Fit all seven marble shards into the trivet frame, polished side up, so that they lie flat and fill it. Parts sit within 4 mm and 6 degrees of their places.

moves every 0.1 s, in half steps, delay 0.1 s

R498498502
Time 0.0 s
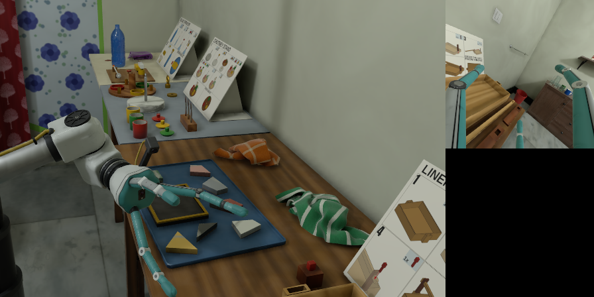C523 R495601400569507428428504431175t500404700i583548700m417548700e361602415

B502505500
B506516500
B512532500
B517544500
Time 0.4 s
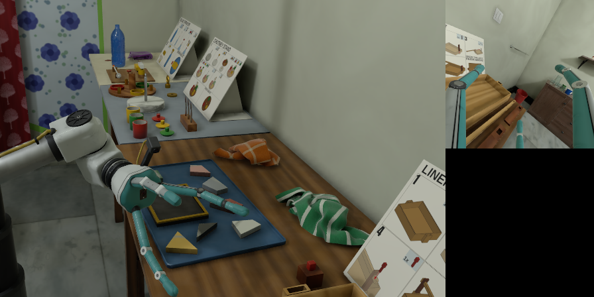C523 R496602404569508428428505431175t500404700i583548700m417548700e362602422

B519551500
B518549501
B515540501
B510524500
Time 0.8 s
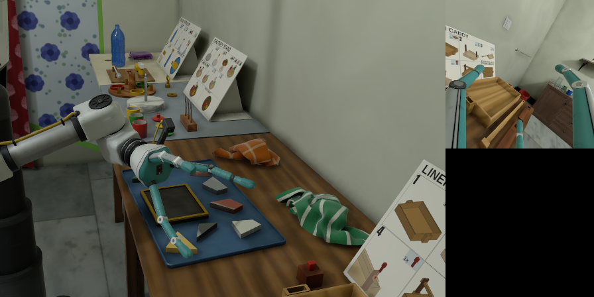C523 R500600430569507428428504431175t500404700i583548700m417548700e366602443

hold
hold
hold
hold
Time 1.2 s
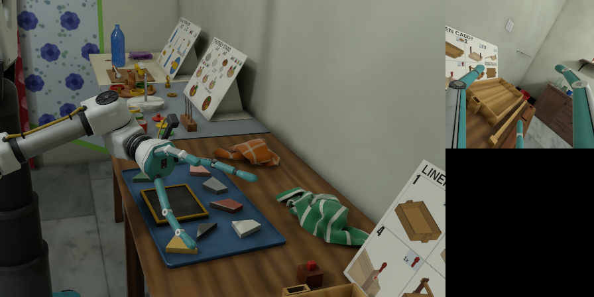C523 R501601428569507428428504431175t500404700i583548700m417548700e367601443

hold
hold
hold
hold
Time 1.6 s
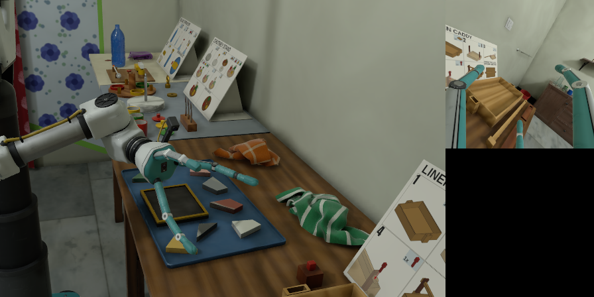C523 R501601429569507428428504431175t500404700i583548700m417548700e367602444

hold
hold
R498498500 B500500500
R502498504
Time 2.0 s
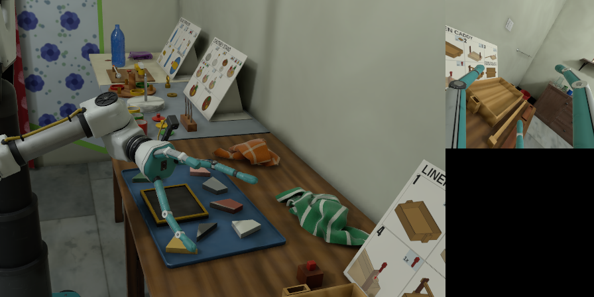C523 R501601429569507428428504431175t500404700i583548700m417548700e367602444

R512494510496494500500
R529490519492486498500
R549486529488476498500e519496473
R571484542482466497500e529496467
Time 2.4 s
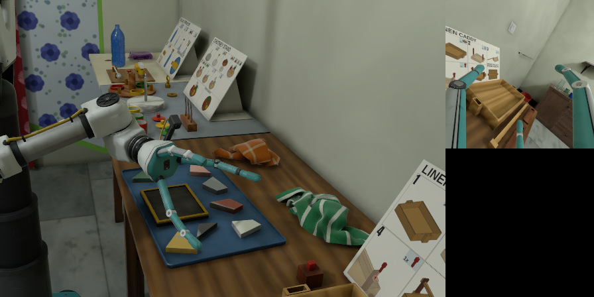C523 R505600432574504432432502426175t500404700i583548700m417548700e369601442

R588480559476458497500e537494459
R600480573470448497500e548490445
R605482587466440497500e554484436
R607488597462434499500e560478428
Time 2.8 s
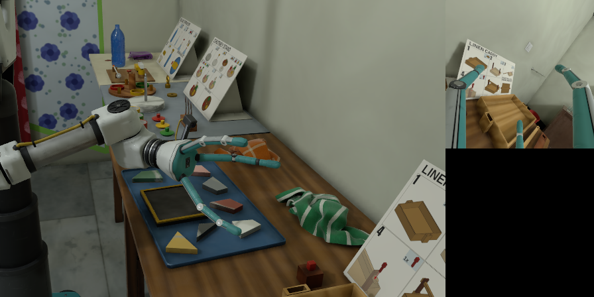C523 R523596445589494455454490411175t500404700i583548700m417548700e376600436

R601496607458428499500e564472422
R593506613456424501500e568464416
R577516608452422503500e571456412
R561528600450422505500e573448410
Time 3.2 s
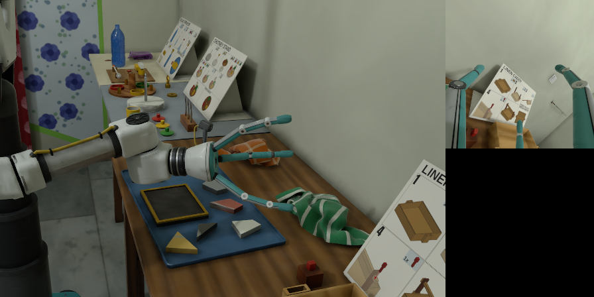C523 R540597467599487498493467406175t500404700i583548700m417548700e388596424

R542540585450422507500e571442408
R524550567450422509500e571436410
R507556542452426511500e567430414
R493558518454430513500e560426420
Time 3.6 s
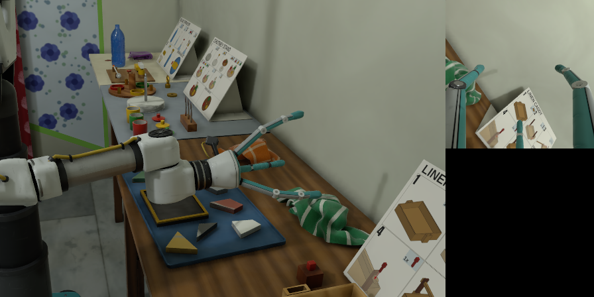C523 R545605482590496543533442425175t500404700i583548700m417548700e400586410

R480558493456436515500
R473550473460442515500
R465542459464446515500e542428441
R463534449469454517500e538432449
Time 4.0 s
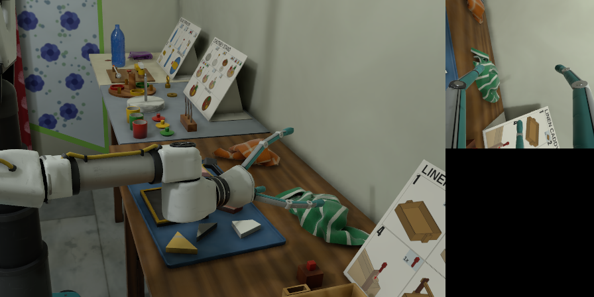C523 R540617481570516570558431457175t500404700i583548700m417548700e408574399

R464524443474460515500e531438457
R466518445478468513500e525448465
R469510449482474511500
R475506459486480510500
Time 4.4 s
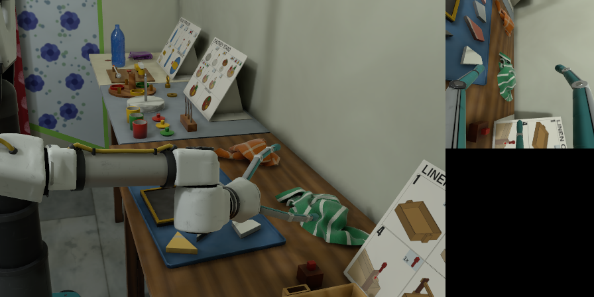C523 R534622472553532579570432480175t500404700i583548700m417548700e412565392

R483500473492486506500
R488500486
R494498496
hold
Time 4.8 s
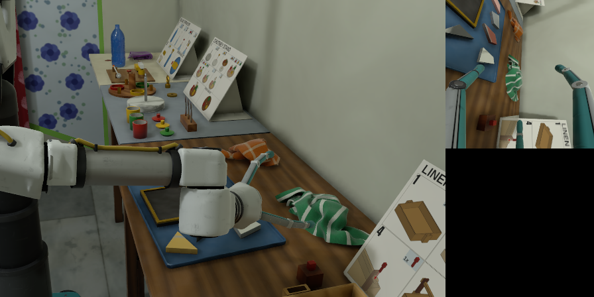C523 R531623468547536581573433487175t500404700i583548700m417548700e413562391

R498496502498500500500
hold
hold
R498496504t500506500i495497500m505497500
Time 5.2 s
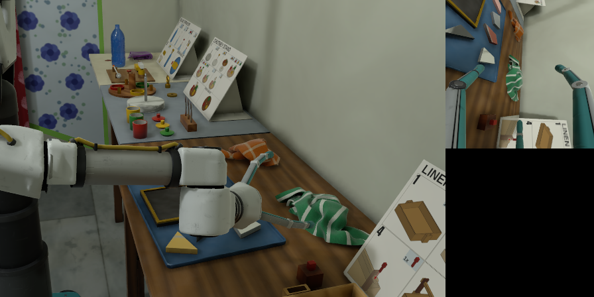C523 R531623468547536580573433488175t500404700i583548700m417548700e413562391

R498496506498500500500t500512500i490494500m510494500
R496498512496500502500t500512500i490494500m510494500
R494500516492500504500t500511500i491495500m509495500
R491504524488498504500t500511500i490495500m510495500
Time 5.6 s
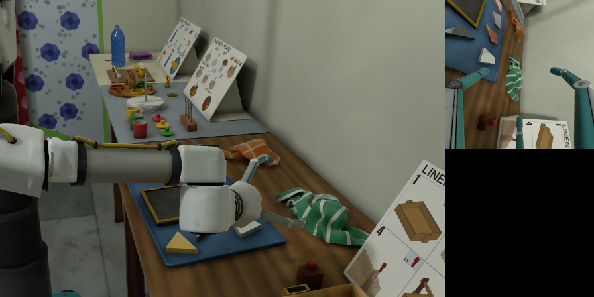C523 R531623469547538580574433489150t500419700i571541700m429541700e414561390

R491504530484498506500t500511500i491495500m509495500
R489508536480498507500t500511500i491494500m509494500
R489508540474498509500t500511500i491494500m509494500
R487512544470496511500t500511500i490494500m510494500e538460493
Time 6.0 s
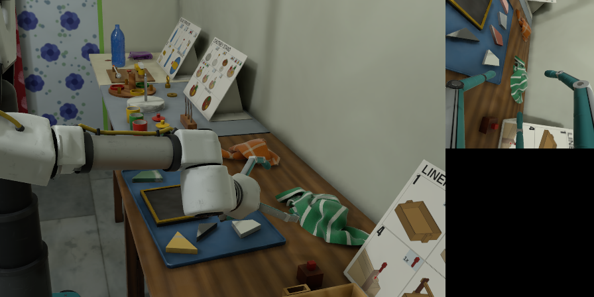C523 R529625474544549576576435497120t500435700i558533700m442533700e417556388

R487514548468496513500t500511500i490495500m510495500
R486518552466496515500t500511500i490495500m510495500
R486522554461496517500t500512500i490494500m510494500
R488524554459496517500t500512500i490494500m510494500
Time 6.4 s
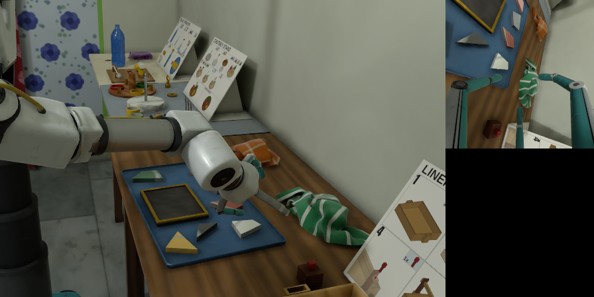C523 R527630481537566565581443512089t500450700i545526700m455526700e424553390

R490526556457496519500t500512500i490494500m510494500
R490528556455496519500t500511500i490494500m510494500
R490530556455496521500t500505500i495497500m505497500
R488532554455494521500t500503500i495497500m505497500
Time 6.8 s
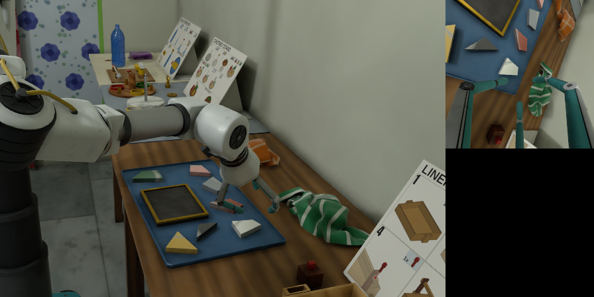C523 R525637489527584547586457527062t500464700i533519700m467519700e434558400

R490532552455494523500t500505499i495497499m505497499
R491534548457494523500t500510498i489494498m511494498
R493532546459494523500t500499500i500501500m500501500
R493532540461494521500i503502501m497502501
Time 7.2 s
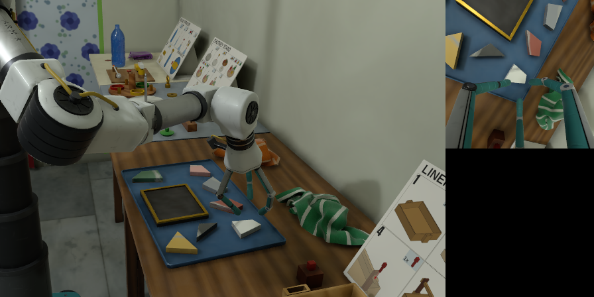C523 R522644496514596525589477539046t500471699i525515699m475515699e446562415

R493528536463494519500
R493526530467496517500
R495522524474496513500i501500500
R495516518480498511500
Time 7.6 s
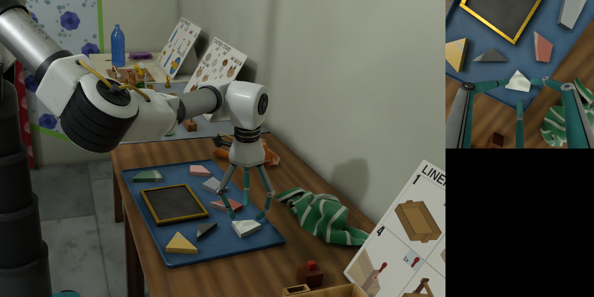C523 R521649500503600506590494544056t500466699i530517700m471517700e454563430

R498510510486498508500
R498506506
R498502502496500502500
hold
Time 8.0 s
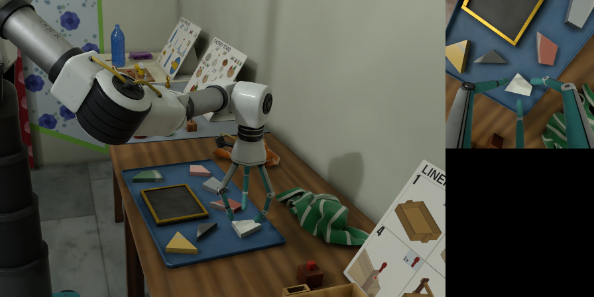C523 R521651500500600500589500545056t500466699i530517700m471517700e457563436

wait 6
R498496502
R496496504
hold
hold
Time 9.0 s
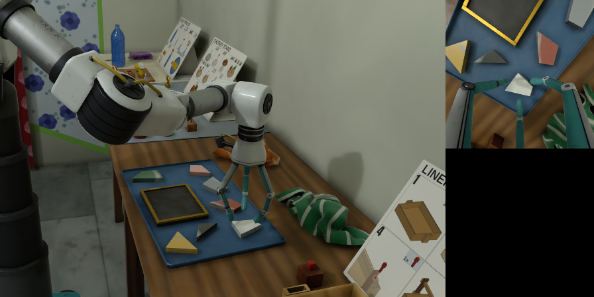C523 R520651501500600500589500545056t500466699i530517700m471517700e457563436

hold
R498498500
R500504498
R502512496
R502522496
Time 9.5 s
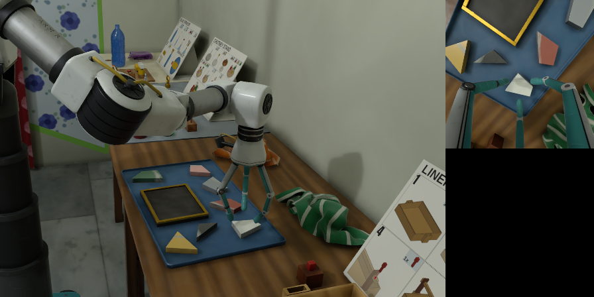C523 R521652500500600500589500545056t500466699i530517700m471517700e457564436

R500530500
R500530500
R498524502e500502508
R498514500
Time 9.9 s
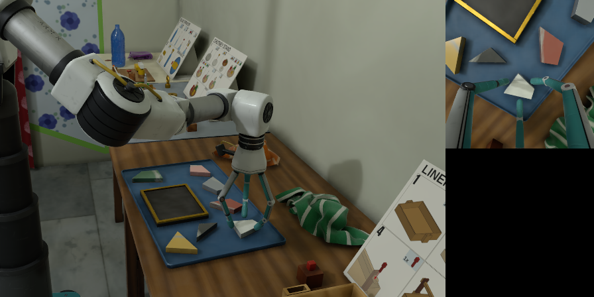C523 R521657500499600500589501545056t500466699i530517700m471517700e456565438

R498506502
hold
hold
hold
Rt500505500i495497500m505497500
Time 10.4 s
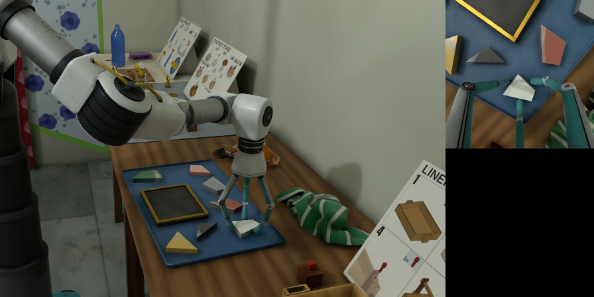C523 R521658500500600500589500545056t500466699i530517700m471517700e456565438

hold
Rt500505500i495497500m505497500
Rt500505500i495497500m500500499
Rt500501500i499499500m501499500
Rt500504499i494497498m507496498
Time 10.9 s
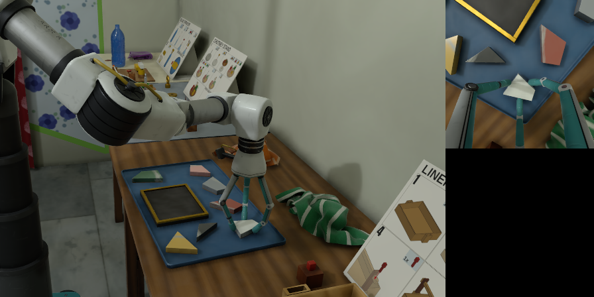C523 R521658500500600500589500545044t500472699i525514699m475514699e456565438

Rt500506498i491495497m512493497
Rm511494497
Rm510495498
Rt500506499
Ri491496498
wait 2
R498488502
R498478502
R496464502500498500500
R494454504500494500500
R486452510500482500500
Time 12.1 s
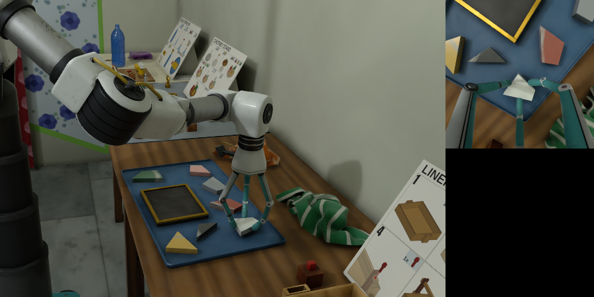C523 R521655500500600500589500545044t500472699i525514699m475514700e457563436

R475456517500468500500
R461470525500448500500
R449482533500432500500
R439492540500416500500
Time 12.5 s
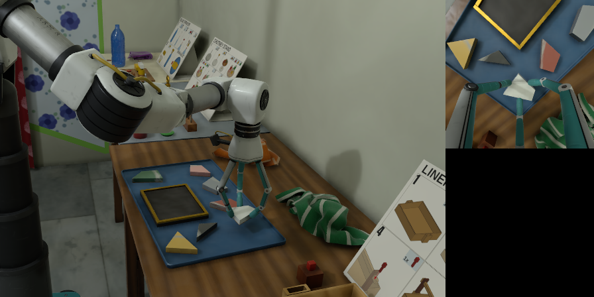C523 R517648503500600500578500563044t500472699i525514699m475514700e457561434

R431496546500404502500e506488494
R422498552500392502500e510486496
R416498556500384502500e512486500
R410498557500378500500e510488504
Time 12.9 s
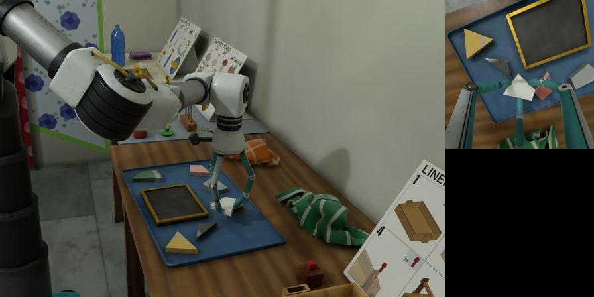C523 R505648510500600500531500595044t500472699i525514699m475514700e458560433

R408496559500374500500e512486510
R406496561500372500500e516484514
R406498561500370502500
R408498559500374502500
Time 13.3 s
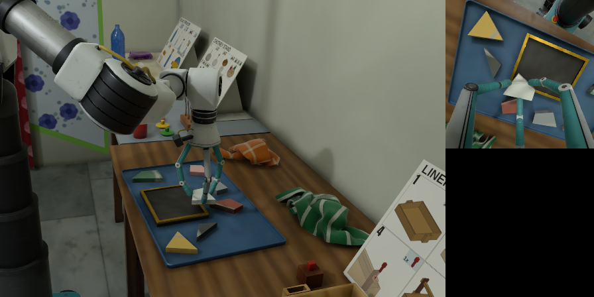C523 R489648520500600499458501591044t500472699i525514699m475514700e461557436

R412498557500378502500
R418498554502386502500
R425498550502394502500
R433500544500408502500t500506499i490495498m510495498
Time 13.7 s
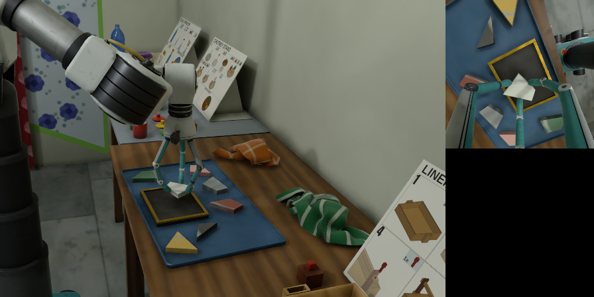C523 R475648529500600500409500541033t500476698i519512698m481511698e464556441

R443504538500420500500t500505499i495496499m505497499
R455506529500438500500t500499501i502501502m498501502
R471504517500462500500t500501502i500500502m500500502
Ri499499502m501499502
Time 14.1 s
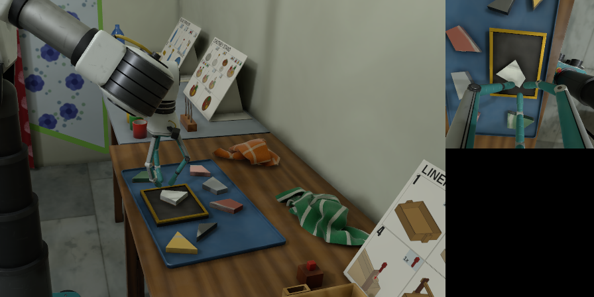C523 R465649535500600499400500497025t500479699i516509699m485509699e466555447

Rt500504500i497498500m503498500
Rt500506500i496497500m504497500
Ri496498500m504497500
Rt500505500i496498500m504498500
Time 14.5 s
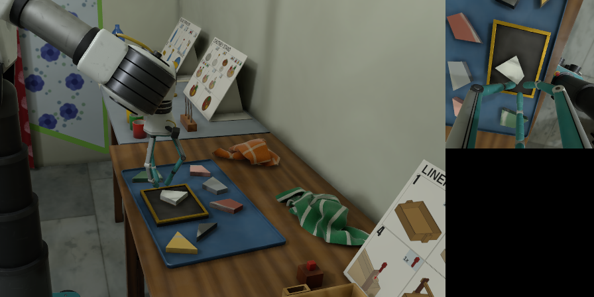C523 R465649535500600499400499493016t500485700i512507699m488507699e466555447

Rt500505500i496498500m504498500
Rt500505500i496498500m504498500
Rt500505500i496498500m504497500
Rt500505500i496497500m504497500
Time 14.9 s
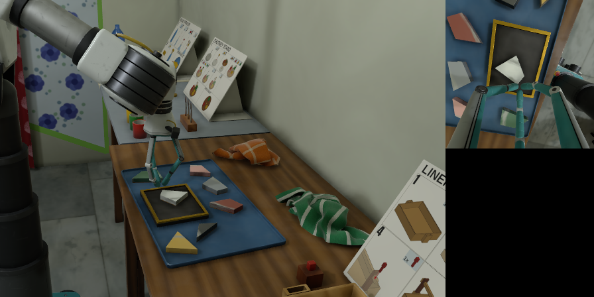C523 R465649535499600499400499493004t500491700i507504699m493504699e466555447

Rt500505500i496497500m504498500
R498496502t500504498i494497498m506497498
R500494500t500501498i497499498m503498498
R502490500500502500500t500489500i508505499m492505499
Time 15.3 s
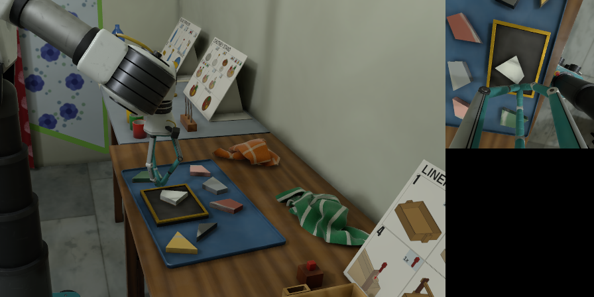C523 R465649535499600499400499493000t500494699i505503700m495503700e466555447

R508490494500512500500t500477501i520511500m480512500
R516490488500524498500t500476500i523513500m477513500
R529494483500538498500
R537498477500548500500
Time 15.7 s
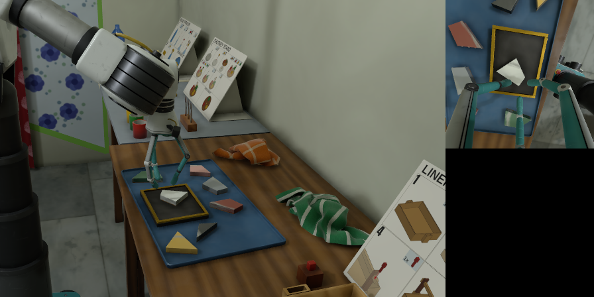C523 R467648533500600500400500504051t500468699i528516699m472516699e465554445

R539502477500548500500
R535506479500544500500
R525508483500532500500
R512506490500520500500
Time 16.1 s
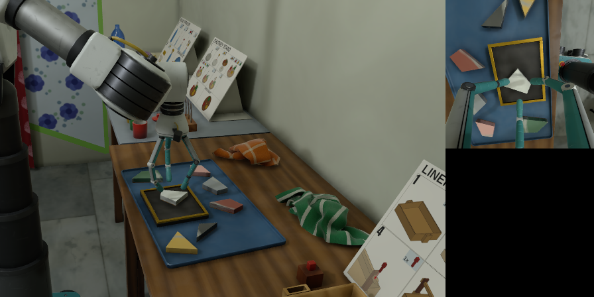C523 R474649530499600500405499530055t500467699i530517699m471517699e464556441

R504508496
R500514502
R500522502
R498526502
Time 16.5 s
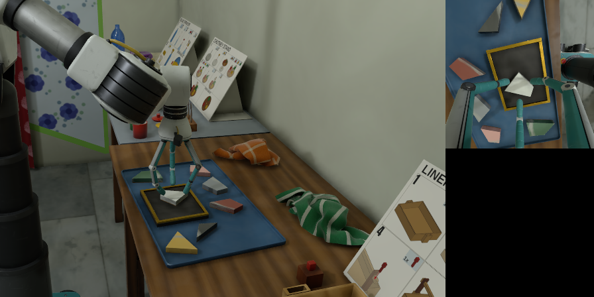C523 R475651529499600500406499534055t500467699i530517699m471517699e463557441

R498524502
R498518502
R498512502
hold
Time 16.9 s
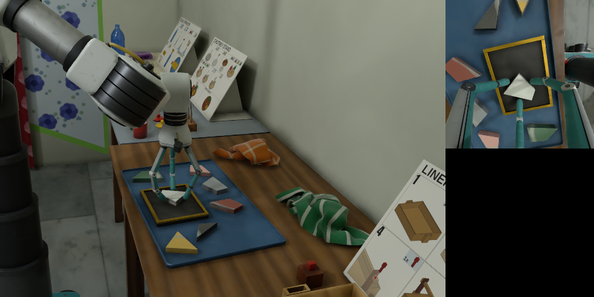C523 R475655529499600500406499534055t500467699i530517699m471517699e462559442

Rt500504500i496498500m504498500
hold
Rt500504500i496498500m504498500
Rt500504500i496498500m504498500
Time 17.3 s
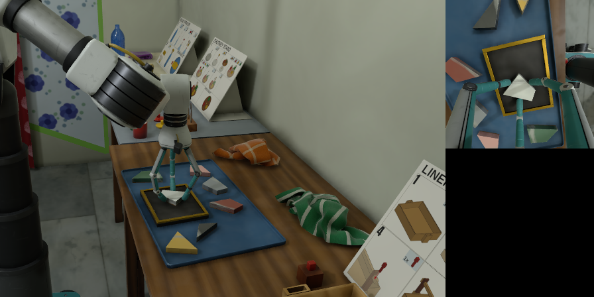C523 R475655529499600500406499534045t500472699i525515700m474515700e462559442

Rt500504500i496498500m500501500
Rt500501499i497498499m503498499
Rt500505499i492495498m509495498
Rt500506499m510494498
Rt500506499i492496498
Rm508496498
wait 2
R498492502
R496486502
R496476502500498498500
R492468504500494500500
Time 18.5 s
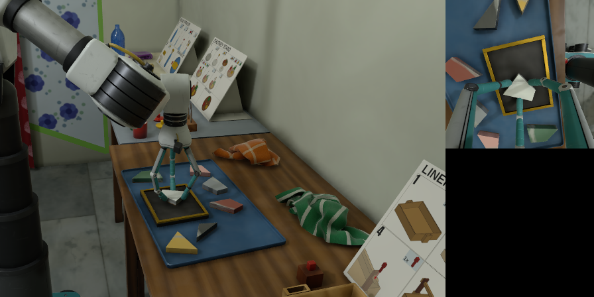C523 R475654529500600500406500534044t500473699i525514699m475514699e462558442

R482466511500480500500
R471470519500466500500
R459482525500452500500
R457492527500446500500
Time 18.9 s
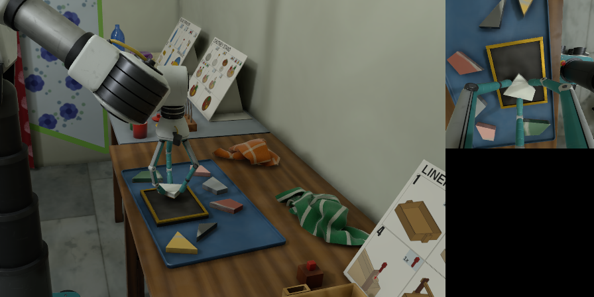C523 R472649531500600500402500521044t500473699i525514699m475514699e464556443

R457502527500448500500
R463506523500456500500
R476506515500470500500
R486504508
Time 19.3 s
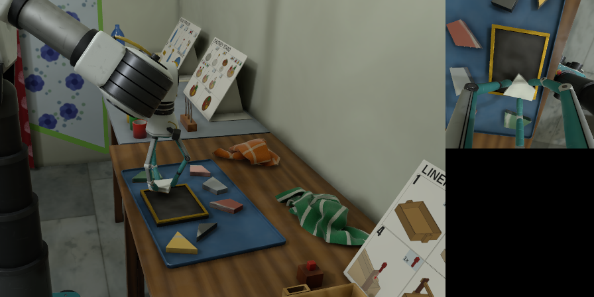C523 R465650535500600500400500492044t500473699i525514699m475514699e465555446

hold
hold
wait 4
Ri491497498
hold
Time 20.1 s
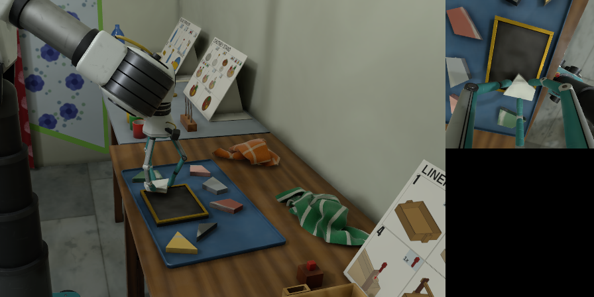C523 R464650535500600500401500488044t500473699i525514699m475514699e465556447

hold
R500500502
R500504504
R500508504
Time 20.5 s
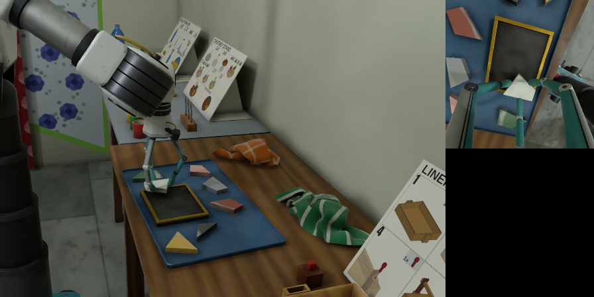C523 R464651535500600500401500488044t500473699i525515699m475514699e465556447

R498510502
R498512502
R498514502
R498512502
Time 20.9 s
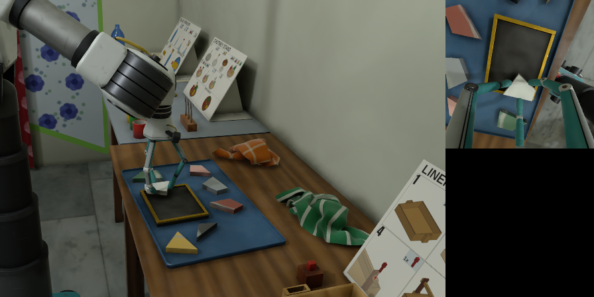C523 R464653536499600500401500488044t500473699i525515699m475514699e465557447

R496510502
R494506502500498500500
R494504504
R494502504
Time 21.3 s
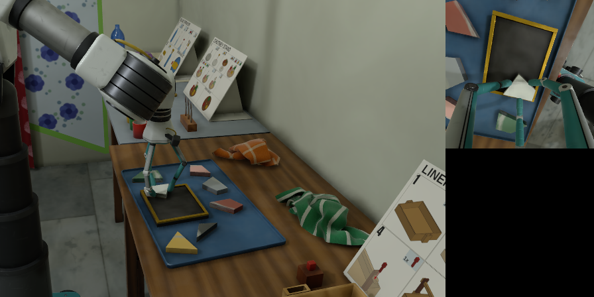C523 R464655536499600500401499488044t500473699i525515699m475514699e464558448

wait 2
Rt500504499i494497498m507497498
R498498502t500501500i498499500m502499500
Rt500499500i501500500m499500500
Rt500499500i501501500m499501500
Rt500498500i501501500m498501500
Rt500498500i502501500m498501500
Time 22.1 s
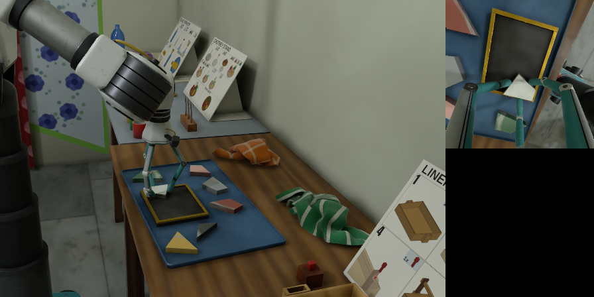C523 R463655536499600500401499487049t500470699i527516699m473516700e464558448

Rt500497500i502501500m498501500
hold
Rt500498500
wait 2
R498494500
R498486502t500497500i503502500m497502500
R498476506t500493500i506503500m494504500
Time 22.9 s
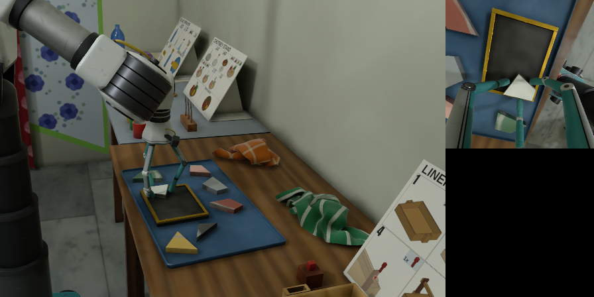C523 R463655536499600500401499487053t500467699i529517699m471516700e464557448

R493470518500498500500i505503500
R485470546500496500500
R474474577498492500500
R467486607498492498500
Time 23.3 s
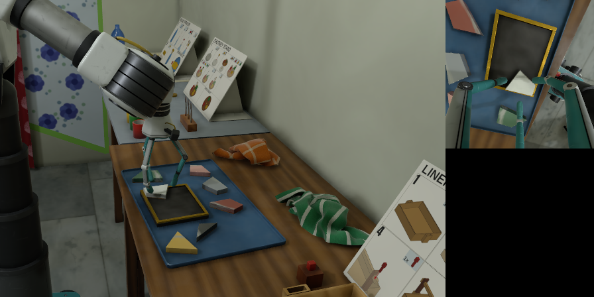C523 R462650540499600500401499486066t500460699i534520699m466520699e466557453

R462498623500490498500
R463508615500492498500
R467512597500492500500
R478512563
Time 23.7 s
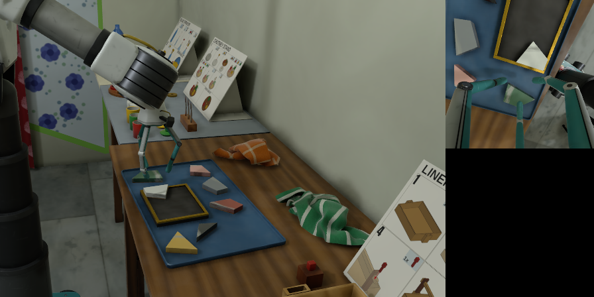C523 R456650559500600500402500481066t500460699i534520699m466520699e465559472

R487510534
hold
hold
hold
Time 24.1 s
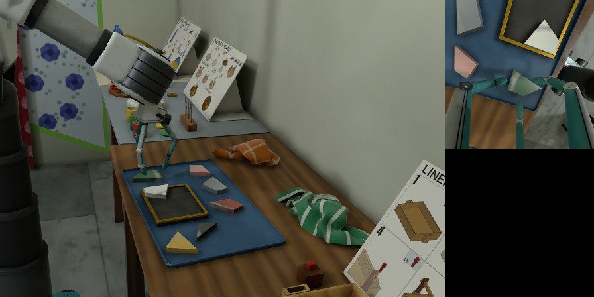C523 R454652565500600499402500479066t500460699i534520699m466520699e464560476

R498504504
R498512506
R498522506
R498526504
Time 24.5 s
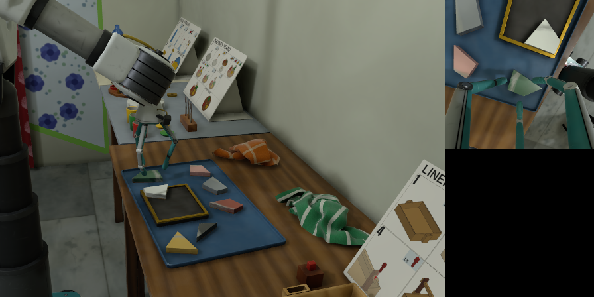C523 R454653565500600500402500479066t500460699i534520699m466520699e463561477

R498526502
R498520502
R498512502
R498506502
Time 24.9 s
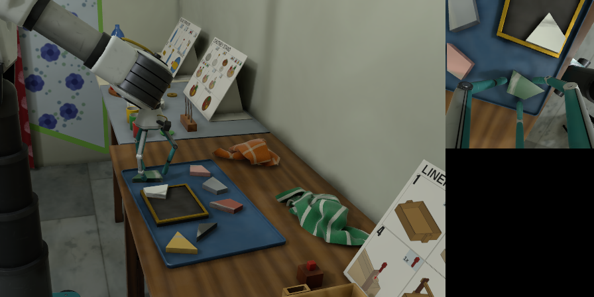C523 R454658566500600500402500479066t500460699i534520699m466520699e462563477

hold
hold
hold
Rt500505500i496497500m504497500
hold
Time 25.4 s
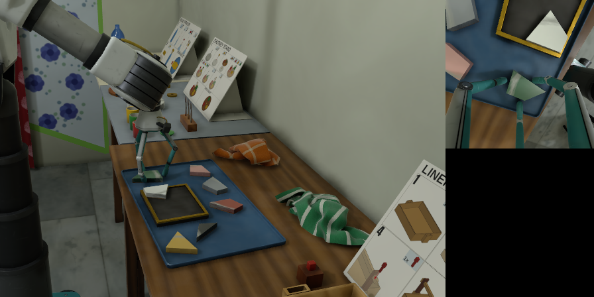C523 R454658566500600500402500479066t500460699i534520699m466520699e462563477

Rt500505500i496498500m504497500
Rt500505500i501501500m504498500
Rm505498500
Rt500499500m505498500
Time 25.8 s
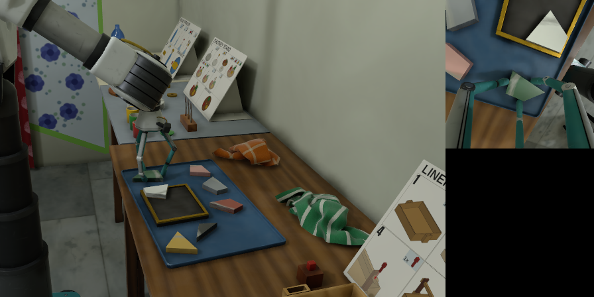C523 R454658566500600500402500479056t500467699i532518700m471516700e462563477

Rt500502499i496498499m503498499
Rt500507499i490494498m508495498
Ri489494498
Rt500506499m508496498
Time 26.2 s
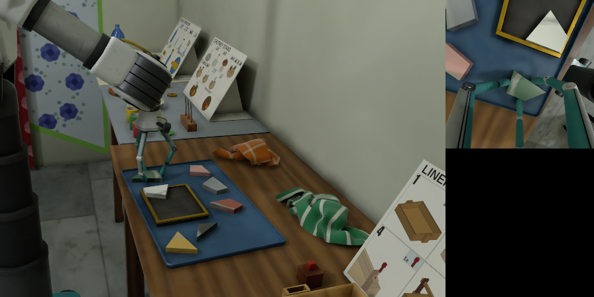C523 R454658566500600500402500479052t500469699i531518699m473515699e462563477

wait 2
R498490500
R498480500
R500464496500504500500
R504456486500514500500e515480478
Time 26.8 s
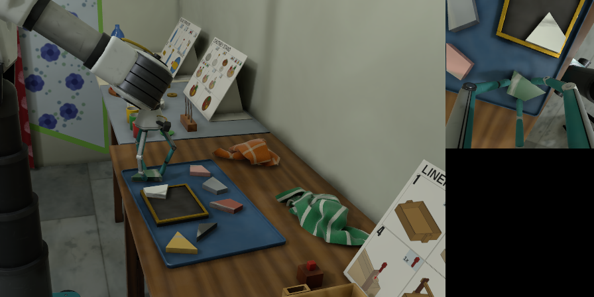C523 R454656565500600500402500480052t500469699i531518699m473515699e462562477

R511452456500538500500
R522458423500566500500
R533472385500596500500
R540484361500616500500
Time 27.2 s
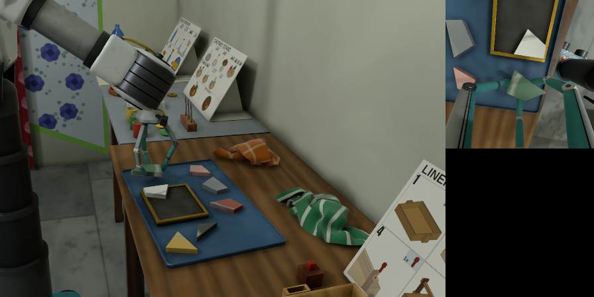C523 R458649555500600500401500512052t500469699i531518699m473515699e464561464

R542496347498628500500
R542502349498626500500m509497498
R536506371498610500500
R529508397498588500500
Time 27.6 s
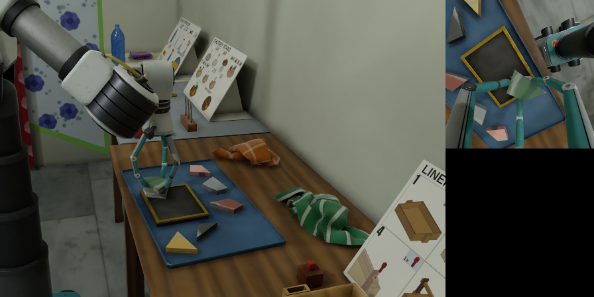C523 R465649529500600500434499575052t500469699i531518699m473515699e457565439

R518506436498556500500
R509504470498530500500
hold
R498500500
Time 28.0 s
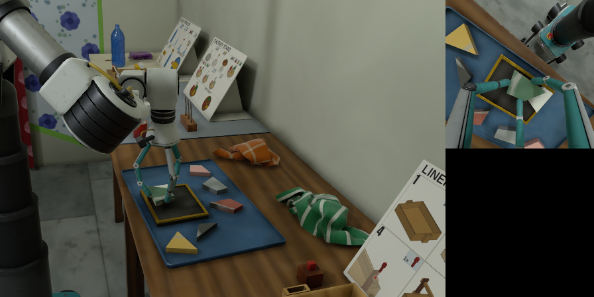C523 R468650521500600500455500589052t500469699i531518699m474515699e453566432

hold
hold
R498498502
hold
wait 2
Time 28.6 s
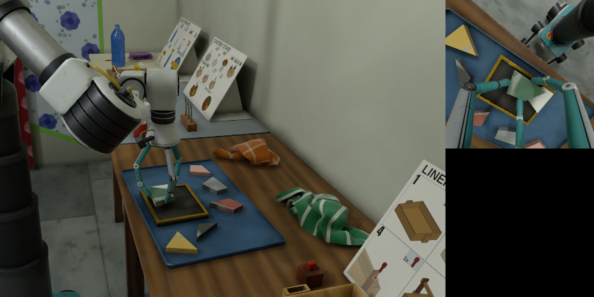C523 R468650521500600500455500589052t500469699i531518699m474515699e453566432

R498498500500496500500i490496498
R500502498502494500500
R500506498
R500510498
R498512502
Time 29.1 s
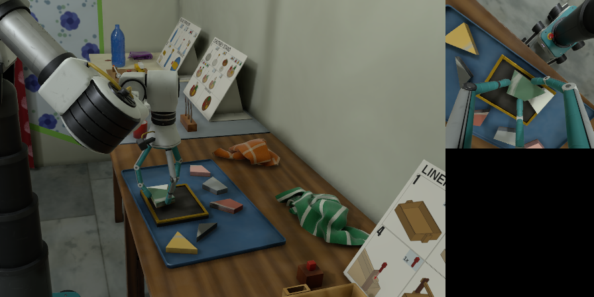C523 R468652520500600500453499588052t500469699i531518699m473515699e453566431

R498512502
R498510504
R498508502
R494506502
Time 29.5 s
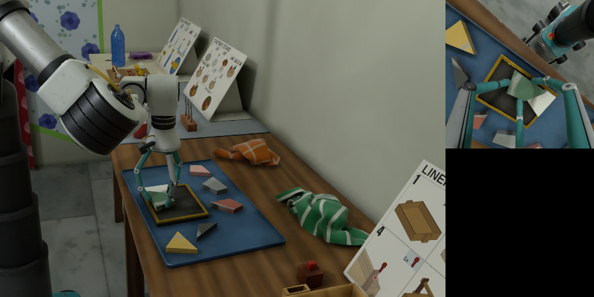C523 R468654520500600501453499588052t500469699i531518699m473515699e452567432

R492504502
hold
R496500502
hold
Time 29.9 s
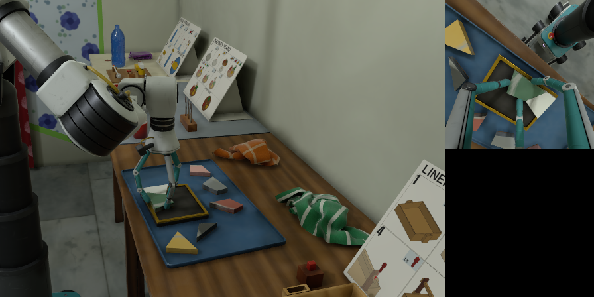C523 R468655521500600501453499588052t500469699i531518699m473515699e452567432

R498500502t500504499i493496499m507498499
Rt500501500i498499500m502499500
Rt500499500i501500500m499500500
Rt500498500i501501500m499500500
Rt500498500i501501500m499501500
Rt500498500i502501500m498501500
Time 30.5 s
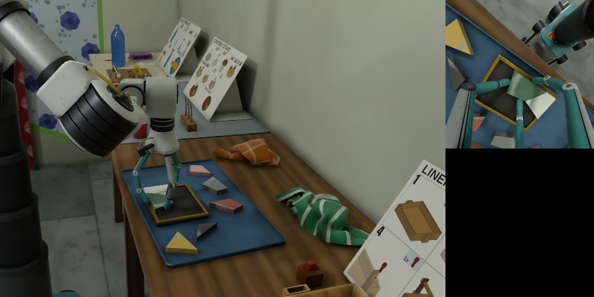C523 R468655521500600501453499588057t500467699i533519700m472516700e452567432

R498498500t500494500i504503500m494504500
Rt500494500i504502500
Ri501500500
Rt500498501i499499500m498501500
hold
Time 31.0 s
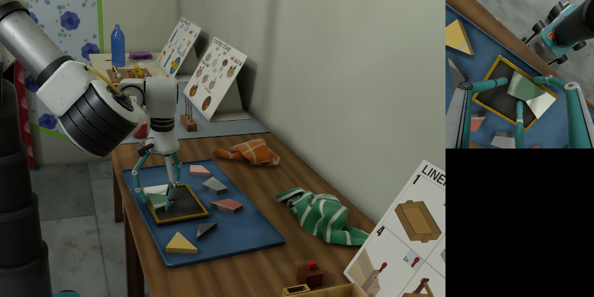C523 R468655520500600501453499588068t500460699i535521700m465520700e452567432

Rt500499500
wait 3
R498492502
R498486502t500503500i498498500m503498500
R500476506500496498500t500502500i497498500
R502470512500490500500t500507499i491495498m509495498
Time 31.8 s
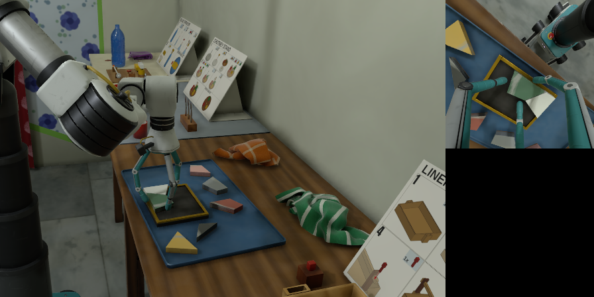C523 R468653521500600501453499588064t500462699i534519700m467519700e452567431

R509468532500472500500t500503500i497499500m502499500
R520472557498450500500t500504500i496498500m505497500
R532480585498422500500t500499501i502501501m497502501
R539488609500400498500
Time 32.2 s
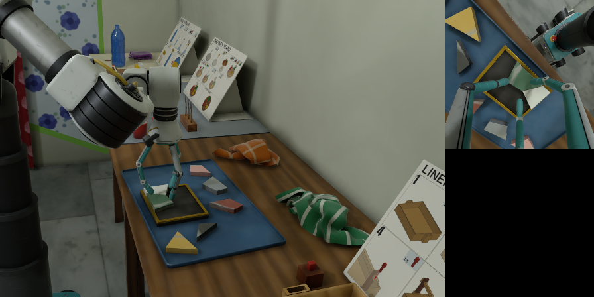C523 R471649528500600500432500573053t500466699i529517699m472516699e458564439

R544494627500382500500m497502500
R550498640500372500500
R552496646500368500500
R552498644500368498500
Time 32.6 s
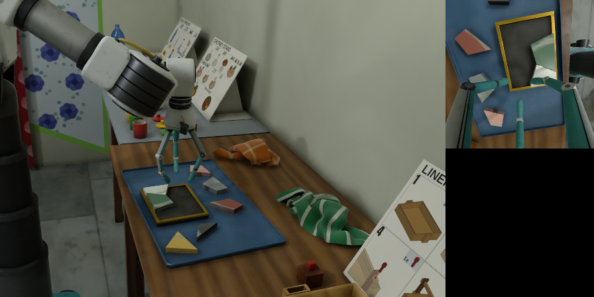C523 R479649551499600499401499510058t500465700i530518700m469518699e467557463

R548500633502374498500
R542506621502386498500
R535510597502406498500
R526512575502428498500
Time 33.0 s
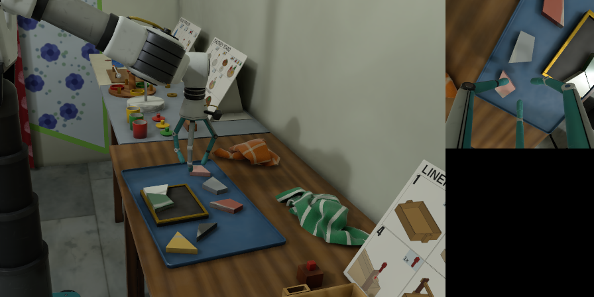C523 R486650572499600499417499445058t500465700i530518700m469518699e467551487

R515512544502456498500
R507508522502478498500
hold
R498502502
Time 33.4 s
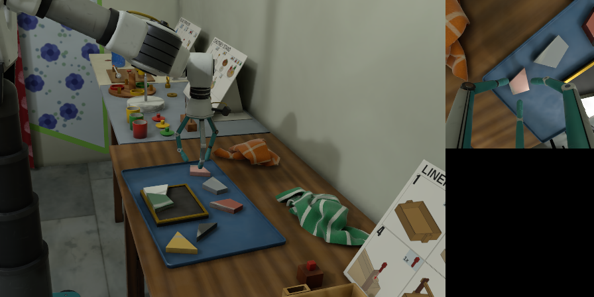C523 R489652578500600500429500429058t500465700i530518700m469518699e465550494

hold
hold
hold
R498504500
R498510498
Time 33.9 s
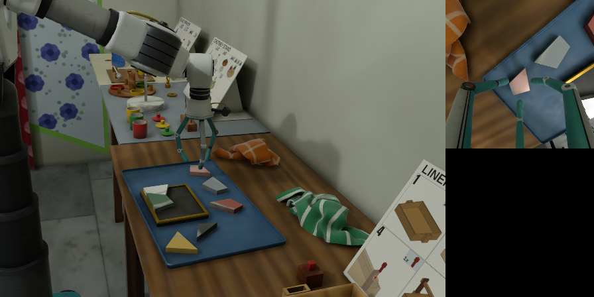C523 R488652578500600500429500430058t500465700i530518700m469518699e465550493

R498520498
R498526500
R498526500e494508514
R498520502
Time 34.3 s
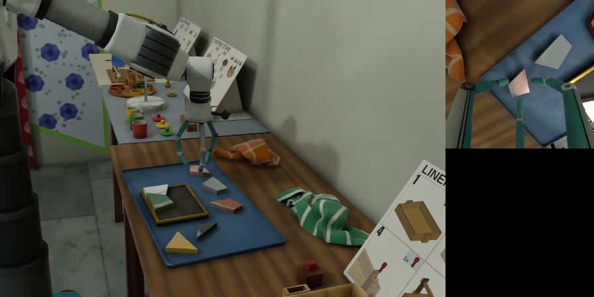C523 R488656578500600500429500430058t500465700i530518700m469518699e464552494

R498512500
R498506502
hold
hold
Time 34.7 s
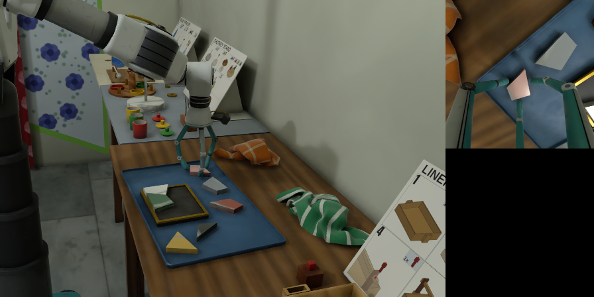C523 R488658578500600500429500430058t500465700i530518700m469518699e463553495

hold
Rt500506500i496497500m504497500
hold
Rt500506500i495497500m504498500
Rt500506500i495498500m504498500
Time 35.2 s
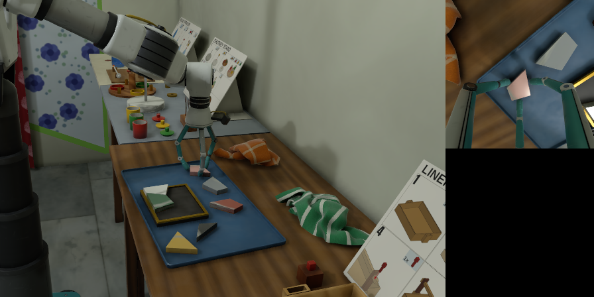C523 R488658578500600500429500430049t500470700i527515700m473515699e463553495

Rt500501500i495498500m504498500
Rt500503499i498498499m502498499
Rt500507498i493495498m507495498
Rt500509497i491495497m509494497
Rt500508498
hold
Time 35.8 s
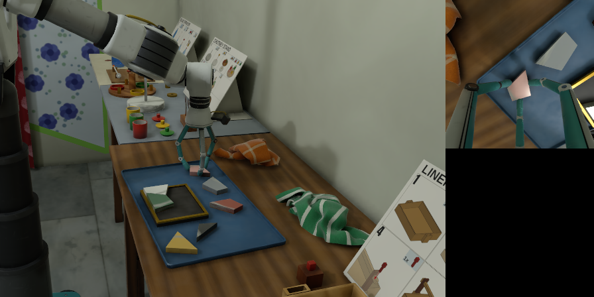C523 R488658578500600500429500430044t500473699i524514699m474515699e463553495

Ri492494498
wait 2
R498488502
R498478500
R498464500500502500500
R498456496500506500500
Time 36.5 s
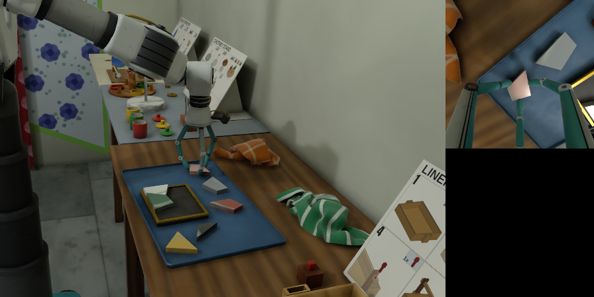C523 R488656578500600500429500430044t500473699i524514699m474515699e464551494

R498454488500520500500
R497458476498534500500
R497470462498552500500
R498484448498568502500
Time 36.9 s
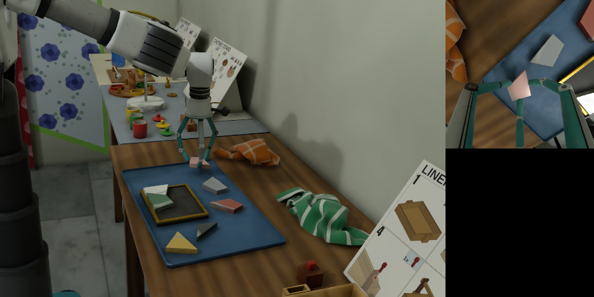C523 R488649575500600500421500439044t500473699i524514699m474515699e467549488

R496494436500584502500
R494498426500596500500
R494498418500608500500e499524412
R495498412500618500500e495526408
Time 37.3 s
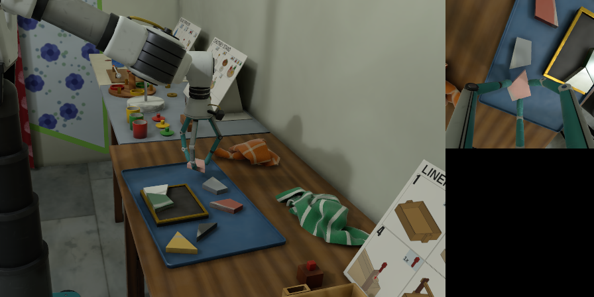C523 R488648564500600500401500484044t500473699i524514699m474515699e468553475

R497498408500626500500
R493498404500628500500
R495496404500630500500
R495498402498630502500
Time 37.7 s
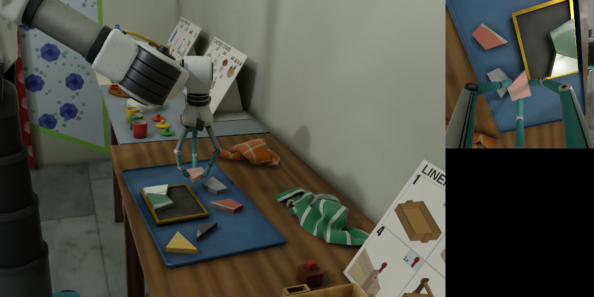C523 R488648548500600501416500555044t500473699i524514699m474515699e465559458

R495498406498628502500
R495498410498624502500
R494498416500616500500
R494500422500606500500e460522431
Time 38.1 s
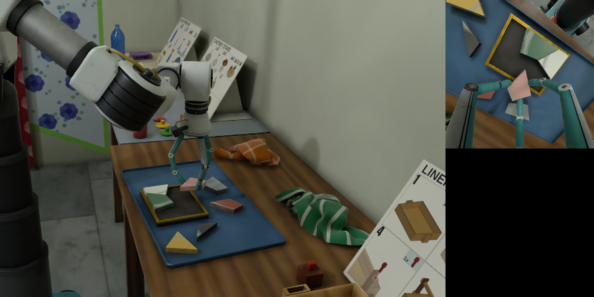C523 R488648532500600500476500597044t500473699i524514699m474515699e459565443

R496502430500594500500e464516441
R496502440498580500500
R497506454498562500500
R497506468498546500500
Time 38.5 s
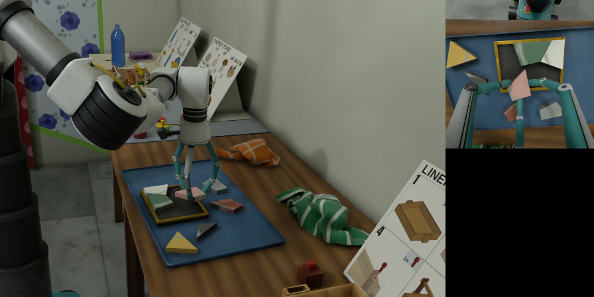C523 R487649520500600500530500596044t500473699i524514699m474515699e453567434

R497506482500528500500
R496504494
hold
hold
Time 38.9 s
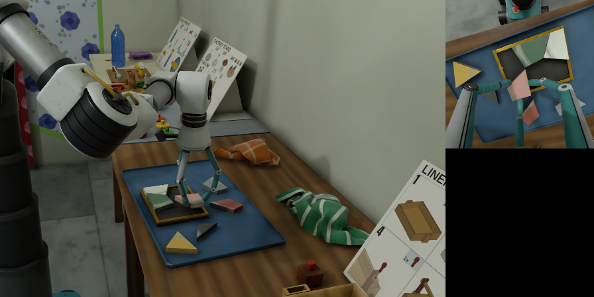C523 R487650516500600500545500589044t500473699i524514699m474515699e451569433

Rt500507499m508493498
hold
hold
hold
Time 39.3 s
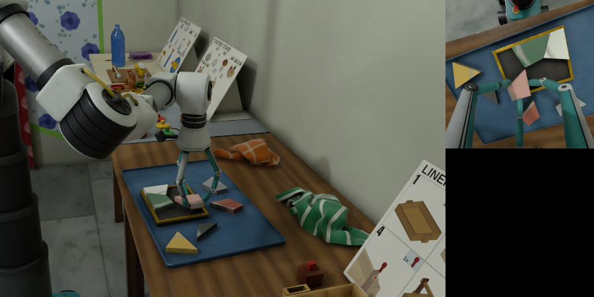C523 R487650516500600500545500589044t500472700i524514699m474515699e451569433

hold
R498500502498502500500
R498502504
R498506504
R498510504
R498512502
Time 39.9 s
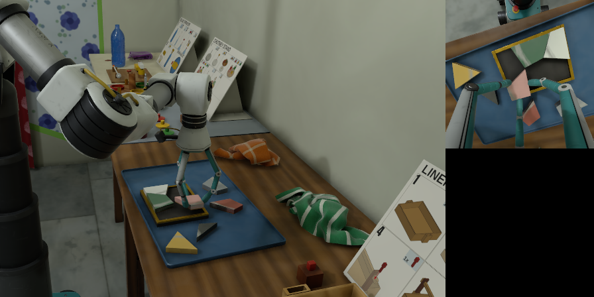C523 R487651517500600500546501589044t500472700i524514699m474515699e451569434

R498514502
R498512502
R498508502
R500504500498498498500
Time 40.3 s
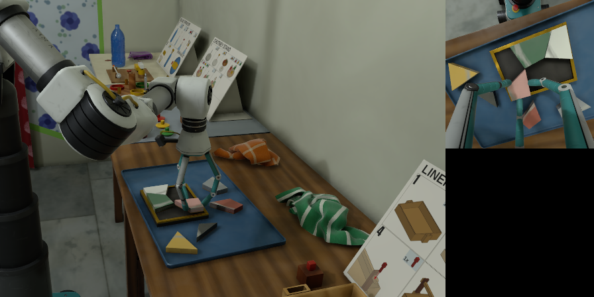C523 R487654517500600499546501589044t500472700i524514699m474515699e450570434

R502502498498496498500
R502502500
R502500500500498500500
R500500500
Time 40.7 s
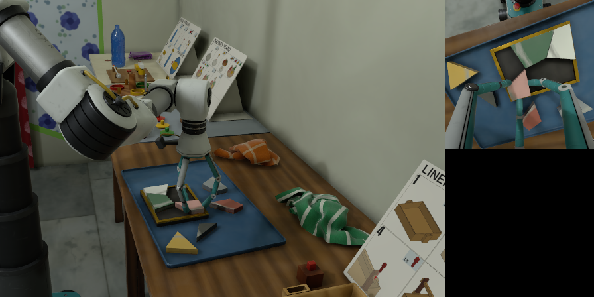C523 R488655516500600499544501590044t500472700i524514699m474515699e451570434

Rt500506499i495496499m506495499
Rt500502500i498499500m502498500
Rt500499500i500501500m499500500
Rt500499500i501501500m499500500
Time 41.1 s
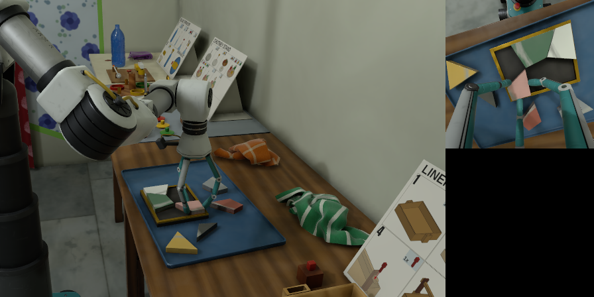C523 R488655516500600499544501590045t500472700i525514700m474515700e451570434

Rt500498500i501501500m498501500
R498498502t500498500i502501500m498501500
Rt500497500i503501500m497501500
Rt500497500m499500500
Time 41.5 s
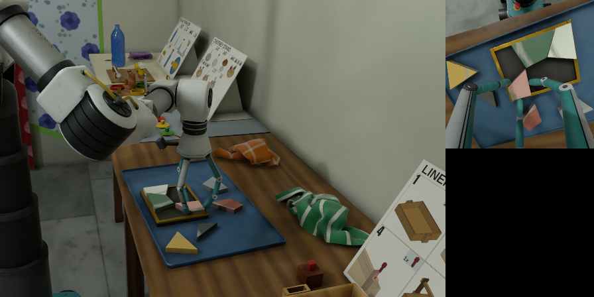C523 R488655516500600499544501590051t500469700i527516700m471517700e451570434

hold
Ri501501500
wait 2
R498492502
R498486502t500498500i502501500m498501500
R502476502500498500500
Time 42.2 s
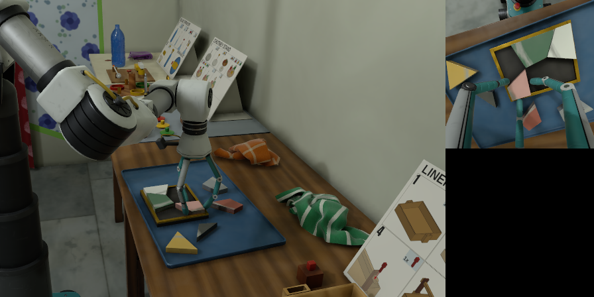C523 R488655516500600499544501590054t500467700i529517700m471516700e451570434

R510470506500496500500m499501500
R534468517500488500500
R559474528500478500500
R585486539500470500500
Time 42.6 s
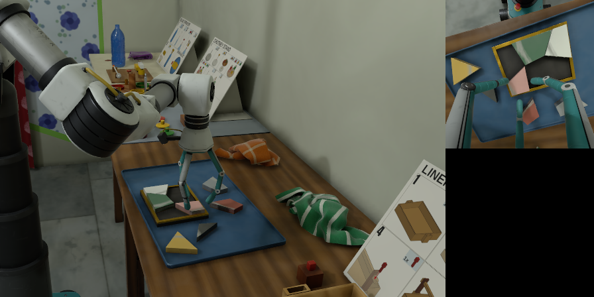C523 R491650518500600499540501592058t500465700i531518700m470517700e454567437

R597498543502466500500
R593506541502466500500
R579510534502472500500
R549510523500482498500
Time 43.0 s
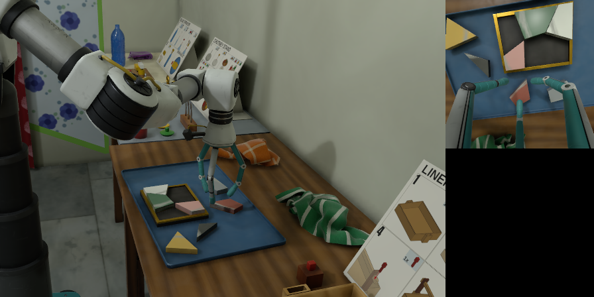C523 R507650525499600500522500598058t500465700i531518700m470518700e460563449

R524510513500490498500
hold
hold
hold
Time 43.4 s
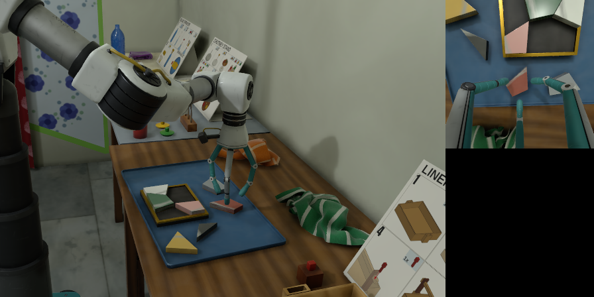C523 R512652527500600500516500599058t500465700i531518700m470518700e461563452

R500504500
R502510500500498500500
R502520500
R500524502
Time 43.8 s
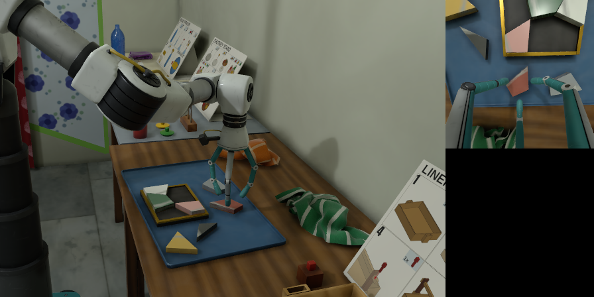C523 R512654527500600500515500599058t500465700i531518700m470518700e461564452

R498524502
R498520502
R498512502
hold
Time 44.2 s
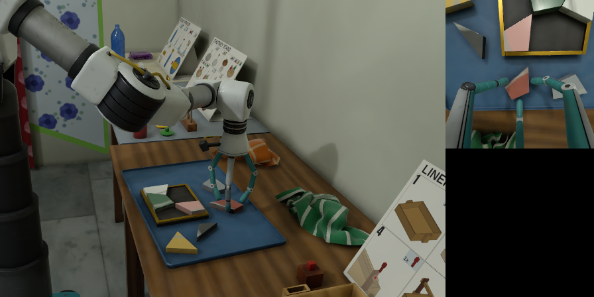C523 R512658527500600500515500599058t500465700i531518700m470518700e460565454

R498500502
hold
Rt500506500i495497500m504497500
hold
Rt500506500i495497500m505498500
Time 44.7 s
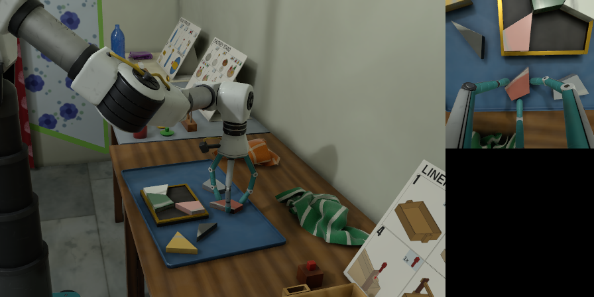C523 R512658527500600500515500599050t500469700i528516700m473515700e460565454

Rt500500499i500500499m505498500
Rm505498500
Rt500506499i494496499m504497499
Rt500512498i489493498m507495498
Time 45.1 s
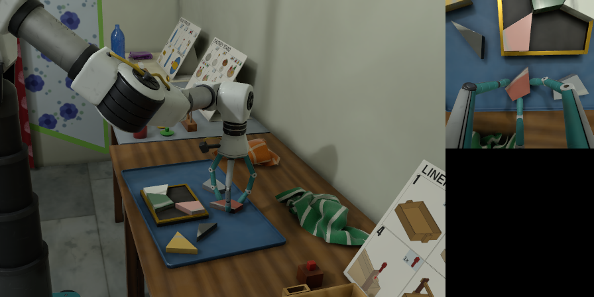C523 R512658527500600500515500599047t500469699i527516699m476515700e460565454

Rt500511498i490494498
Rt500509498m507494497
Ri492493498
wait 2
R498488502e506490494
R496476502
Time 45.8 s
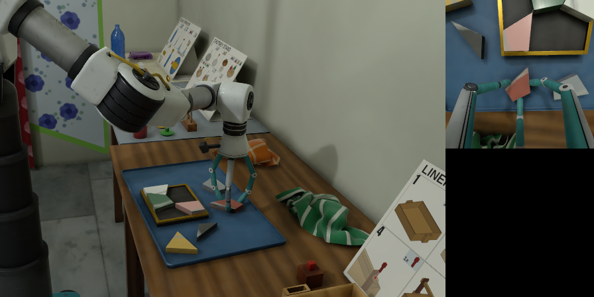C523 R512658527500600500515500599045t500471699i525516699m476515699e460565454

R494460502500496500500t500508498m506493498
R486450506500488500500
R463446517500468500500
R435452530500444500500
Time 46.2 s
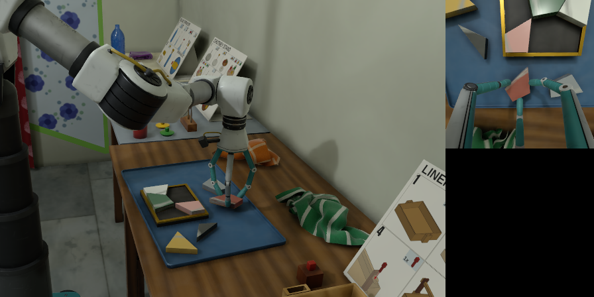C523 R511652527500600500511500599046t500471699i525515699m475514699e462562451

R405468541500418500500i493492498
R389482549500400502500
R380496555498390516500
R384502555495392528500
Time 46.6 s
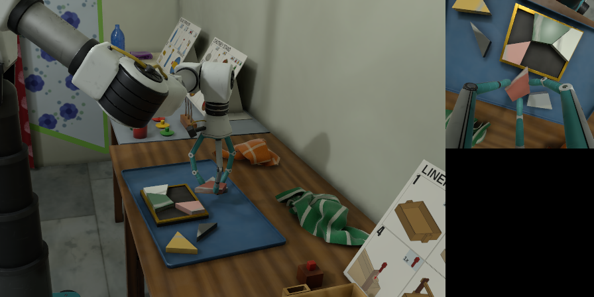C523 R496647534500600500464500593046t500470699i525515699m475514699e463561450

R400504551495406532500
R421506540497426526500
R449504525500452516500
R472504511
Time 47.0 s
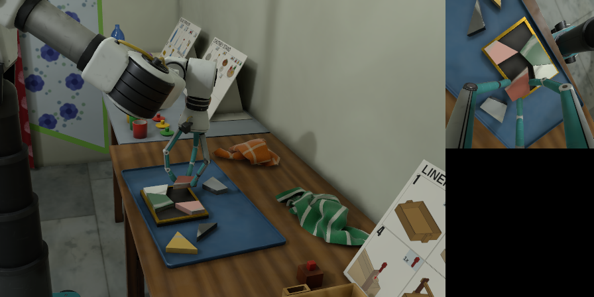C523 R479648541485599494422492562046t500470699i525515699m475514699e465560459

hold
Ri493493498m505493499
hold
R498498502500500500500
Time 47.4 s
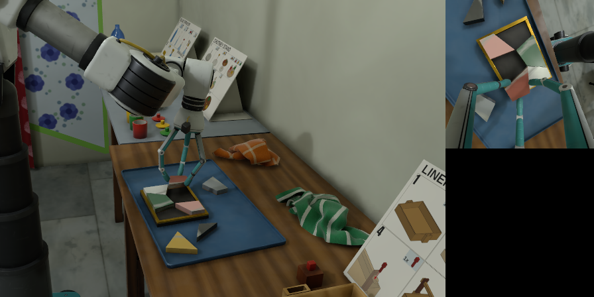C523 R476649541484598492418491557046t500470699i525515699m475514699e465560460

hold
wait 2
R496500502500502500500e502496500
R496504502500506500500e502498500
R496508502
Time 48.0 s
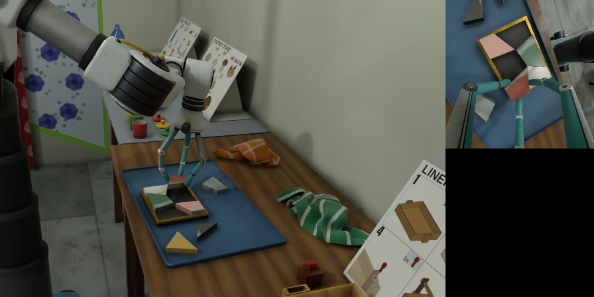C523 R476649542483598493418490557046t500470699i525515699m475514700e465559460

R498512502
R498514502
R498516502
R496514502
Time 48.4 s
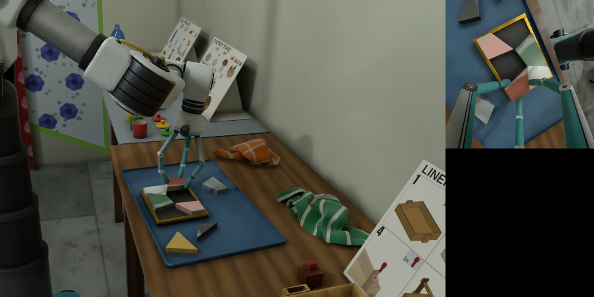C523 R476651542483598493420490559046t500470699i525515699m475513700e464560460

R498512500
R496506502
hold
R496500504
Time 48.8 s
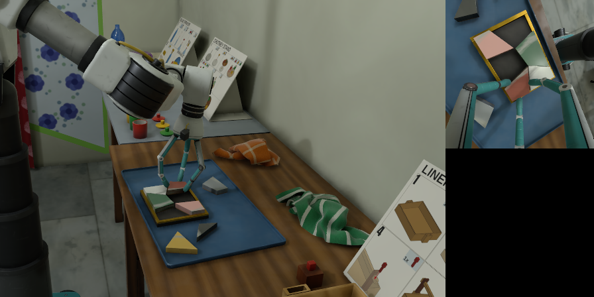C523 R476654542483598493420490559046t500470699i525515699m475513700e464561461

hold
hold
Rt500506499i496495498m504495498
Rt500502500i499498500m501498500
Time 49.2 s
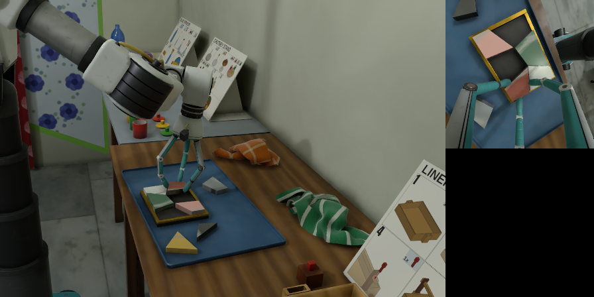C523 R476654542483598493420490559046t500470699i525515699m475513700e464561461

Rt500499500i501500500m499500500
Rt500499500i501501500m499501500
Rt500499500i501501500m498501500
Rt500498500i502501500m498501500
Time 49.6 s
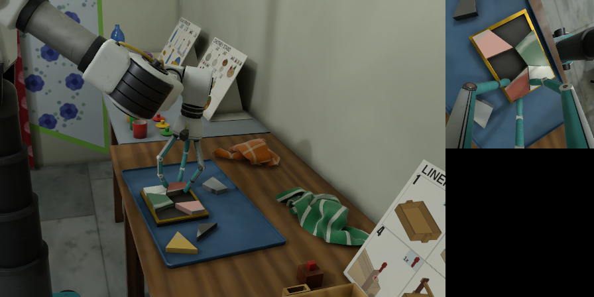C523 R476654542483598493420490559049t500468700i526516699m474515700e464561461

Rt500498500i502501500m498501500
Ri502501500m498502500
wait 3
R498494500
R498488502t500498500i502501500m498501500
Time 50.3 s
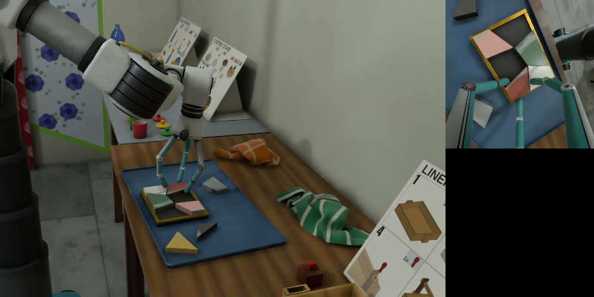C523 R476654542483598493420490559054t500466700i529517699m471517700e464561461

R502480502500496500500t500496500i504502500m496502500
R512476506502488498500
R536474517506466494500
R561478532512444490500
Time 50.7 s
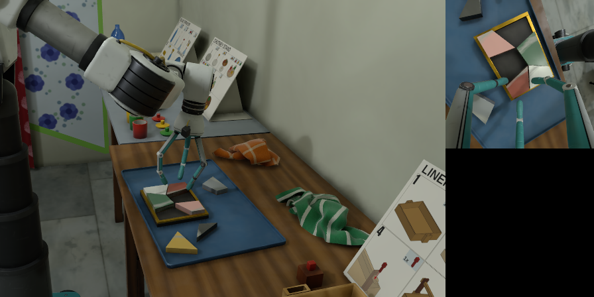C523 R478650543485599493416490553062t500463700i532519699m467519700e465559461

R585488542516422486500
R597498549517410482500
R593508545515414482500
R579512538510426484500
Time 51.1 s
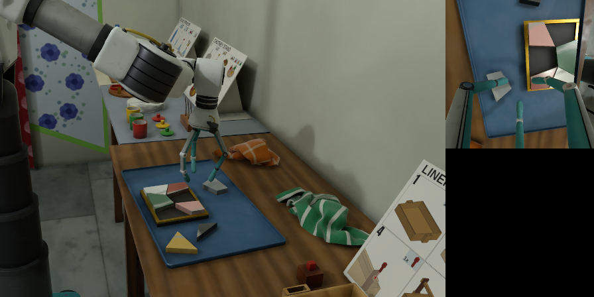C523 R494650551495600498400495507062t500463700i533519699m467519700e468554468

R551512526506452488500
R526508515504474492500
hold
R498502502
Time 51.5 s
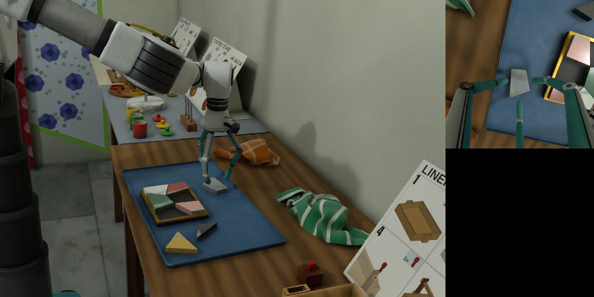C523 R501652554500600500401500485062t500463700i533519699m467519700e468553472

hold
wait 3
R498496500
R500498498
hold
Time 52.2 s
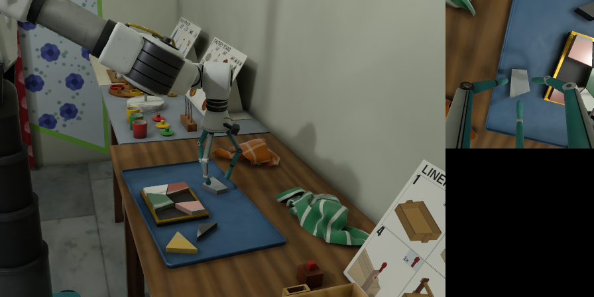C523 R501652554500600501401500485062t500463700i533519699m467519700e468553471

R500498498
hold
hold
hold
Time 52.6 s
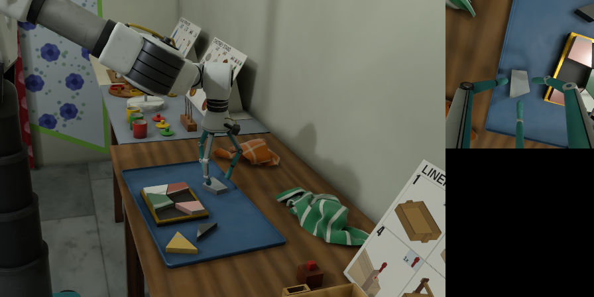C523 R501652553500600501401500485062t500463700i533519699m467519700e468553471

hold
R498498502
R498498504
R496498504
R496498504
R496498504
hold
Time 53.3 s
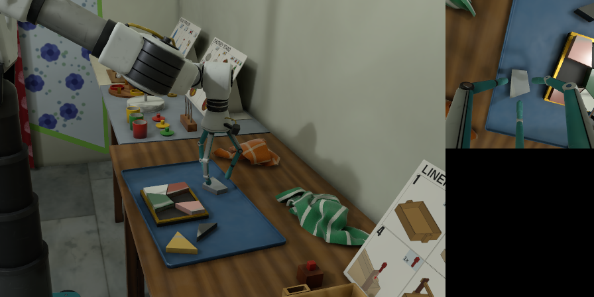C523 R501652554500600501401500485062t500463700i533519699m467519700e468554471

hold
hold
R496504502
R496510504
R496520504
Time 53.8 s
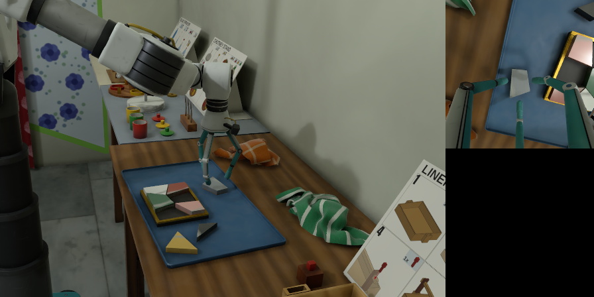C523 R501653554500600501401500485062t500463700i533519699m467519700e468554472

R498524504
R498524502
R498520502
R498512500
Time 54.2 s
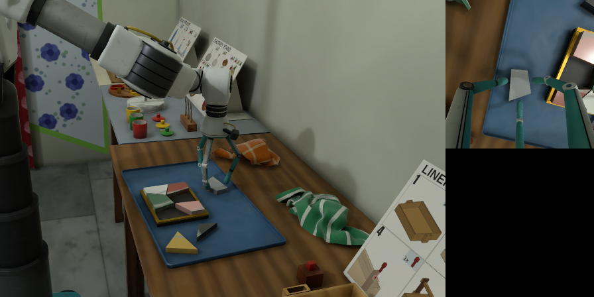C523 R501657555500600501401500485062t500463700i533519699m467519700e467556473

R498506500
hold
hold
Rt500505500i496498500m505498500
hold
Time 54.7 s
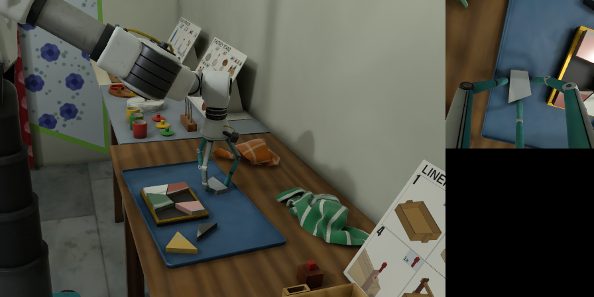C523 R501658554500600501401500485062t500463700i532519699m467519700e466556474

Rt500505500i496497500m505498500
Rt500505500i496497500m504497500
Rt500506500i496497500m504497500
Rt500502500i499499500m501499500
Rt500505498i493496498m507496498
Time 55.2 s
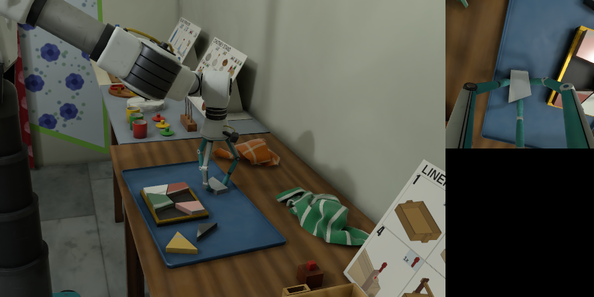C523 R501658554500600501401500485051t500469700i528516700m473516700e466556474

Rt500508497i490495497m510494497
Rt500508498
Ri492494498m508495498
Rt500507499
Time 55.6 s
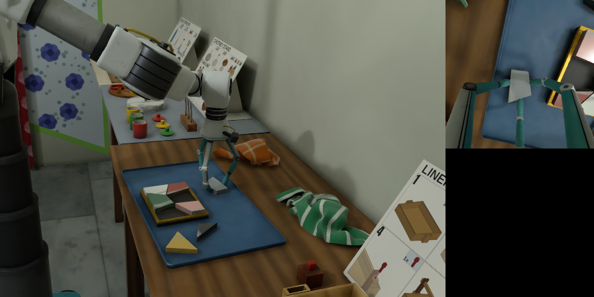C523 R501658554500600501401500485049t500470699i527516699m474516699e466556474

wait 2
R498488502
R498476502
R496458498498502500500e512476488
R494448492498508500500
R485444478500526500500
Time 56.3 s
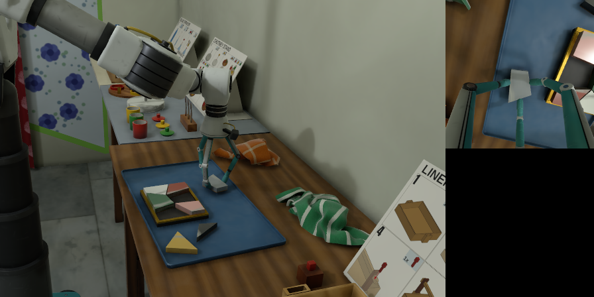C523 R500654554500600500401500486049t500469699i527516699m474516699e468554472

R473450459500548500500
R460466437500574500500
R450480419500594500500
R441492404500610502500
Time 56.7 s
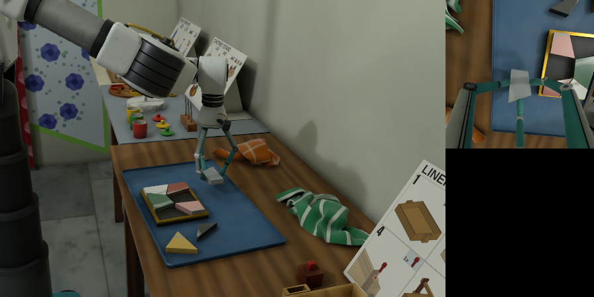C523 R496647546501600500401501516049t500469699i527516699m474516699e468554459

R437496396502620502500
R435498390510626504500
R435500388520626507500e421534344
R439500392526618509500
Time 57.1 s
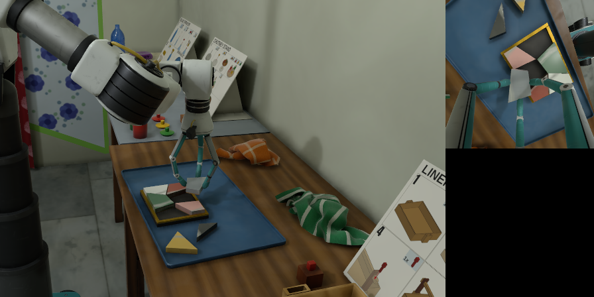C523 R486646529500600504435497576049t500469699i527516699m474516699e458561435

R445502400528606513500
R454504423522586513500
R466508443514566510500i493493498
R477506469506540506500
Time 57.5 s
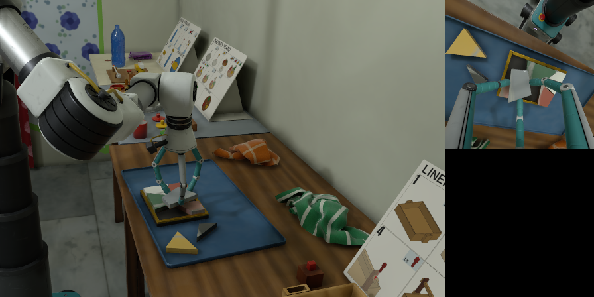C523 R478647513500598519489482598049t500469699i527516699m474516699e444564414

R488506486
R496502498500506502500
R498500500
hold
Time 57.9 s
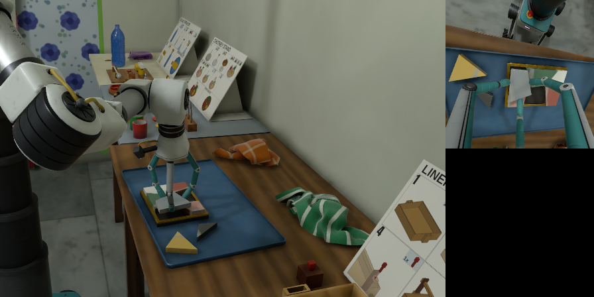C523 R476648510501598520503480598049t500469699i527515699m474516699e441564412

hold
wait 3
R498500502
R498502502
R498508502
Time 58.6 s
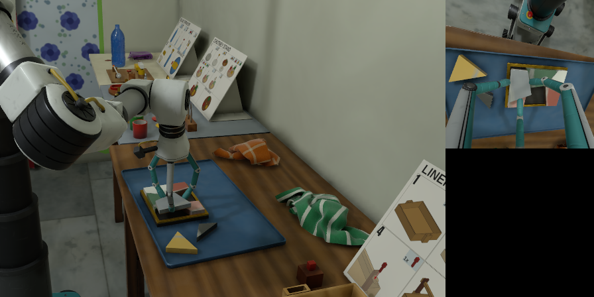C523 R476649510501598520503480598049t500469699i527515699m474516699e441564412

R498512502
R498514502
R498516500
R498514500i492494498m507494498
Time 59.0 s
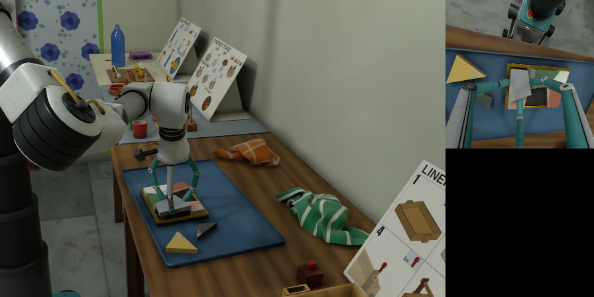C523 R476651510500598520503480598049t500469699i527515699m474516699e441565413

R498510500
R498506502
hold
hold
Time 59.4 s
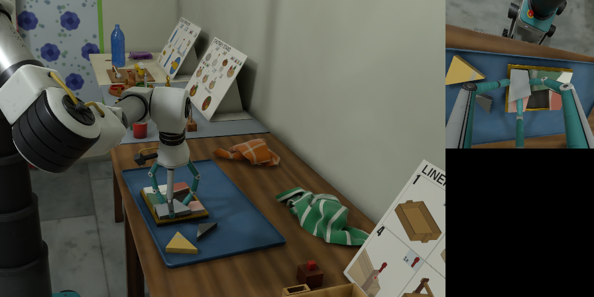C523 R476653510500598520503480598049t500469699i527515699m474515699e441566413

R498498502
hold
Rt500505499i494496499m506496499
Rt500502500i498499500m502499500
Rt500499500i501500500m499500500
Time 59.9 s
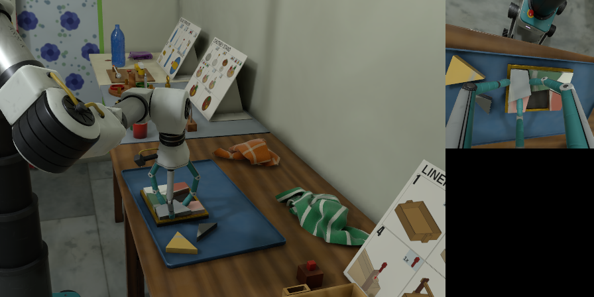C523 R476653510500598520503480598050t500469700i527515700m473516700e441566413

Rt500499500i501500500m499500500
Rt500498500i502501500m498501500
Rt500498500m497502500
Rt500498500
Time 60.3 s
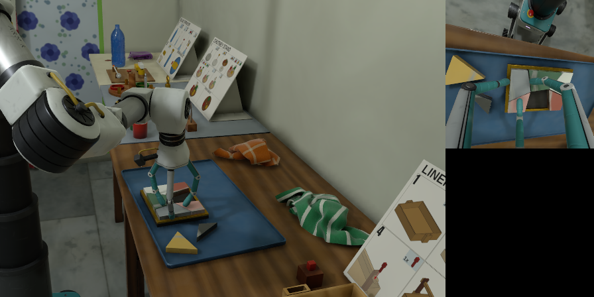C523 R476653510500598520503480598054t500466700i529516700m471517700e441566413

Ri501501500
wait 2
R498494502
R498490500t500502500i498499500m502499500
R498482496498498498500t500505499i494497499m506497499
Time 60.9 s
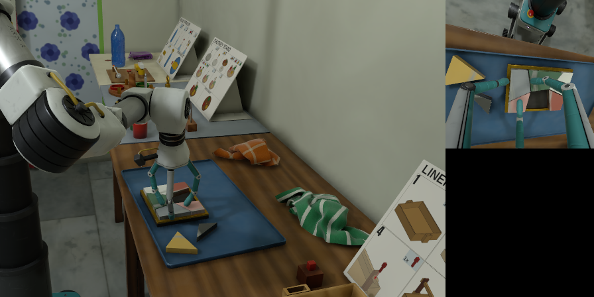C523 R476653510500598520503480598056t500466700i530517700m470517700e441566413

R500478484496498498500t500501500i499499500m501499500
R507478454490494500500
R514480422484492500500
R519490393480488499500
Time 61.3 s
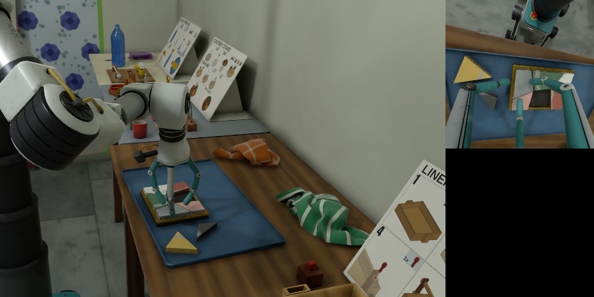C523 R477650503501599516500484599052t500467700i528516699m472516700e441562409

R522500377476486499500
R520508381478486501500
R517512400480488501500
R512510436
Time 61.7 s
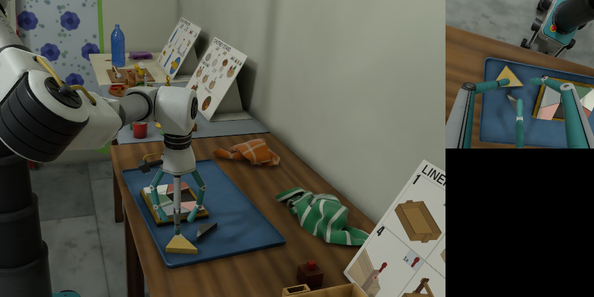C523 R481651482500600503492497600053t500467700i528516699m472516700e439556402

R505510468492494500500
hold
hold
hold
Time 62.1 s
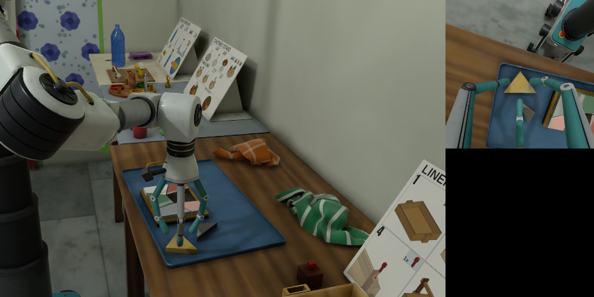C523 R482652478500600500489500599053t500467700i528516699m472516700e439555401

hold
R498498500
hold
R498498498500498500500
R496498498
R496498496
R498498498500498500500
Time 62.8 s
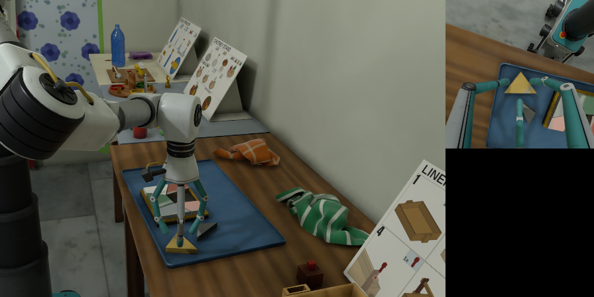C523 R482652477500600500488500599053t500467700i528516699m472516700e438555401

R498498498
hold
hold
hold
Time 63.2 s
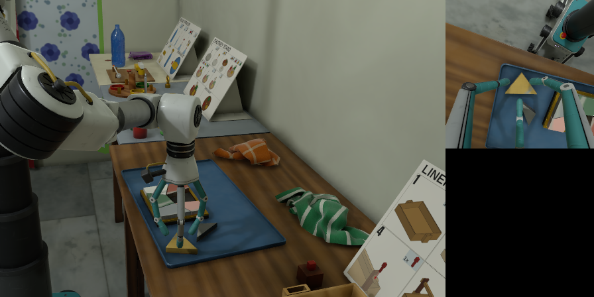C523 R482652477500600500488500599053t500467700i528516699m472516700e438555401

R498502506500502500500
R500510510e504500504
R500518510500504500500
R500524508
R498524504
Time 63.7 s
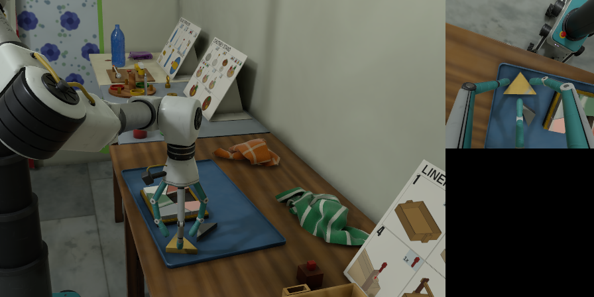C523 R483655478500600500489500599053t500467700i528516699m472516700e439556402

R498520504
R498510502
R498504502
R498500500
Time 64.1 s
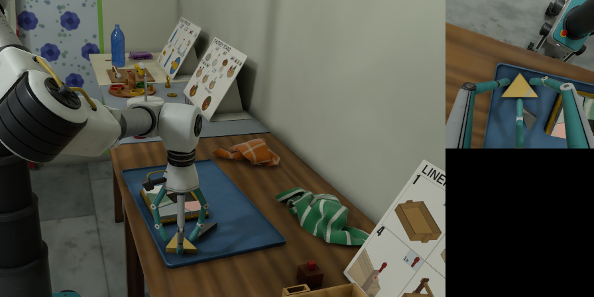C523 R483658478500600500490500599053t500467700i528516699m472516700e439557403

Rt500503500i497499500m503499500
Rt500505500i495498500m504498500
Rt500505500m504498500
Rt500505500i496498500m504497500
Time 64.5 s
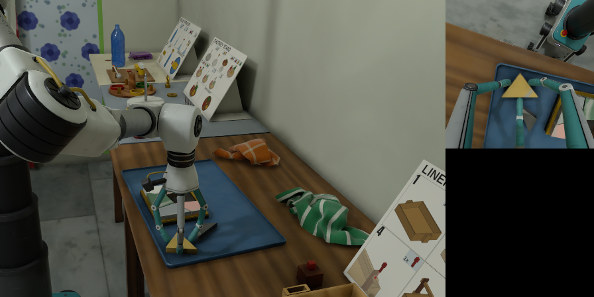C523 R483658478500600500490500599044t500472700i524514700m475514699e439557403

Rt500505500i496497500m504497500
Rt500501500i499499500m501500500
Rt500504498i494496498m506497498
Rt500507498i490494497m509495497
hold
Ri491495498
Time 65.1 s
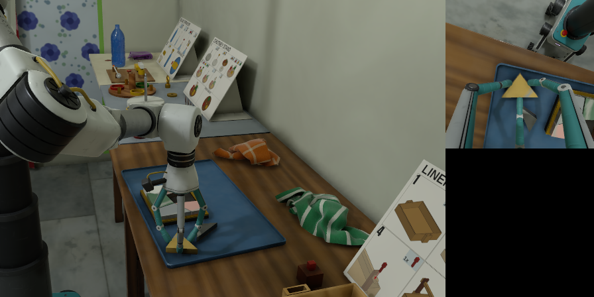C523 R483658478500600500490500599040t500474699i523513700m477513699e439557403

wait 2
R498488502
R498476502
R498458504500502498500
R498448506500506500500
R497444518500518500500
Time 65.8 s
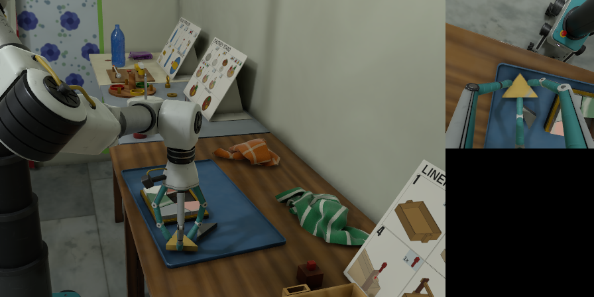C523 R483654478500600500490500600040t500474699i523513700m477513699e439555402

R499450528500534500500
R499466544500554500500
R498480556500570500500
R498492568500586500500
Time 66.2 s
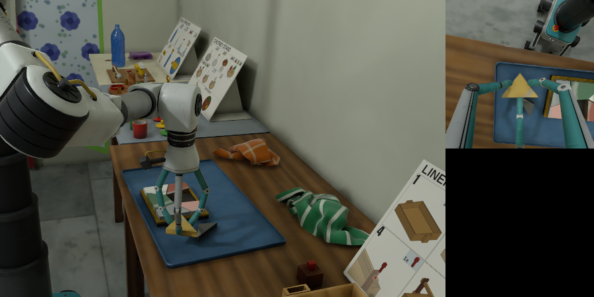C523 R483647483500600500512500599040t500474699i523513700m477513699e441557405

R498496576500598500500
R500498584500610500500e512554564
R499498590500616500500e512556572
R499496594500622500500
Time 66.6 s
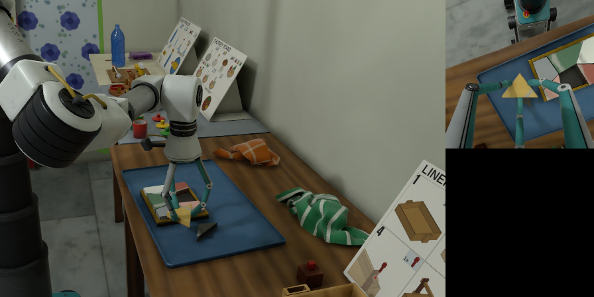C523 R482647496500600500565500576040t500474699i523513700m477513699e443566416

R499496594502624502500
R499498592508624506500i491496497
R501498588512622510500
R500498584514614514500
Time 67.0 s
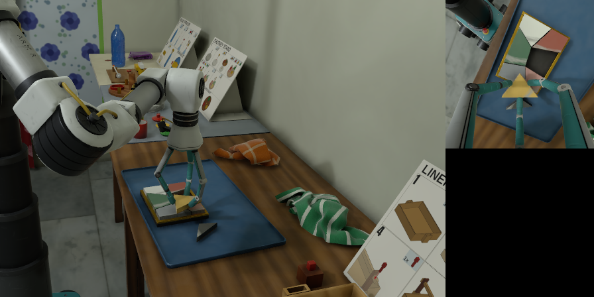C523 R482646512498600503599501514040t500474699i523514699m477513699e441577430

R500498578512606516500e480544563
R500500570508594514500e482538560
R500502560506582512500e482532554
R499506548502564510500e485526546
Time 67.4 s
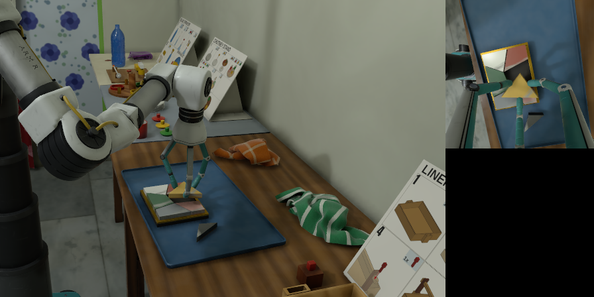C523 R482647525493599512588511455040t500474699i523514699m477513699e438584441

R499506536500548508500
R497506522500528504500
R498504512500514500500
hold
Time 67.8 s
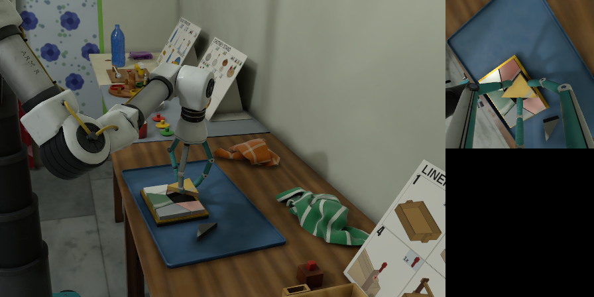C523 R482648531492599514572515433040t500474699i523514699m477513699e436587446

hold
R498498502500500500500
hold
hold
hold
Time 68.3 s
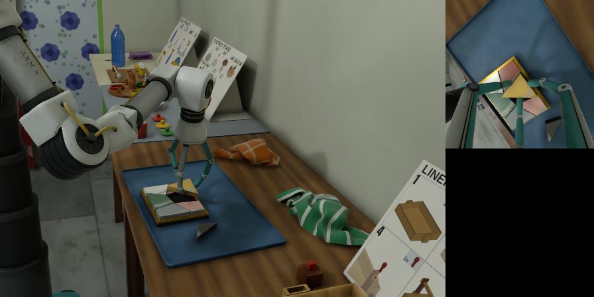C523 R482648531492599514572515432040t500474699i523514699m477513699e436587446

hold
R498500500498500502500
R498504500
R498508500
R498512502
R498514502
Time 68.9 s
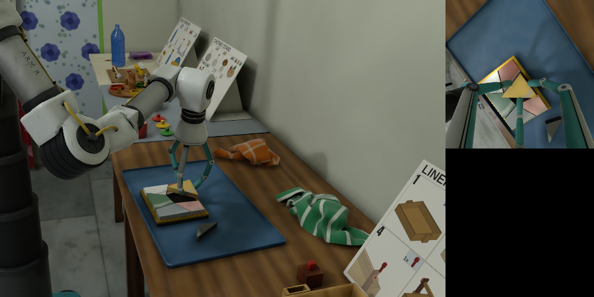C523 R482650531492599513572515432040t500474699i523514699m477513699e436587447

R498516502
R498514502
R498512502
R498506504
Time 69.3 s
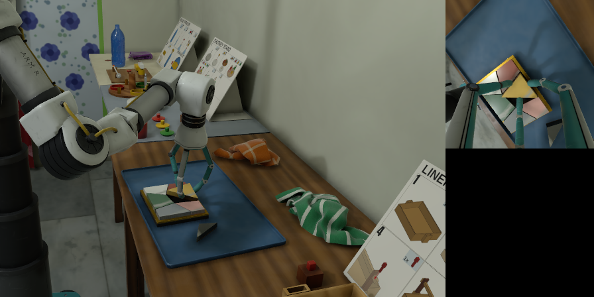C523 R482652531491599513572515432040t500474699i523514699m477513699e435588447

R500502504
R500500504
hold
hold
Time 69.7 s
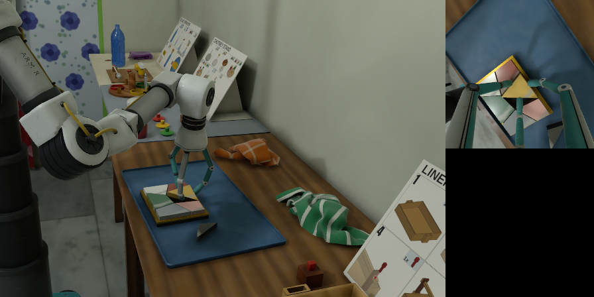C523 R482653531491599513572515432040t500474699i523514699m477513699e435588448

R498498502t500504499i494496498m507496498
Rt500502500i498499500m502499500
Rt500499500i501500500m499500500
Rt500499500i501501500m499501500
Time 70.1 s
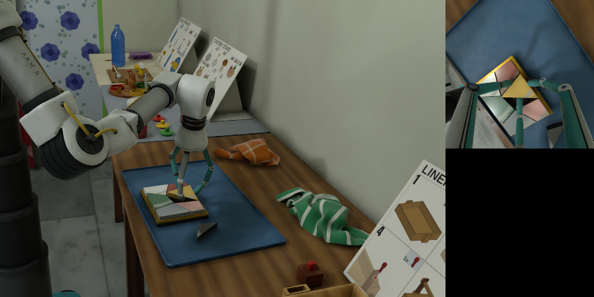C523 R482653532492599513572515432042t500473700i523514699m476514700e435588448

Rt500498500i502501500m499501500
Rt500497500i502501500m498501500
Rt500497500
hold
Ri501500500
hold
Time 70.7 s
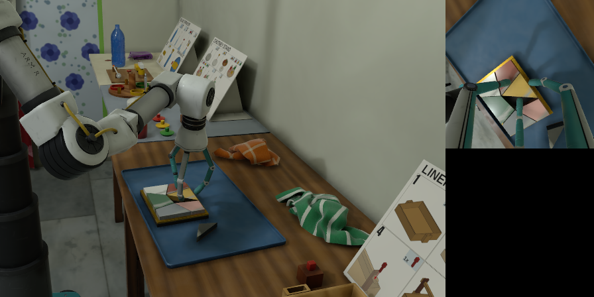C523 R482653532492599513572515432048t500470699i526515699m474515700e435588448

hold
R498494502
R498488500m501500500
R500482498500496500500t500505499i494497499m506497499
R502478488500490498500t500501500i499499500m501499500
R511476466498468494500t500504499i495497499m505497499
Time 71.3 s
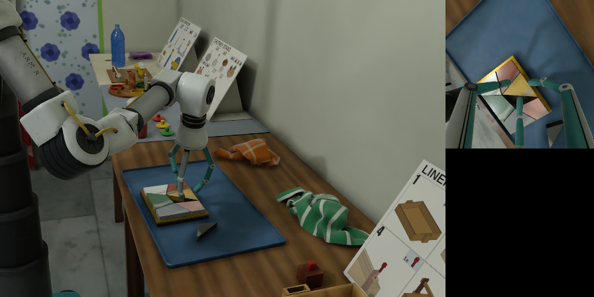C523 R483651531492599513573515433041t500473699i523513699m477513699e436587447

R520478439496444490500t500499501i502501501m498501501
R531484411494418486500
R537492391494400484500e531438407
R539500381492390484500t500499500m499501500
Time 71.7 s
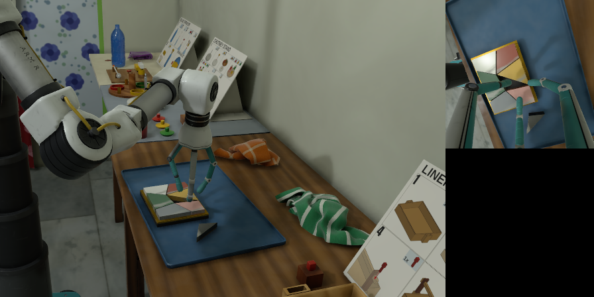C523 R488649518495600508595508468044t500472700i525514700m475514700e440581436

R539506381490392486500
R533512397490406490500
R526512421492424494500
R515512450494450496500
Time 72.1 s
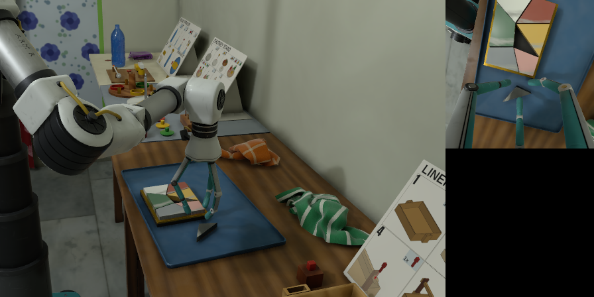C523 R495651499499600501597500525045t500471700i525514700m475514700e443571423

R507508476
hold
hold
hold
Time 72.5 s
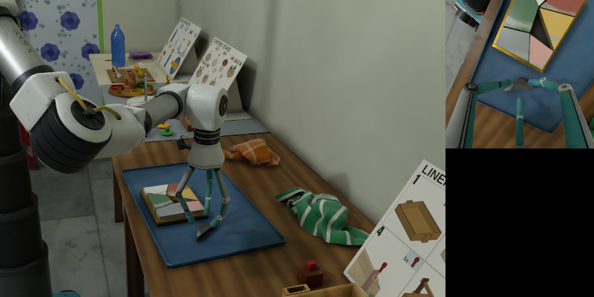C523 R496652495500600500594500535045t500471700i525514700m475514700e443570421

R498504506500500500500
R496512508
R496520508
R496526506
R498524504
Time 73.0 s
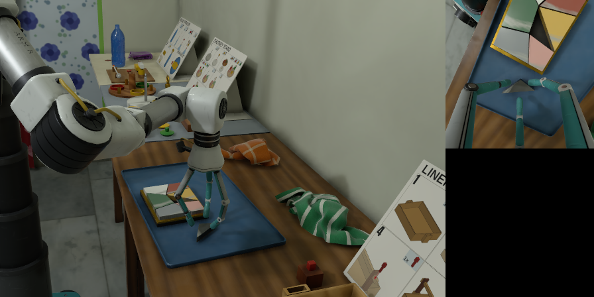C523 R496655496500600500593500536045t500471700i525514700m475514700e443571422

R498520502
R498512502
hold
hold
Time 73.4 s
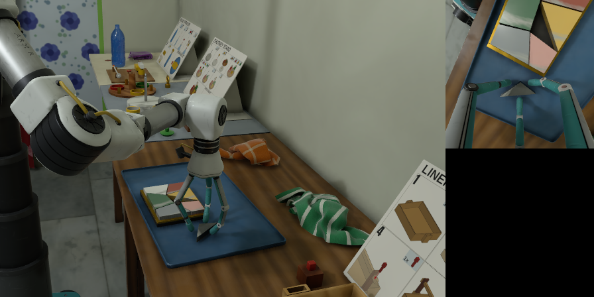C523 R496658497500600500593500536045t500471700i525514700m475514700e442572423

hold
Rt500506500i495497500m505497500
hold
Rt500506500i495497500m505497500
Rt500506500i495497500m505497500
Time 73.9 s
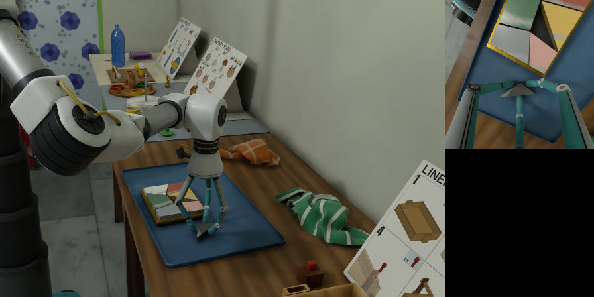C523 R496658497500600500593500536033t500477700i520511700m480512700e442572423

Rt500506500i495497500m505497500
Rt500506500i495497500m501499500
Rt500503499i495497498m505497498
Rt500507497i490495496m511494496
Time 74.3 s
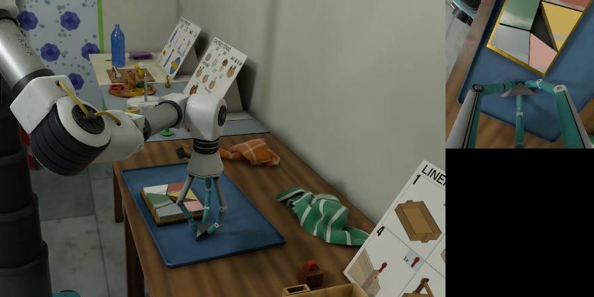C523 R496658497500600500593500536027t500482700i517510700m481511700e442572423

Rm512493496
hold
Rm510494496
hold
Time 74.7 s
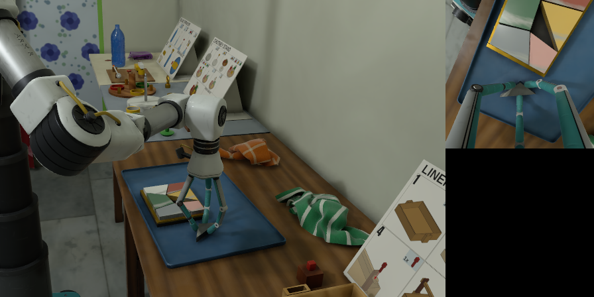C523 R496658497500600500593500535026t500482699i516509700m482510700e442572423

Rm510494497
hold
R498492502
R498484502
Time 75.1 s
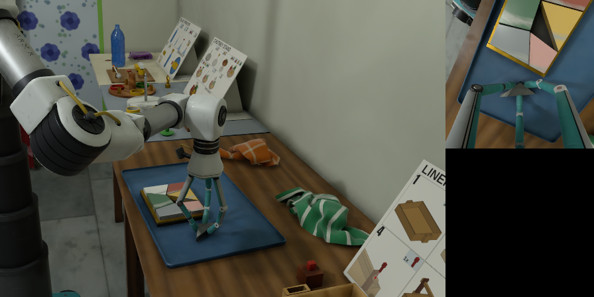C523 R496658497500600500593500536026t500482699i516509699m482510700e442572423

R498472502500498500500
R498460502500496500500
R494454508500484500500
R488456516500468500500
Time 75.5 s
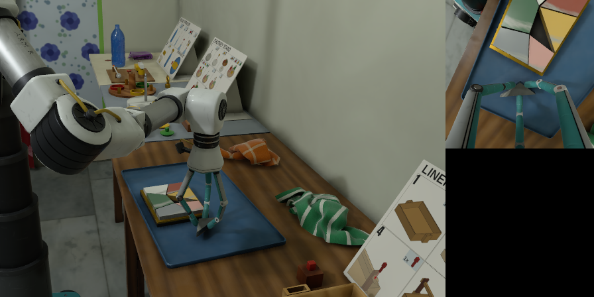C523 R496653497500600500592500538026t500482699i516509699m482510700e443570422

R479464527498448500500e522478499
R475478537498428500500e526478505
R471488547500410500500
R464494555500396502500
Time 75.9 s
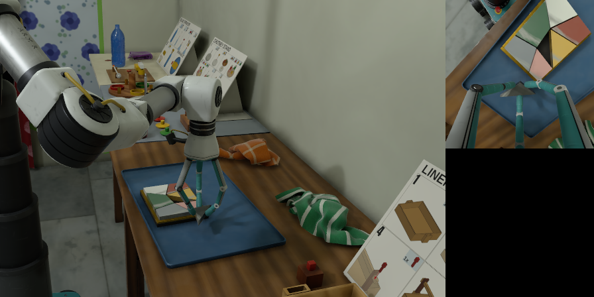C523 R492648502500600500572500570026t500482699i516509699m482510700e447567423

R460496559500386502500
R458498561500380500500
R460498561500378500500
R460498561500380500500
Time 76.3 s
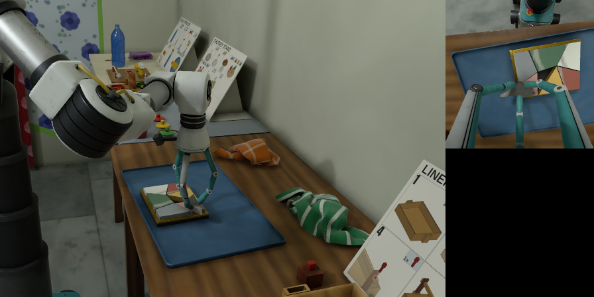C523 R485648512500600500511500599026t500482699i516509699m482510700e452565428

R462498557500388500500
R464500551500398500500e529480529
R469504541500414500500e525480523
R475506533500434500500
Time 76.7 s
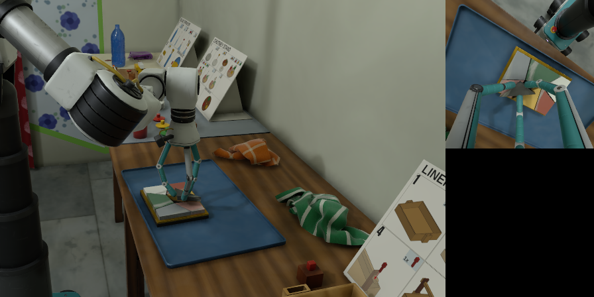C523 R479649521500600500451500587026t500482699i516509699m482510700e457562433

R483508524502456500500i491497497m511495496
R490506514500476500500
hold
R498500502500496500500
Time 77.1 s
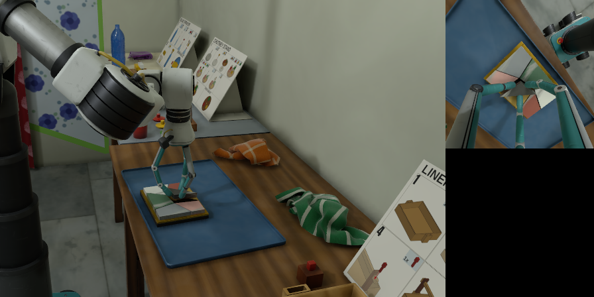C523 R477650523500600500434500576026t500482699i516510699m482511699e458561436

hold
hold
hold
hold
hold
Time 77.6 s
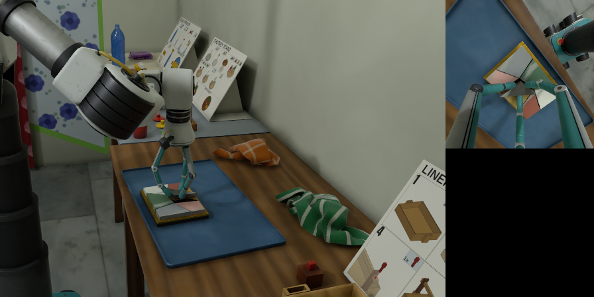C523 R477650523500600500434500575026t500482699i516510699m482511699e458561435

R498498502
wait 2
R500500498
R504504494500500502500
R504506494
R502506498
R498504500
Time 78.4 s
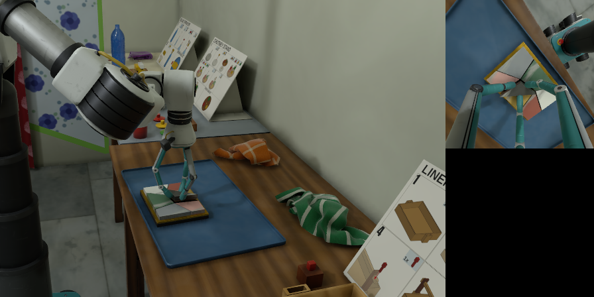C523 R478651522499600500434499575026t500482699i516510699m482511699e458561435

R496504502
hold
R498502502500502498500
hold
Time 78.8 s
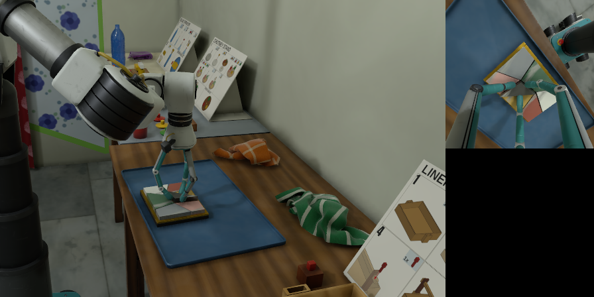C523 R478652522499600500434499575026t500482699i516510699m482511699e458562435

hold
hold
Rt500504499i493497498m508496498
Rt500501499i498499499m503499499
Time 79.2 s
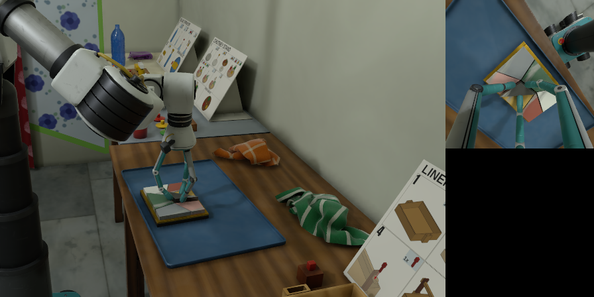C523 R478652523500600500435499576026t500482699i516510699m482511700e458562435

Rt500499500i501500500m499500500
Rt500499500i501501500m499501500
Rt500498500i501501500m499501500
Rt500498500i502501500m498501500
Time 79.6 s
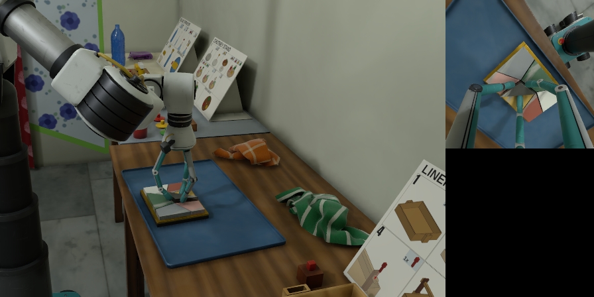C523 R478652523500600500435499576030t500480699i518511700m480512700e458562435

Rt500495500i504502500m497501500
Rm498501500
hold
hold
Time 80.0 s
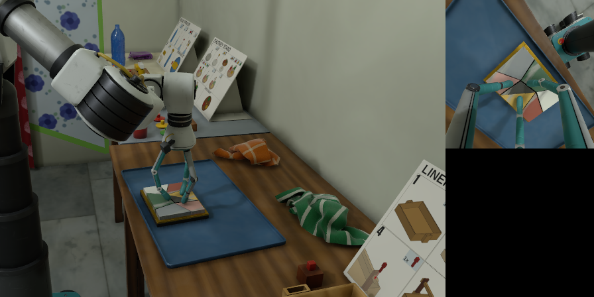C523 R478652523500600500435499576038t500475700i522513700m478513700e458562435

Rt500499501
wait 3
R498494502
R498488502
R496476500502500498500
R494464500504500494500t500498500i502501500m498501500
R492454498508500488500t500492500i507504500m494503500
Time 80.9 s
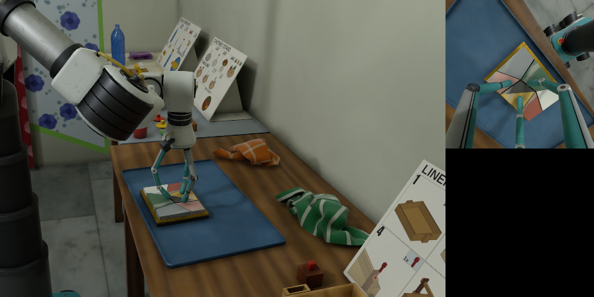C523 R478650523500600501435499576039t500474700i522513700m478513700e458561434

R488446496511500480500t500487500i511506500m489506500
R486440492515500472500t500485500i514507500m486508500
R482436491519500467500t500484500i514508500m485508500
R478434489521500463500t500488500i511506500m489506500
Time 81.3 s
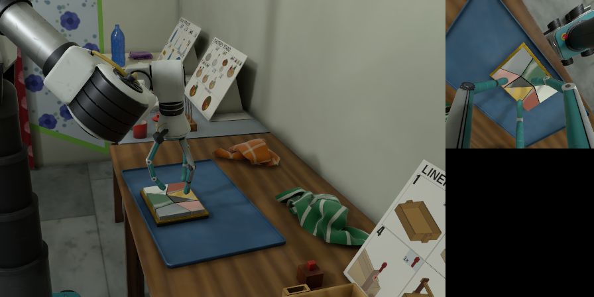C523 R477641522512599508435502576071t500458700i536520700m464521700e454559425

R478434491523500459500i506504500
R478436491523500459500
R478442493523500461500
R480450493521500465500
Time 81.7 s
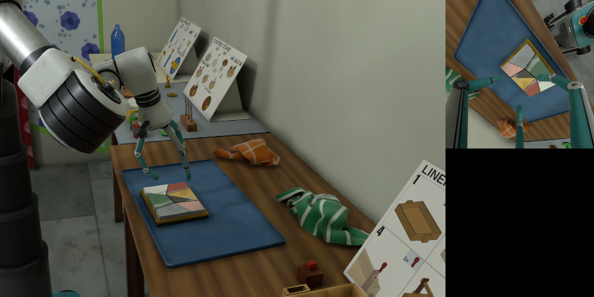C523 R475630521534591521436506576089t500449700i544526700m456525700e446560414

R484456496519500469500
R488466496515500474500
R490476498511500482500
hold
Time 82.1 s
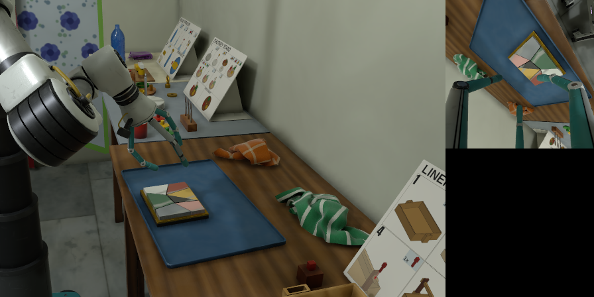C523 R474622520549581531437509577089t500449700i544526700m456525700e439562408

R496494502502500494500
hold
hold
hold
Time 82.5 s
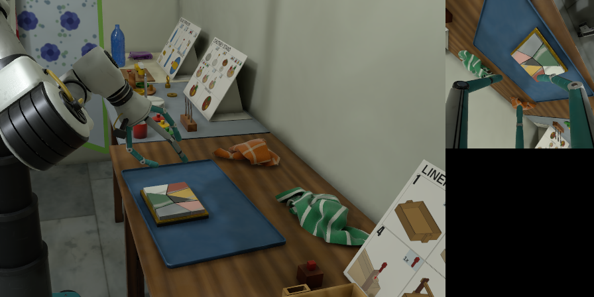C523 R474621520552579532437510577089t500449700i544526700m456525700e438562407

hold
hold
hold
hold
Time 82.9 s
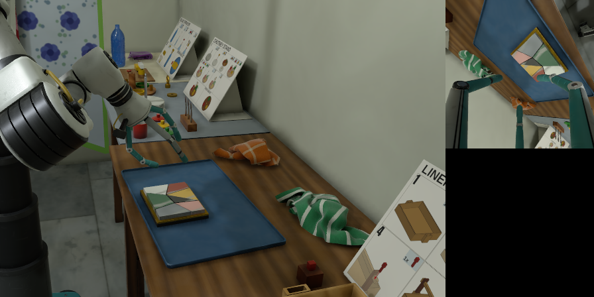C523 R474621520552579532437510577089t500449700i544526700m456525700e438562407

hold
hold
hold
hold
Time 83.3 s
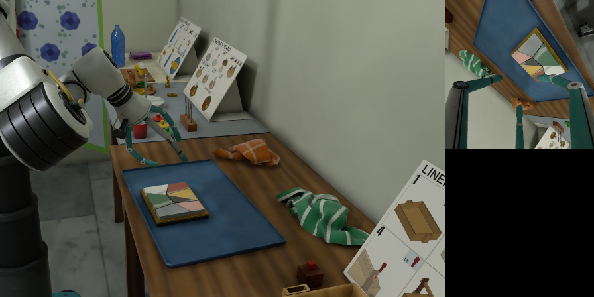C523 R474621520552579532437510577089t500449700i544526700m456525700e438562407

done
